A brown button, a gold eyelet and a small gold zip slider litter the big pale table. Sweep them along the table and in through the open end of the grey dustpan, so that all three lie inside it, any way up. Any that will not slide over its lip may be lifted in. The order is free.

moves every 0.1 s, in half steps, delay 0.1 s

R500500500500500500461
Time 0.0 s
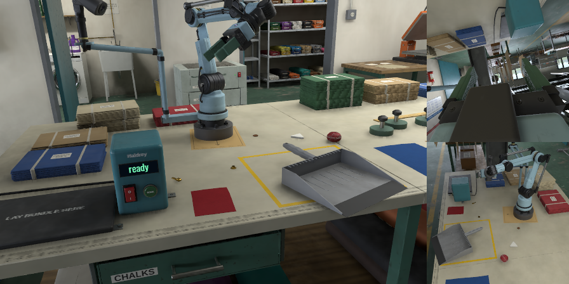C519 R498525506424557469533492406094

R502502500495500484500
R504506500489498459500
R508512499482498441500
R514518497481498433500
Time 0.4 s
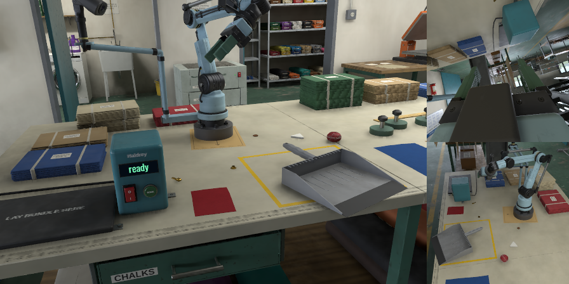C519 R499527506440571464530478407065

R522524498481502433500
R526530498483504433500
R532538496484508435500
R540544495484512435500
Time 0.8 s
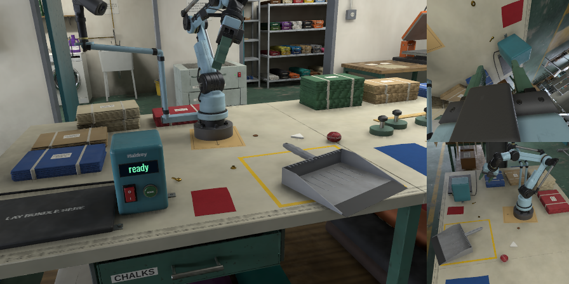C519 R504533506477586454511456411055

R551554493489518433500
R563564492492522435500
R577574491498530440500
R589582492504536444500
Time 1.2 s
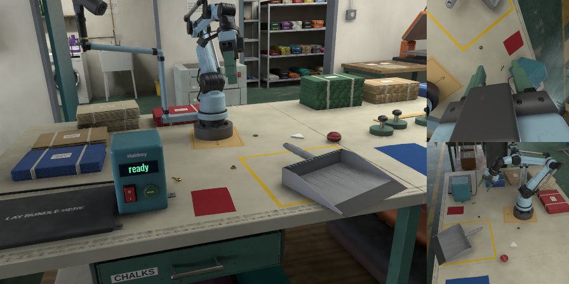C519 R517546504508586450475453415055

R597590493510540449500
R601594493515540453500
R601594491517540457500
R601594491517540461500
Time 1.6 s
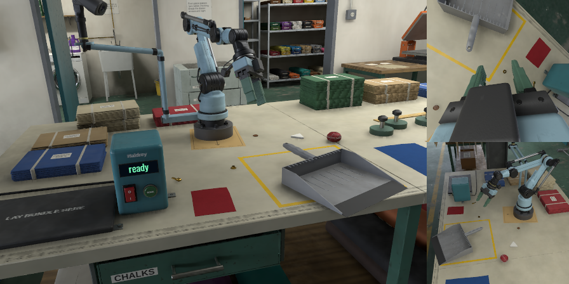C519 R537564502524584452439474425055

R597590491518538469500
R589588490518536477500
R577584485515532483500
R559576480513524487500
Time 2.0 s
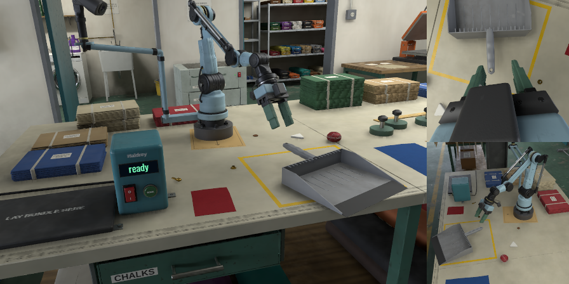C519 R555583499527585454418495442055

R537558481509516493500
R517530489
hold
hold
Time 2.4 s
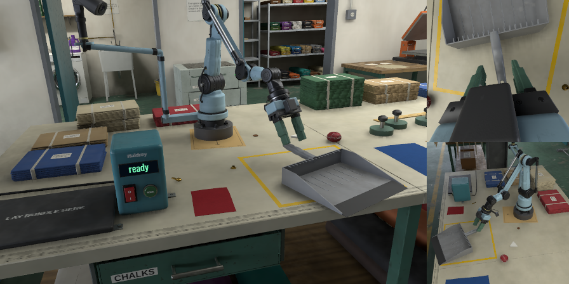C519 R560590497527586456414500448055

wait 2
R505514492
R509530485
R511538481
R511540481
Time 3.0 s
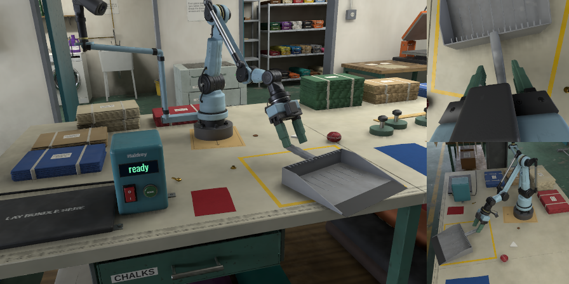C519 R561594494527586456414500448055

R511538481
R511530485
R507518492
hold
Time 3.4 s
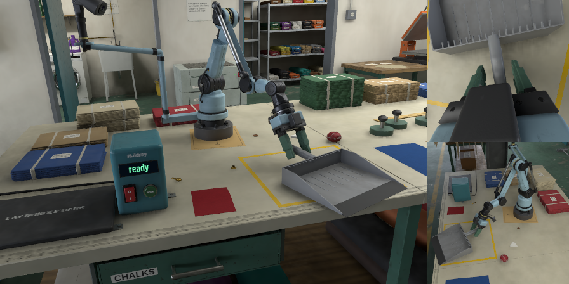C519 R563601491527586455414500448055

R500500500
R500498500502500500460
R500500500502500500460
R500500500500500500460
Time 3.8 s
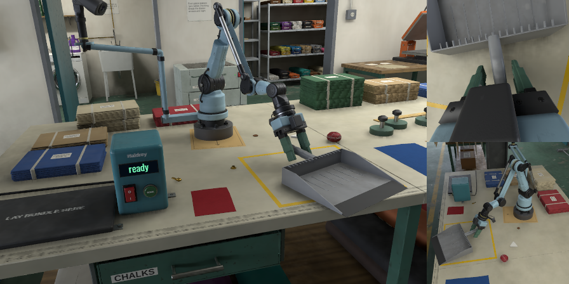C519 R563601491527586456414500448055

hold
hold
R500500500500500500460
hold
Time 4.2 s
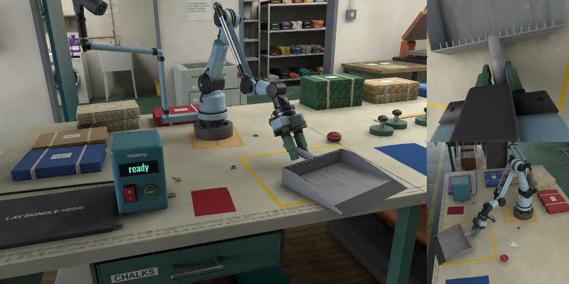C519 R563601491527586456414500448026

hold
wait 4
R504500506500506500500
R509500515500512500500
R516500525500520500500
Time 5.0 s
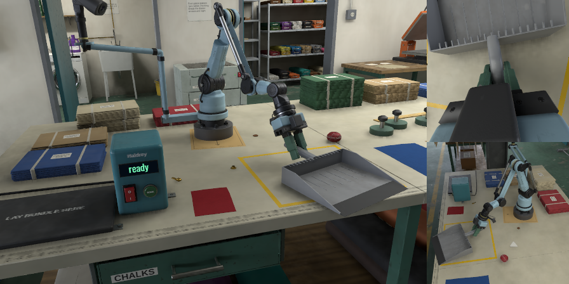C519 R564601492525586455412500452026

R522500534500526500500
R527500540500532500500
R531500542500534500500
R533500540500536500500
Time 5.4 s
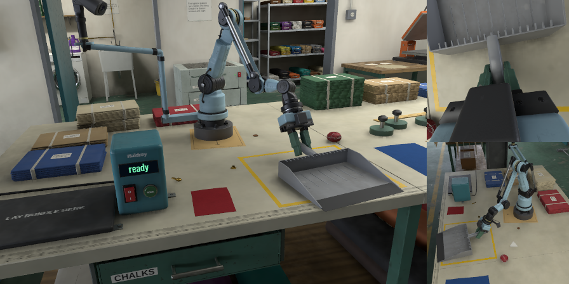C519 R569601500514586450404499473026

R534500536500536498500
R534500534500536498500
R534500530500536498500
R534500526500536498500
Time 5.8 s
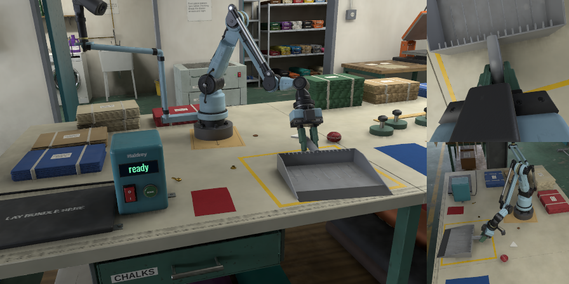C519 R576601507500586448400500499026

R534500524500536500500
R535500522500536500500
R533500518500536500500
R531500514500536500500
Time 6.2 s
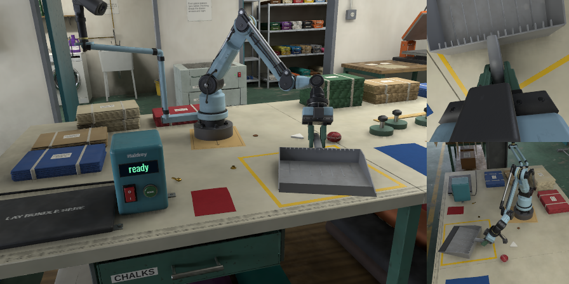C519 R583601512487586450403500526026

R531500512500536500500
R529500510500536500500
R530500508500536500500
R528500504500536500500
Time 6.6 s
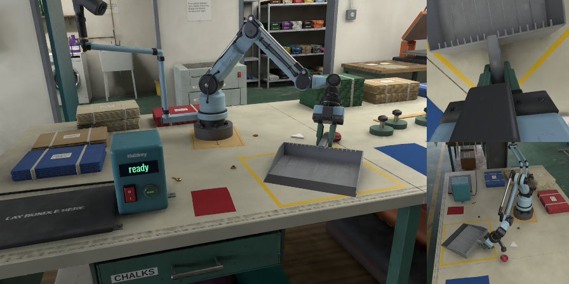C519 R589601514474586456413499550026

R526500502498536500500
R524500500498536500500
R522500498498536500500
R519500493498536500500
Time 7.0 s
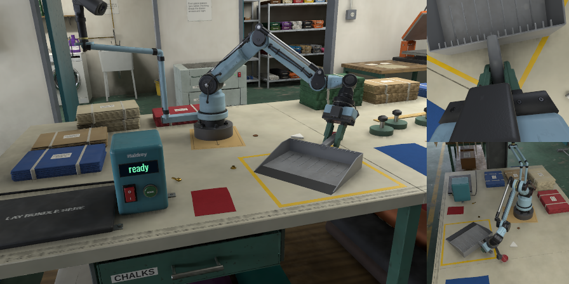C519 R594601514463586464430499571026

R517500491498536500500
R515500489498536500500
R515500489500536500500
R511500487500536500500
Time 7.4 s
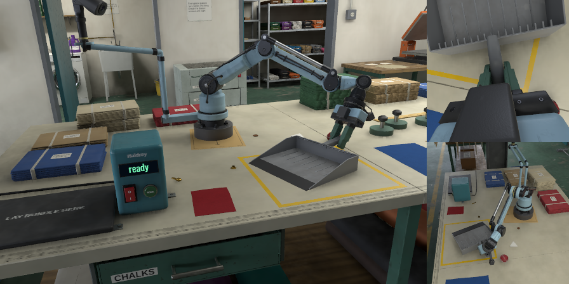C519 R598601512455586475451500587026

R507500486500534500500
R505500488500530500500
R503500490498524500524
R500500494498514500500
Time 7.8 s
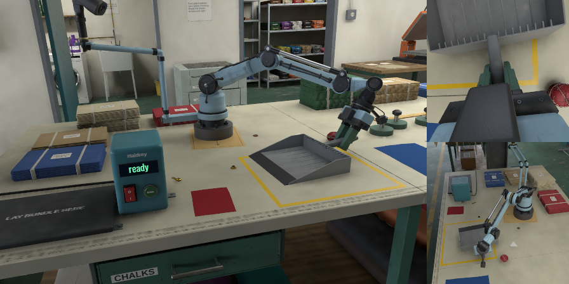C519 R599601510451586486472500596026

hold
R500500500500500500500
hold
hold
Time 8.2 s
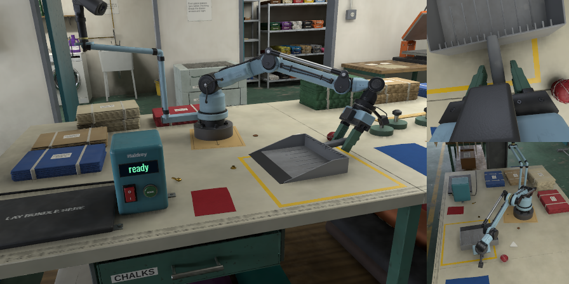C519 R599601509450586486474500596050

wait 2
R500472500497498488500
R498444498494496474500
R488434497490496463500
R482436497489496459500
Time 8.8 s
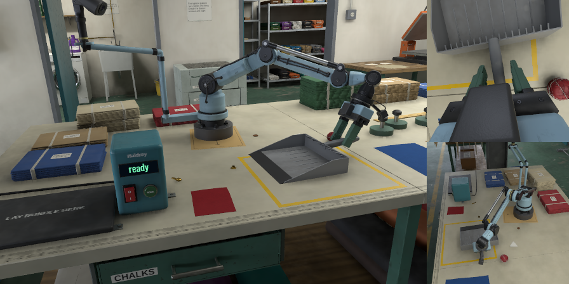C519 R598594509461590483472506596050

R476440494489496457464
R466450492487494455500
R457462491487494453500
R441474488485494451500
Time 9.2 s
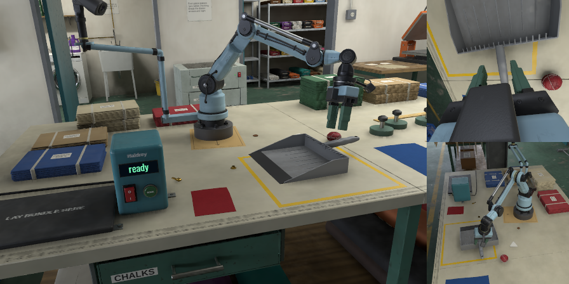C519 R592583508491596474473523594049

R421486485483496449500
R403496481483496453500
R393502479484498463500
R383508476486500477500
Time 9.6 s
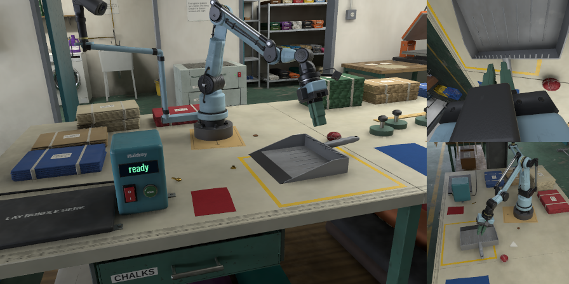C519 R576580504525590463482541589014

R381510478489504491500
R377514478492506503500
R375518477493506512500
R375522475495508516500
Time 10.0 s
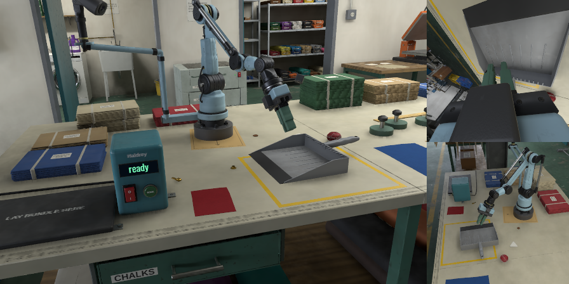C519 R551583500529585456486549586014

R373526475499508520500
R375528475508510527500
R371532475520510535500
R383532476531510542500
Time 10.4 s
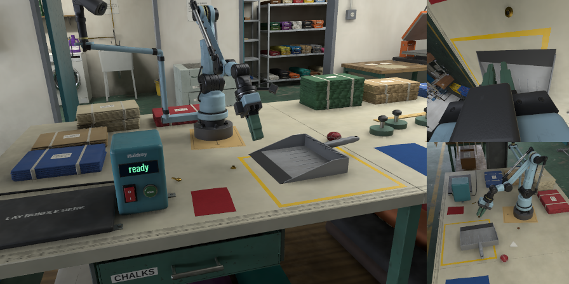C519 R525588495514589456484546588014

R397532479539512547500
R423532485545512549500
R449536488547510547500
R472530492537508539500
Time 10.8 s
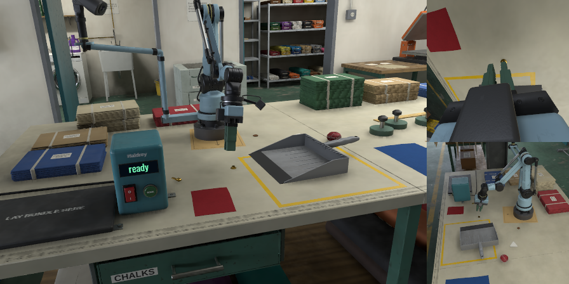C519 R506595492483597482481515597014

R490516497
R498504500506502506500
hold
hold
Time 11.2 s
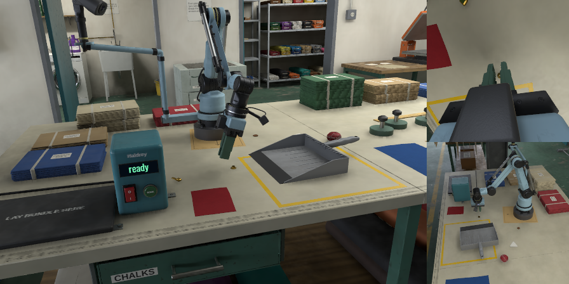C519 R504598491470595495483500599014

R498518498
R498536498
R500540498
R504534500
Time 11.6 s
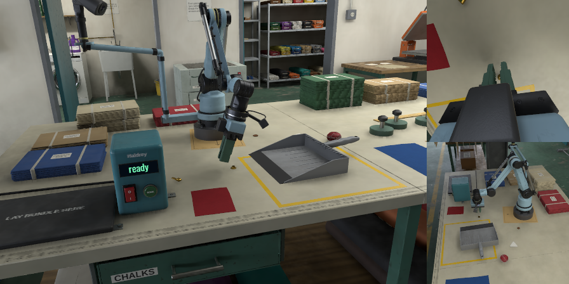C519 R504603491470595495483500599014

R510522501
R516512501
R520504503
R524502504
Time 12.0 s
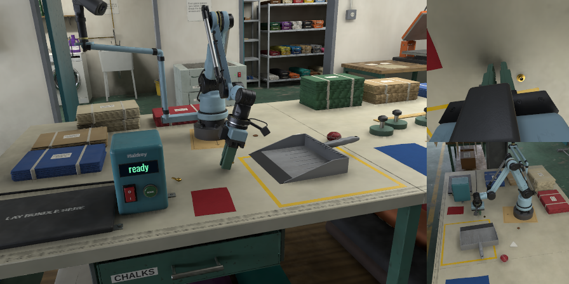C519 R506607491470595495483500599014

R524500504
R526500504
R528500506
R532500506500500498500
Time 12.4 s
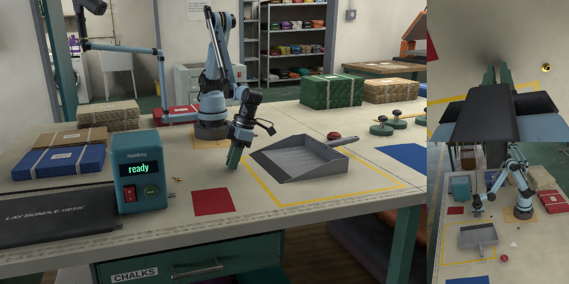C519 R511607492470595495483500599014

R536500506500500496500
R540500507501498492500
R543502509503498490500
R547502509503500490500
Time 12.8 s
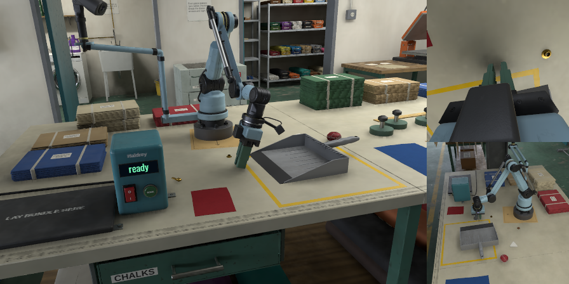C519 R519607493474596495482500598014

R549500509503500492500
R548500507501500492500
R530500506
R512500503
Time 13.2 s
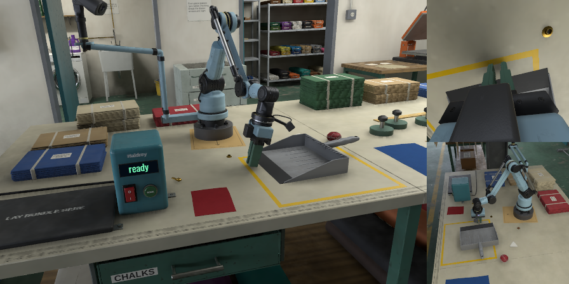C519 R528607495479598496482500598014

hold
hold
R498468502489508491500
R495438508475518480500
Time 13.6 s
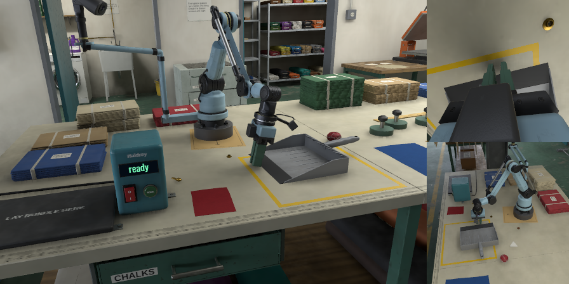C519 R529605495481598494484503599014

R489434517466528470500
R480450527462536463500
R471468536465544461500
R465482542471548462500
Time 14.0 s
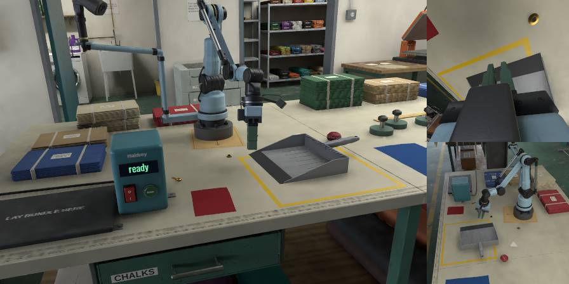C519 R525594500500596472512528595014

R461490547481552463500
R458492553490558465500
R456496553504560472500
R456500553515560479500
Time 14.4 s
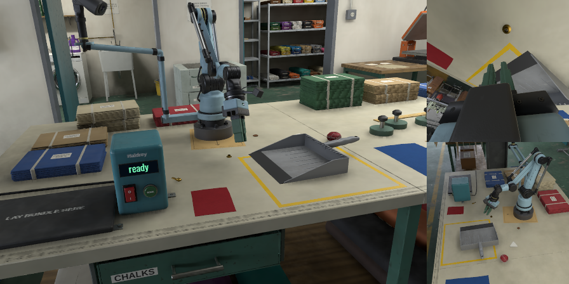C519 R517592511509592462555527579014

R458504551529558488500
R463506548538556497500
R467508540548550505500
R474512534551544510500
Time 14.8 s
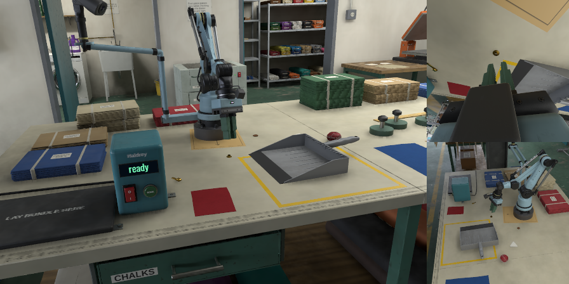C519 R509593521502599483583507556014

R480520525549534513500
R487526515545524515500
R493524508537516513500
R498514504
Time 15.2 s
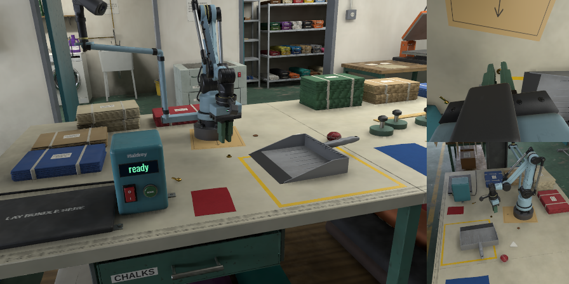C519 R506598524493599516592500539014

R500504502506502502500
hold
hold
R500520498
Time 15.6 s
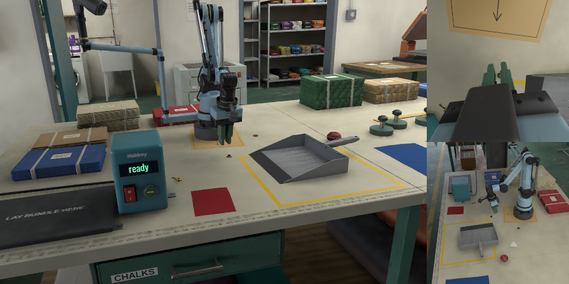C519 R506599525492598518592500538014

R500538496
R502542494
R505534492
R507520486
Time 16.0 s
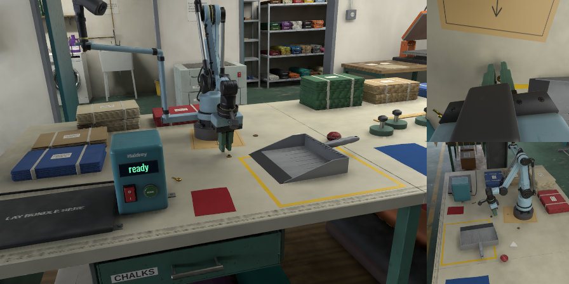C519 R506606524492598518592500539014

R507510480
R510502477
R510500477500498500500
R510500475
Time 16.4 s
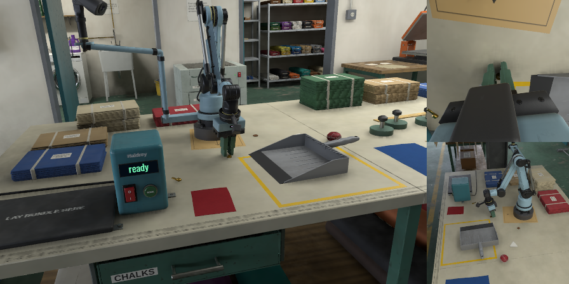C519 R508607519492598518592500539014

R512500473500496500500
R512500469500488500500
R512500465500478500500
R515500463500464500500
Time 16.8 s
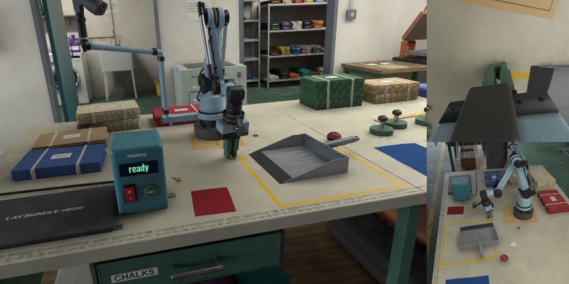C519 R511607513490598518589500546014

R515500461502450500500
R514500465502442500500
R514500471500438502500
R514500475500436502500
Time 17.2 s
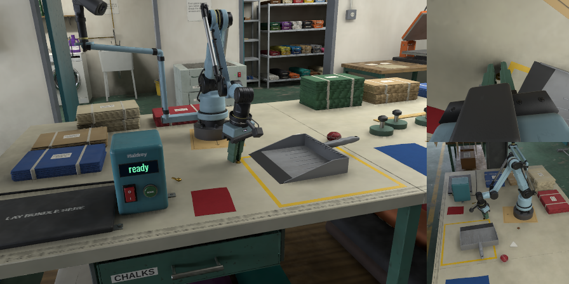C519 R514607506484598514564500577014

R513500479500436500500
R517500481500436500500
R521500483500436500500
R529500486500440500500
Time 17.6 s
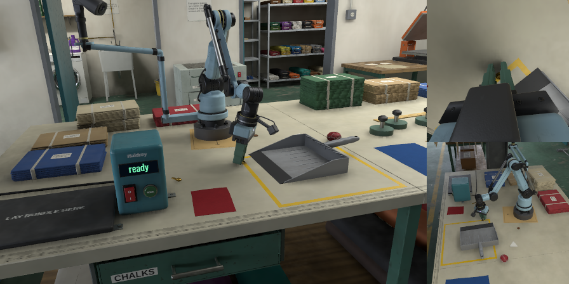C519 R517607502479598505523500597014

R537500488500448498500
R547498493500468498500
R550498497
R534498500
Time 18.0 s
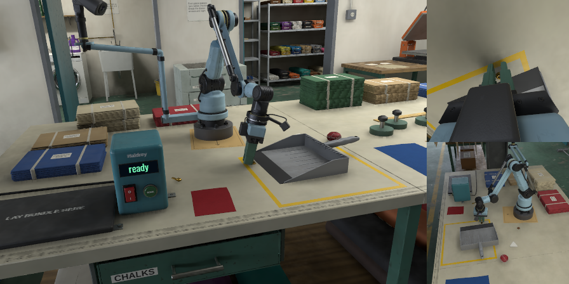C519 R526607500478598500499500600014

hold
R502502500
hold
hold
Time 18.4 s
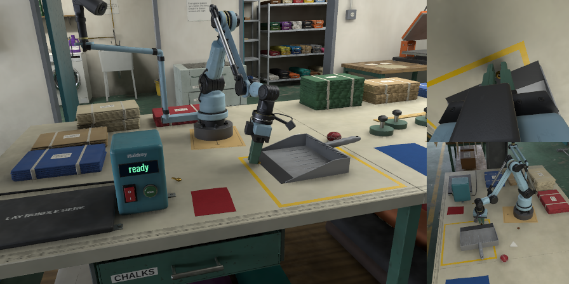C519 R528607500479598500499500600014

R518500499
R536498498
R546496499
R544494501
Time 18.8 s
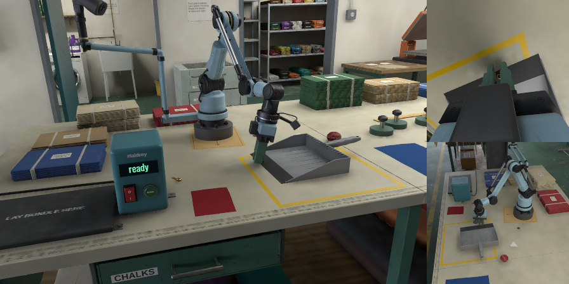C519 R533606500479598500499500600014

R540494501
R536496500
R530498500
R526500502
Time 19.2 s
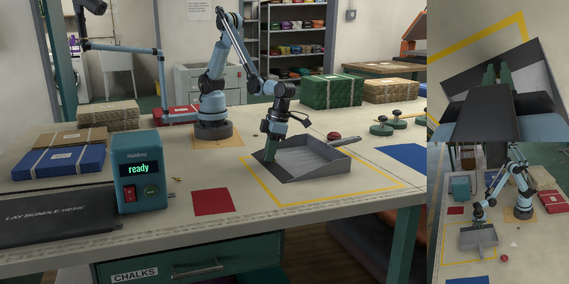C519 R541605500479598500499500600014

R524502502
R524504500
R524504500
R526504500
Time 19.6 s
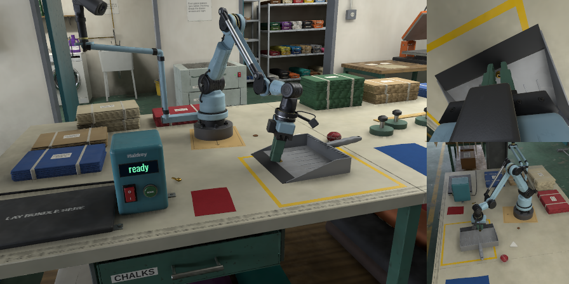C519 R546606500479598500499500600014

R530504500
R532504500
R522502501
hold
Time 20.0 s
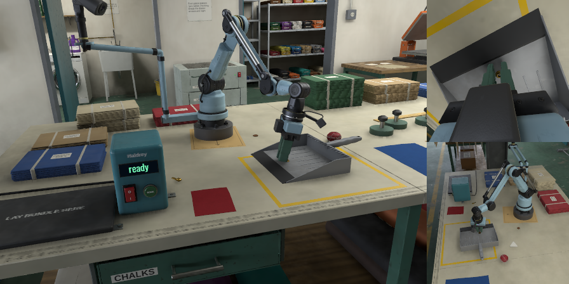C519 R551606500479598500499500600014

hold
hold
R494472498483504485500
R484442495468506472500
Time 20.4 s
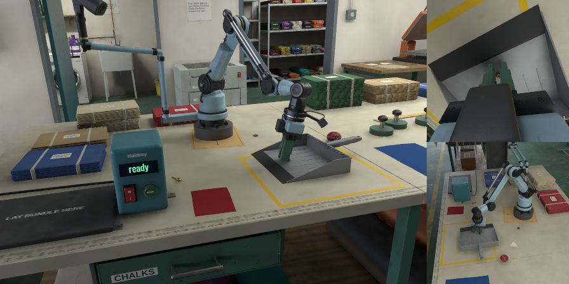C519 R552604500482598496500504600014

R461436491456510463500
R439450486453514461507
R409466480455520459500
R385480476458522463500
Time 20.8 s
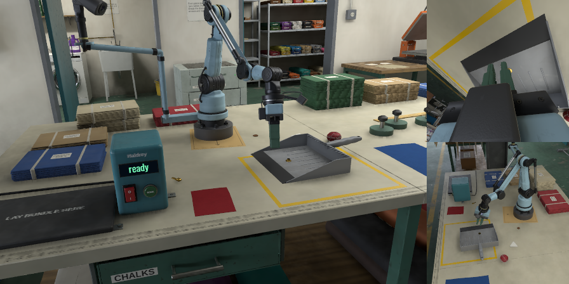C519 R539593497507594466515533593014

R374490473470526476500
R366494471479530489500
R364496469490532499500
R360500466498534506500
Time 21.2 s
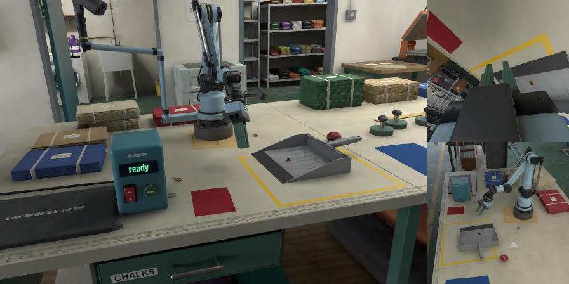C519 R513592492509586449537545582021

R360502466507536511500
R362504465517536513500
R376502467533534518500
R388502468549532523500
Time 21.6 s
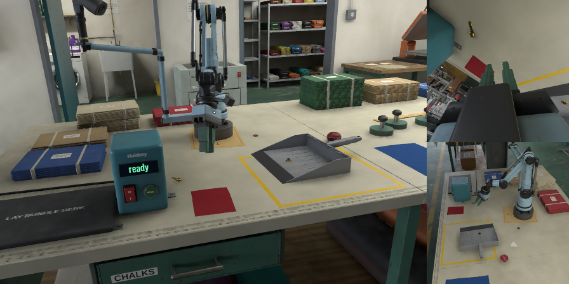C519 R485592485491591459552539575021

R410504474558530526500
R429506479562528526500
R449510484562524528500
R461512487562520530500
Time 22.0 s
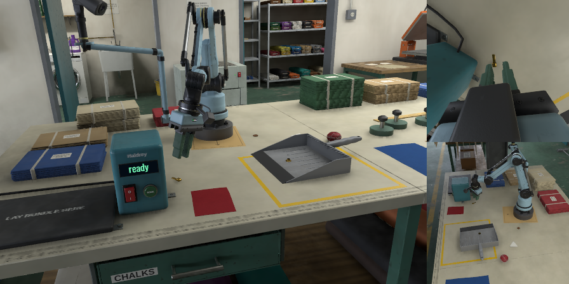C519 R470593481470595503562517576021

R473518490562518530500
R484522493556516526500
R494518498539510519500
hold
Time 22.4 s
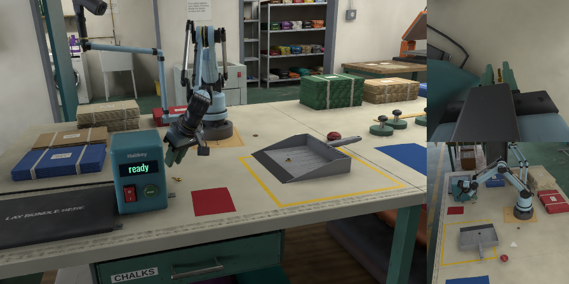C519 R466597480457580541569501573021

hold
hold
R496514498500500500500
R496528496
R496534498502500500500
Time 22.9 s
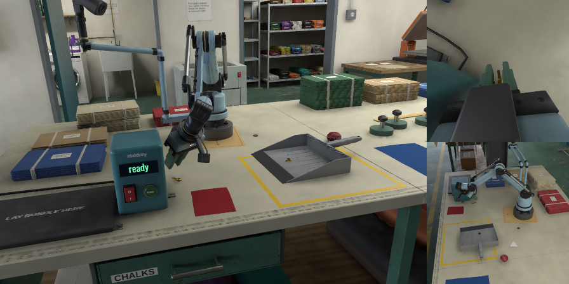C519 R466599479456579542569500572021

R498530498
R498526500
R500520500500498500489
R500512500
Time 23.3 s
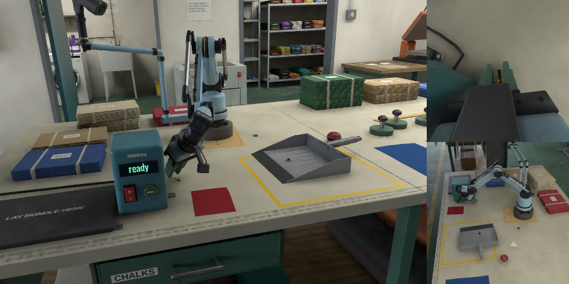C519 R465605479456579542569500573021

hold
hold
hold
hold
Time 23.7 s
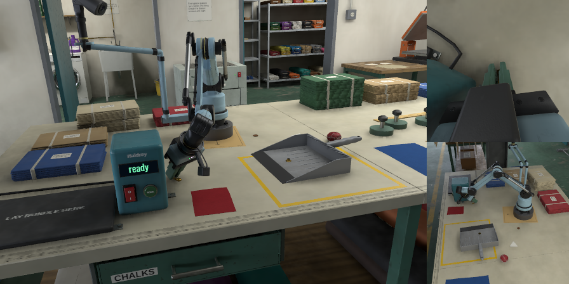C519 R465606479455579542568500573010

R502500498
R509500491496496496500
R513500485491488491500
R513502483489470487500
R509502483489452485500
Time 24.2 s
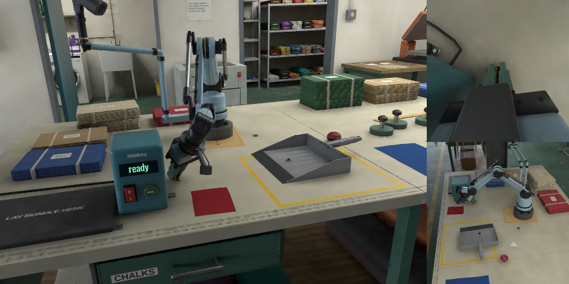C519 R467606477456582536564500577010

R509502483493442485500
R511500483495440488500
R517500483497440490500
R523502486497440490500
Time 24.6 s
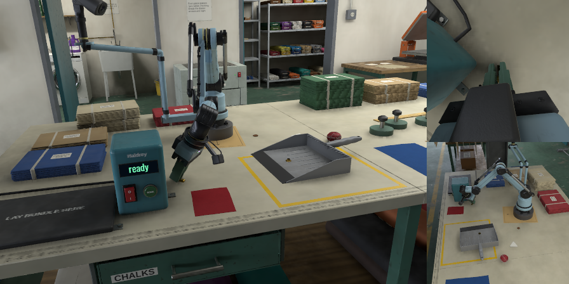C519 R469606473454588514528500596010

R535502488499444490500
R547502493499454490500
R558500498501466492500
R566500502500478494500
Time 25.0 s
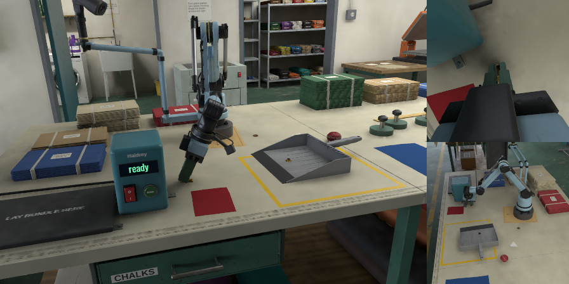C519 R477606471459591496492500600010

R570500507500486496500
R567502511500492496500
R569502513500494496500
R569500513502496496500
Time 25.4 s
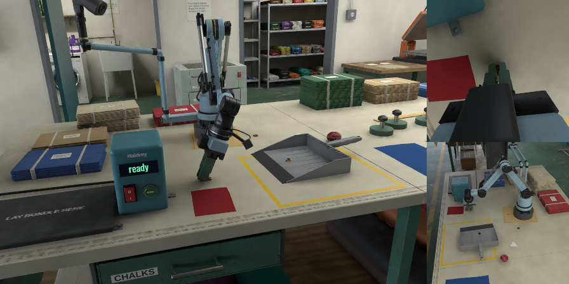C519 R491607473462592493482500598010

R569500513502498494500
R569502513502498494500
R571502515501498492500
R571502515501498490500
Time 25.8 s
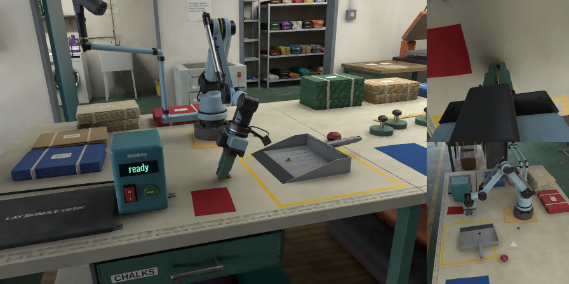C519 R506607475465593493480500598010

R571500515503498490500
R573500515503498490500
R571502515503500490500
R569502515503500490500
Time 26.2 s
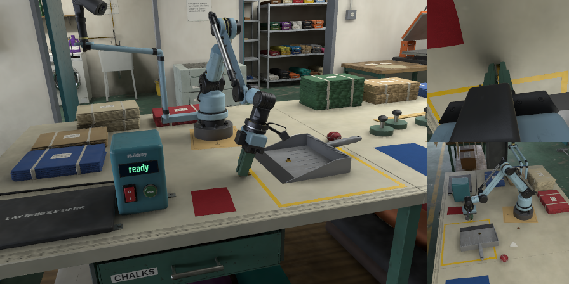C519 R520607479472596494479500598010

R565502514503500490500
R555500514
R536500508500500496500
R514500503
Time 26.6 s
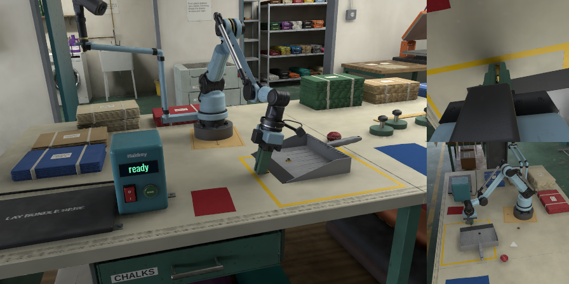C519 R533607481476597495479500598010

hold
hold
hold
R518498503
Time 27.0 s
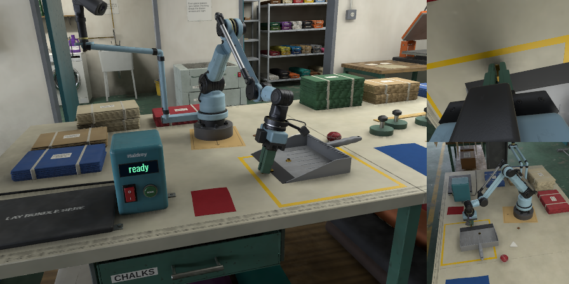C519 R534607481477597495479500598010

R536494504
R548492507
R545494509
R539496509
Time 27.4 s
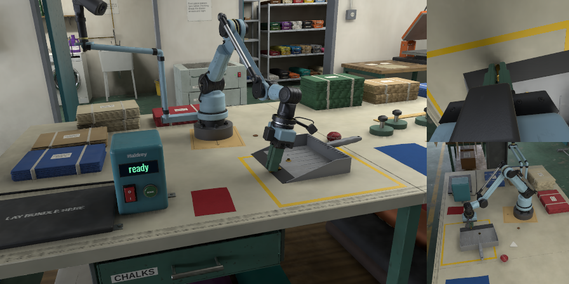C519 R542606483477597495479500598010

R534496508
R530500508
R526502506
R524504506
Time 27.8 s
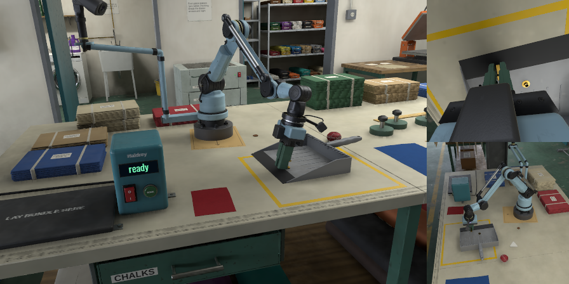C519 R548605484477597495479500598010

R526504506
R530502506
R536500506
R536500508
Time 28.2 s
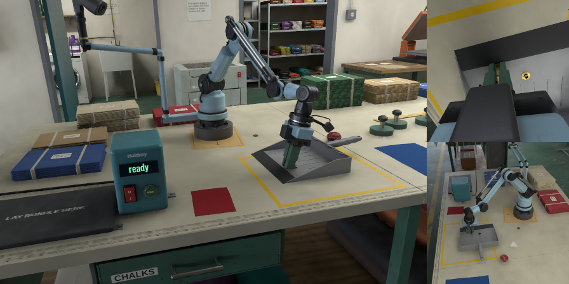C519 R554606485477597495479500598010

R534500508500500500511
R520500505
hold
hold
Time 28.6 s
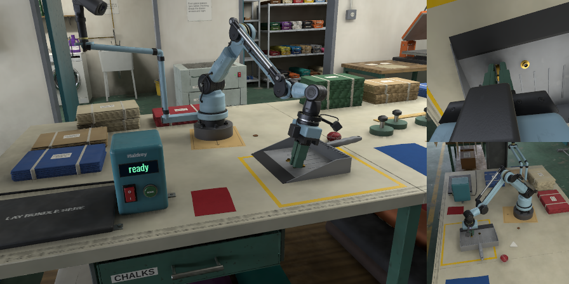C519 R559606487477597495479500598021

hold
hold
R504468504493492489500
R507434513483482479500
R512420535478472470500
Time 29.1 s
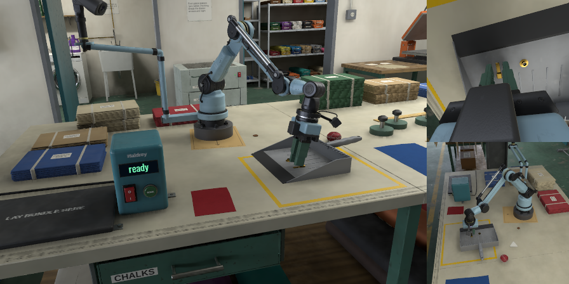C519 R559599488484598489473507596021

R515426551476468466513
R515438575477462462500
R515452597478456464500
R512464617484452471500
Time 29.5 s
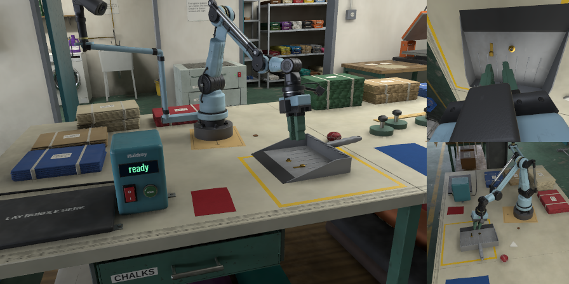C519 R562586502514595472454531583033

R507474629489450479500
R499488634497450488500
R491504638502448496500
R481520637506448504500
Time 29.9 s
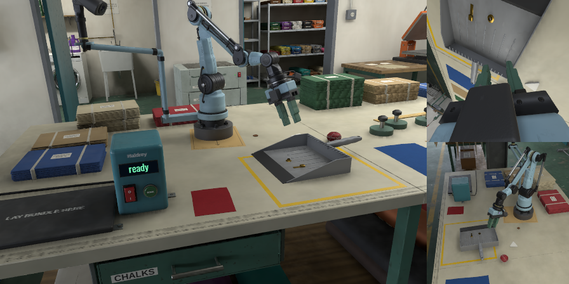C519 R563583529533591477432540561034

R471536632509446509500
R459546630517446513500
R445544625525446522500
R434534618532448532500
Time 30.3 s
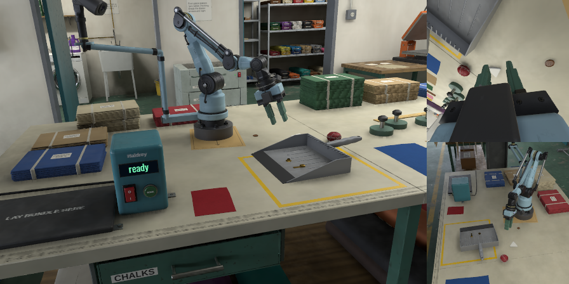C519 R555591555530595498411529535034

R424522609537450539500
R428518591534456534500
R439524572526462526500
R457524549515474517500
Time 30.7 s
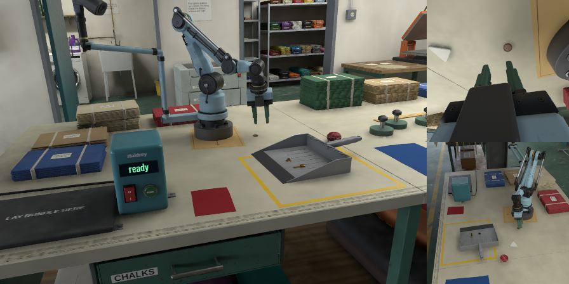C519 R541597574506597524400504508034

R478512525507486509500
hold
hold
hold
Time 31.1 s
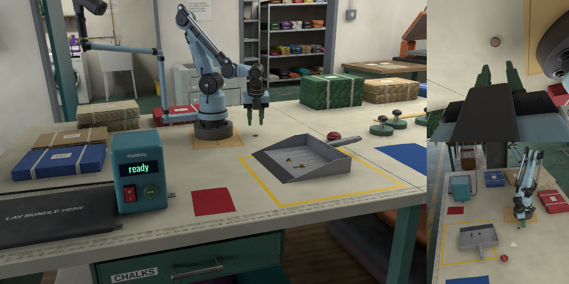C519 R539598578501596527400501502034

R498516498500500500484
R496530498
R498534496500502500500
R498530496
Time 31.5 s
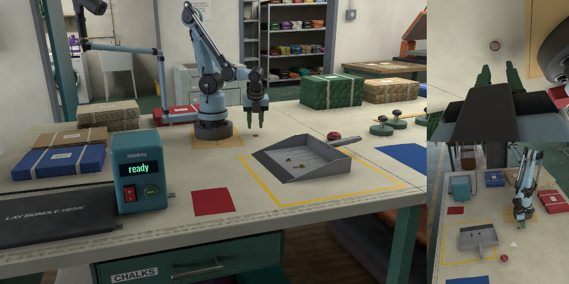C519 R538603577501596527400501502032

R499526492
R499518486
R499510480
R500504478
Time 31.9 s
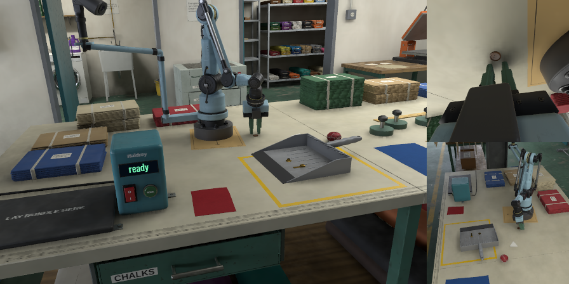C519 R538607575501596527400501503018

R500500476
R500500474
R500500470
R500500464
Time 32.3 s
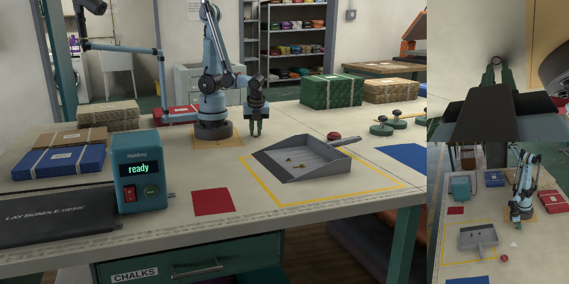C519 R538607569501596527400501503018

R499500458498502502500
R499500452498504502500
R500500444498512500500
R500500438500520500500
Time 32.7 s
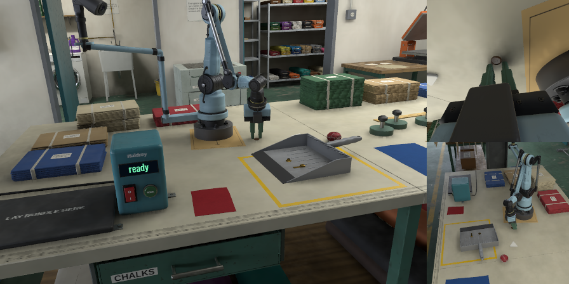C519 R538607559502596527400500506018

R498500436500534500500
R496500438498544500500
R494500443498554500500
R493500451498560502500
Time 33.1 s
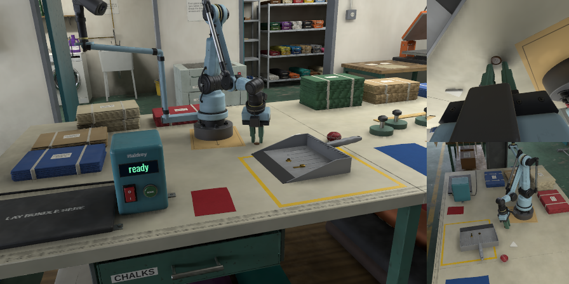C519 R537607547510596525406500535018

R491502457498562502500
R487502461498560502500
R477500460498556502500
R467500460498548502500
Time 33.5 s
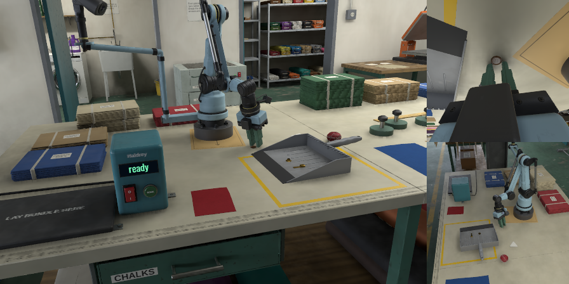C519 R534607538518597518429500571018

R455500459496520504500
R449502460496490504500
R448502462496464504500
R454500465496448504500
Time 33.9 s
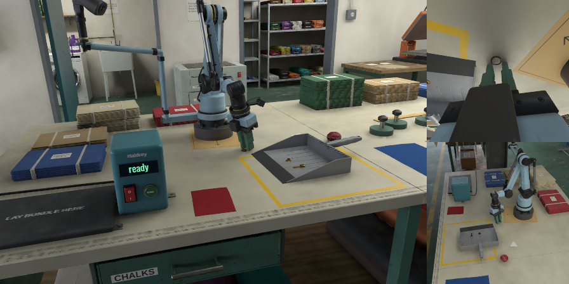C519 R524607530517597516429501571018

R462500469498438504500
R470500472498436502500
R476500474498438502500
R482500477500438502500
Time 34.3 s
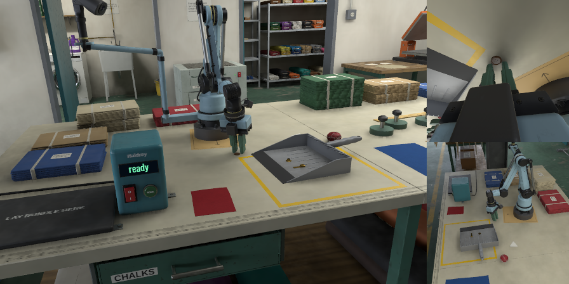C519 R517607524507598519406500534018

R486500477500438500500
R488500477500436500500
R489500479500438500500
R491502479500438500500
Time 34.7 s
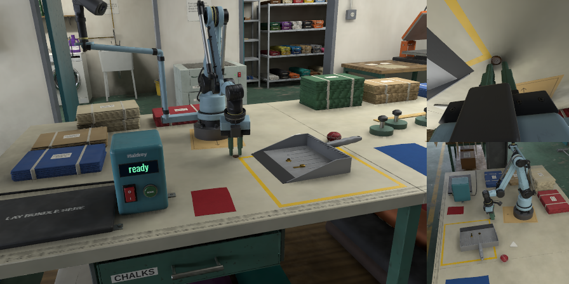C519 R515607520498598521400500490018

R493500480500438500500
R495500480500438500500
R499500480500438500500
R501500480498438500500
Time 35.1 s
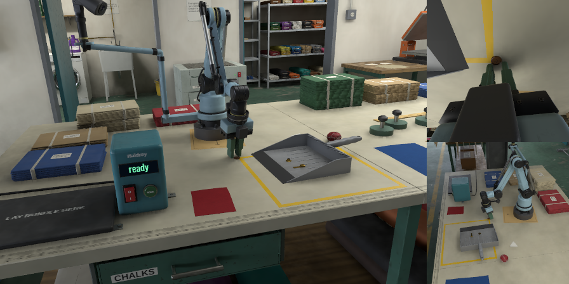C519 R514607515489598518414500448018

R503500480498438500500
R505500480500438500500
R507500480500438500500
R509500481500436500500
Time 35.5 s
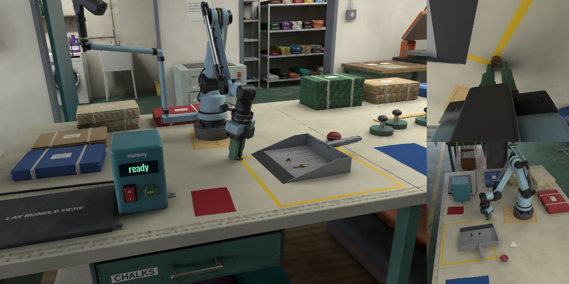C519 R515607511483598512445500417018

R513500483500438500500
R517500483500438500500
R527500486500438500500
R535500486500440500500
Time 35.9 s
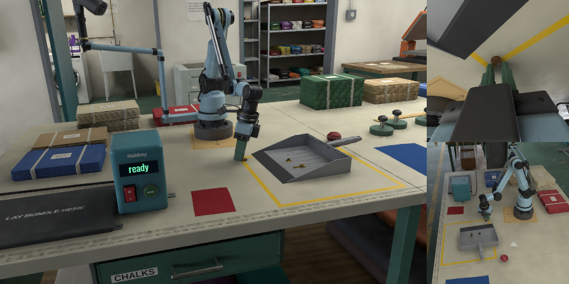C519 R518607508479598503487500401018

R545500493500454500500
R548500497498470500500
R534500500498486500500
hold
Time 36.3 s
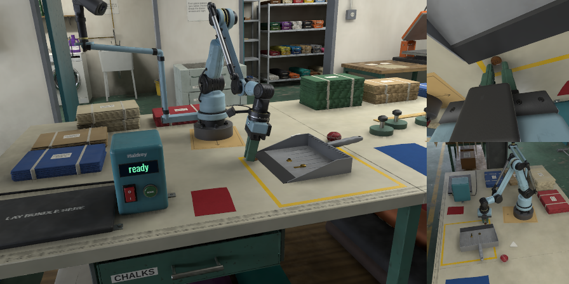C519 R527607507479598497511500401018

R502500500
hold
hold
R500502500503500478517
R500504500505500456500
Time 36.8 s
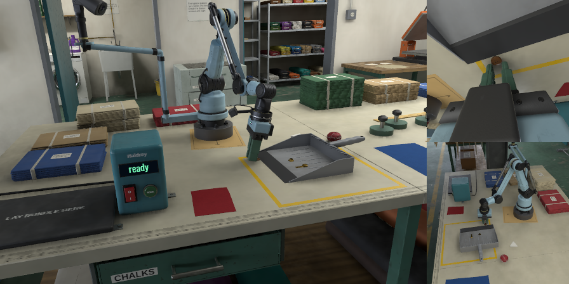C519 R527607507484599498511500401018

R500502500506500446500
R504496500506500444500
R512494501508500444500
R522494501506500446500
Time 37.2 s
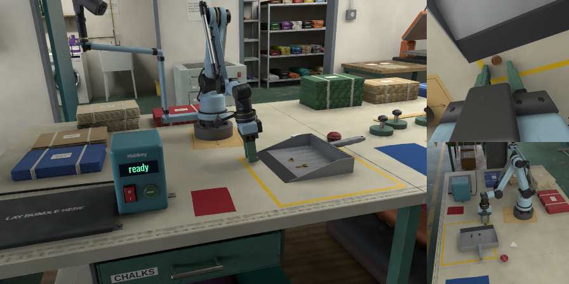C519 R528607507523597503511500401035

R530496504505500450500
R532496504505500458500
R524498502504500468500
R514498501501500480481
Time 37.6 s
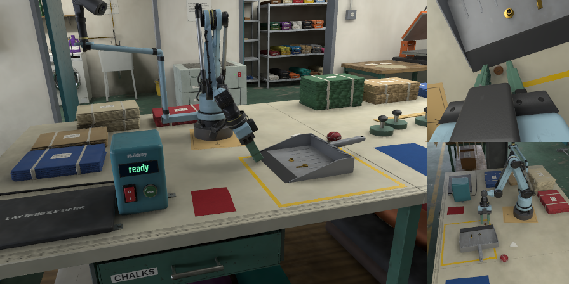C519 R534606507551586505511500401035

R506498502501500490500
hold
R500500500
hold
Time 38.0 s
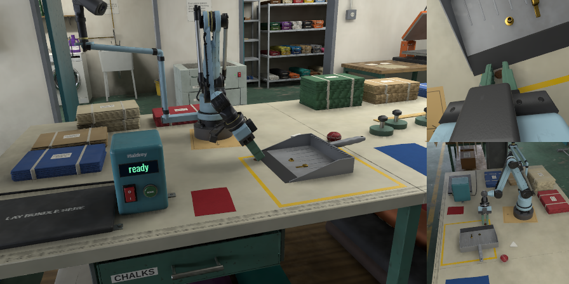C519 R534606508555584506511500401020

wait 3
R512486503
R528472504
R552470508
R567478511
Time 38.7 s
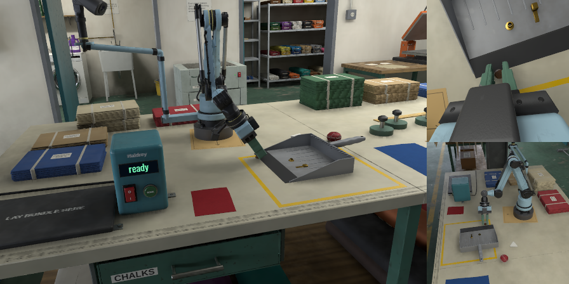C519 R538602508554584506511500401020

R579488513
R579496511
R575508511
R564518508
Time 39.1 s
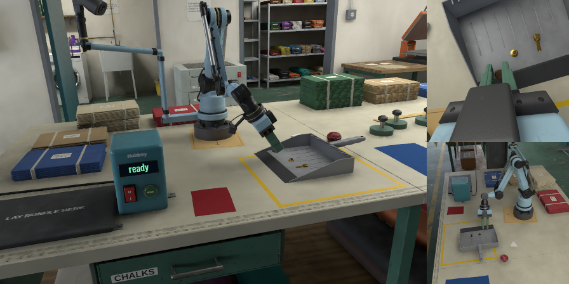C519 R554600511554584506511500401020

R544522507
R522522503500500500511
R508514503
hold
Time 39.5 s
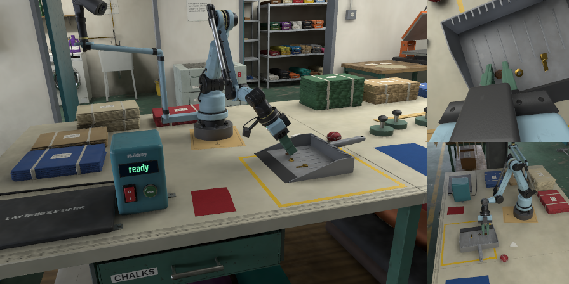C519 R562605512554584506511500401020

hold
hold
hold
hold
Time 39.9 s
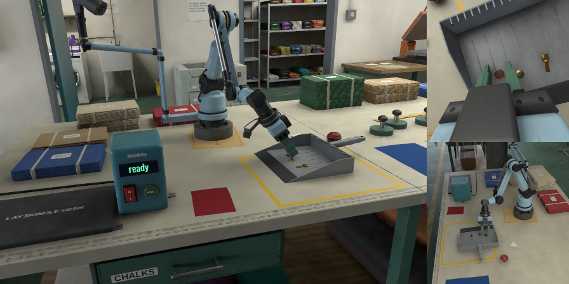C519 R562605512554584506511500401031

hold
R502472498
R508442497500498500500
R524422496500496502500
R546420495500494504524
R571430495499494508500
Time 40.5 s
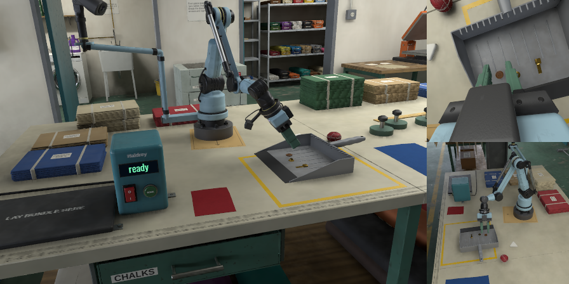C519 R565593511553585507512500401031

R589446494497492510500
R599466493497490510500
R603484493497490508500
R603504493497490508500
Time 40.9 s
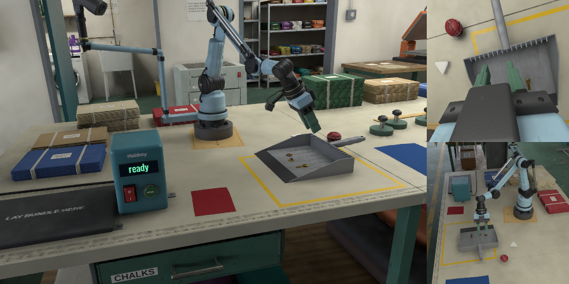C519 R583583510546588509518500402050

R599518495497490510500
R580532497
R554538500500496504500
R528528500
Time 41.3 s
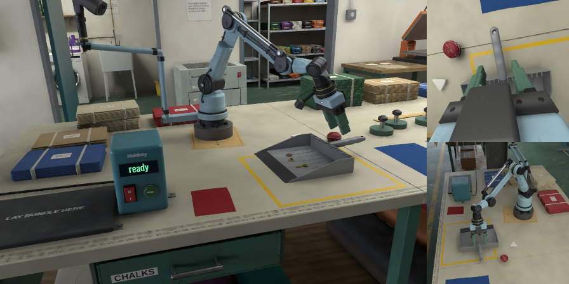C519 R601588509540591510524500403055

hold
hold
R500500500
hold
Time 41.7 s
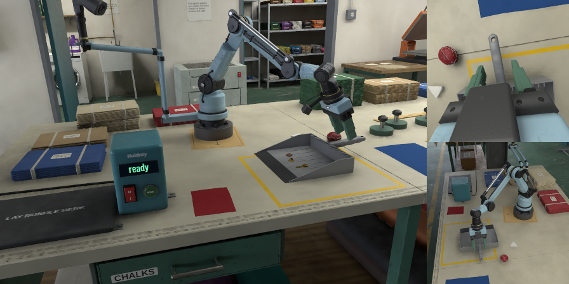C519 R603590509540591510525500403055

R504508500
R510522503
R516534503
R518540505
R518538505
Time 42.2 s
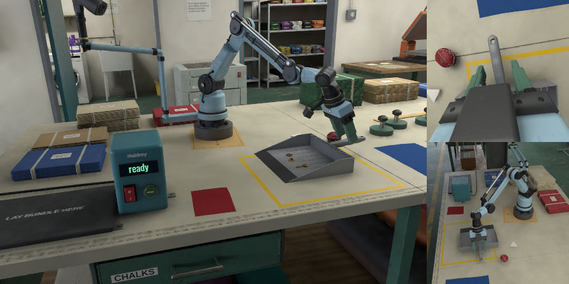C519 R606595509540591510525500403055

R516534505
R510526503
R504512500
hold
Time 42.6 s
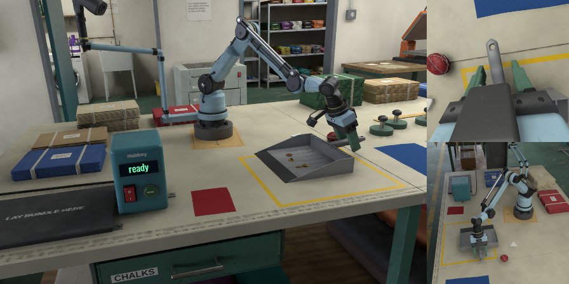C519 R608602510540591510525500403055

hold
R500500500500500500460
R500500500500500500460
R500500500500500500460
hold
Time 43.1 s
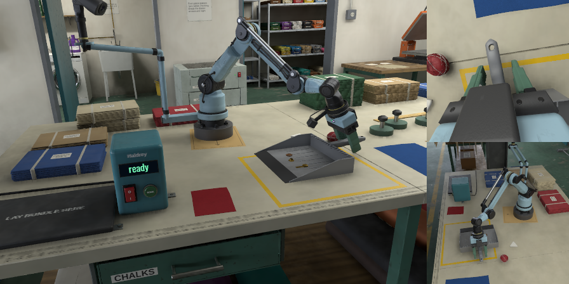C519 R608602510540591510525500403045

R500500500500500500460
R500500500500500500469
hold
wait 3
R498500506500488500500
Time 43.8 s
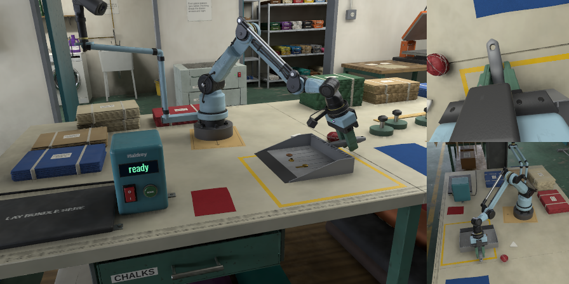C519 R608602510540591510525500403026

R495500514500476500500
R491500517500466500500
R489500519500464500500
R485500517500462500500
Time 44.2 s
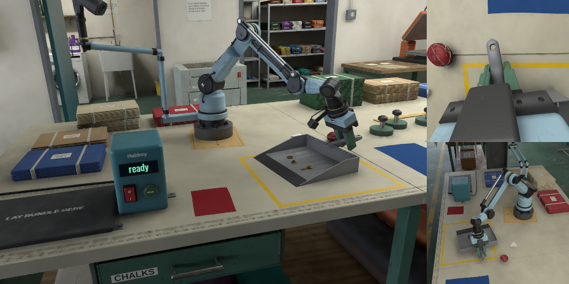C519 R607602513537591519544500410026

R481500515500464500500
R479500513500464500500
R477500512500462500500
R473500510500462500500
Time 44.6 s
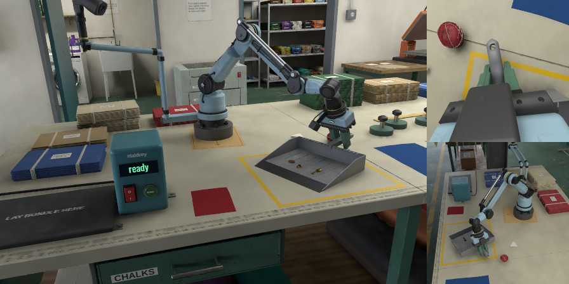C519 R603602516531591528566500425026

R469500508500462500500
R468500506500464500500
R466500502500464500500
R464500498500464500500
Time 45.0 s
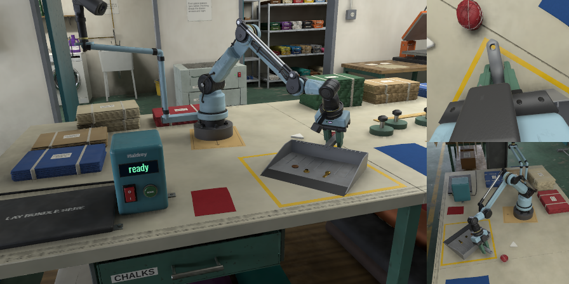C519 R596602517522591535584500446026

R464500496500462500500
R462500493500462500500
R461500491500462500500
R459500487500464500500
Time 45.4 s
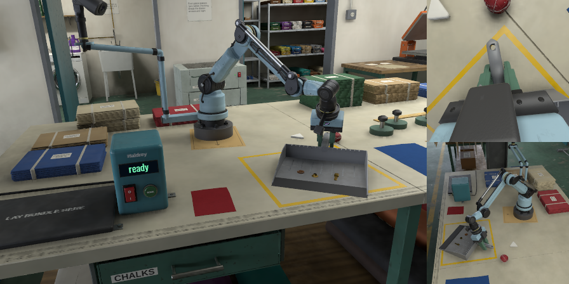C519 R588602516512591540595500470026

R457500483500464500500
R457500479500464500500
R457500477500462500500
R458500473500462500500
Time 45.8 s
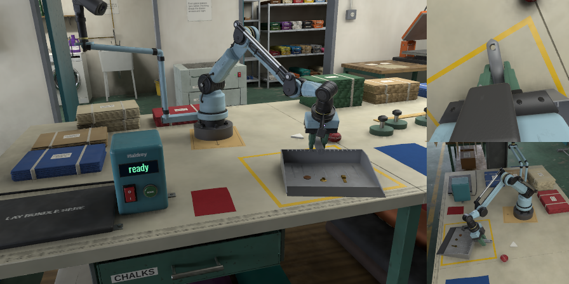C519 R579602512501591541600500496026

R456500469500462500500
R456500465500464500500
R458500465500464500500
R462500463500466500500
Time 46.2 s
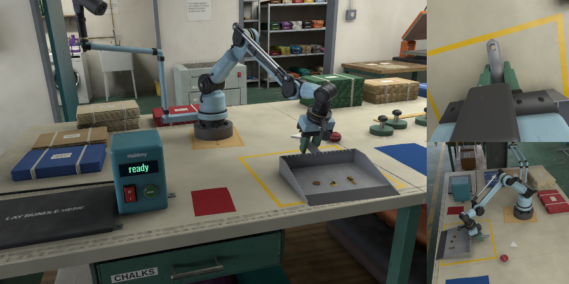C519 R570602505490591540597500523026

R468500468500470500500
R478500474500480500500
R485500483500486500524
hold
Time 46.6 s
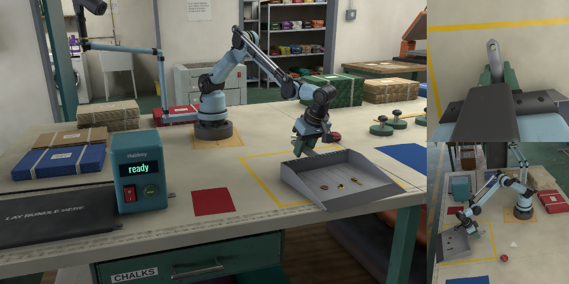C519 R565602500484591538592500538026

hold
hold
hold
hold
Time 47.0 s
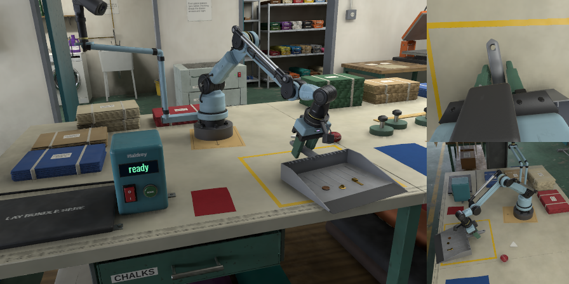C519 R565602500483591538592500539049

hold
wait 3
R500472500496500498540
R500444498492500493540
R500432498477500484540
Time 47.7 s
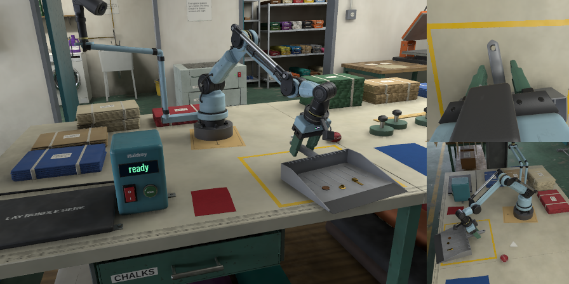C519 R565596499485592536592500539050

R502438496464502475540
R502446496456502471540
R502452496454502471527
R498458500454502469500
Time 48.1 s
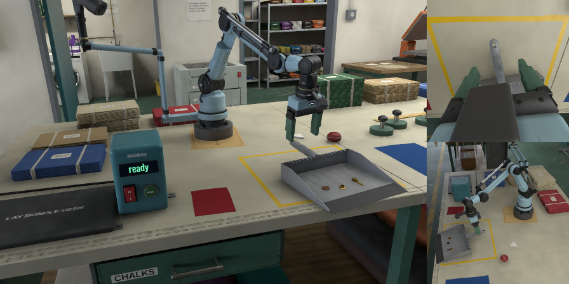C519 R566584499504600508592494539094

R496458504452502469500
R491458509454502469500
R487456517456502471500
R478458527463502477500
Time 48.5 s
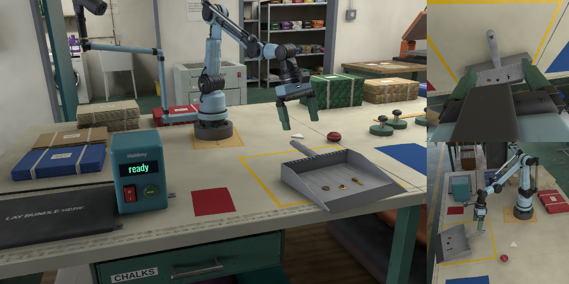C519 R564576500525594475590487541094

R474464534473502484500
R480478525487502491500
hold
hold
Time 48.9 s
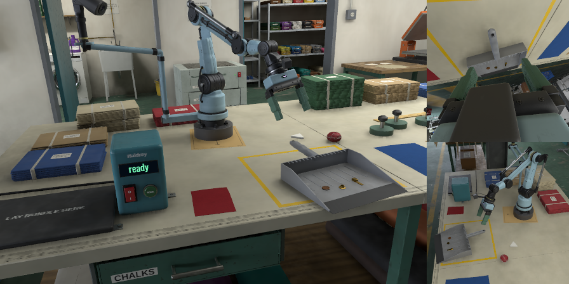C519 R560570505532588463590485542094

hold
hold
hold
hold
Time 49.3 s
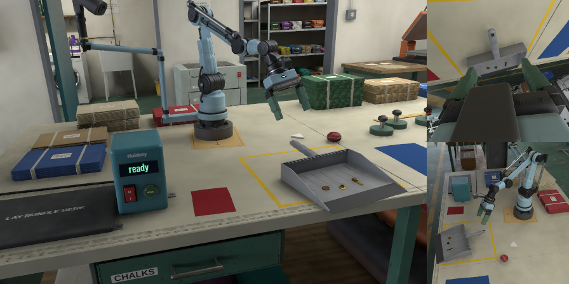C519 R560571505531588464590485542094

hold
hold
hold
hold
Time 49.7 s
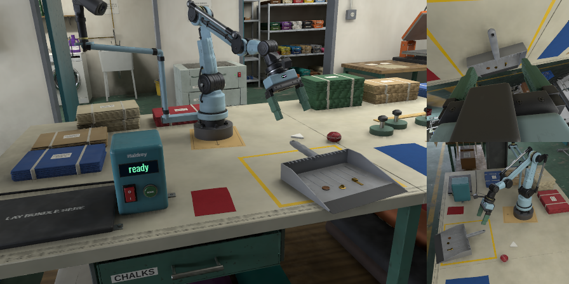C519 R560571505531588464590485542094

done
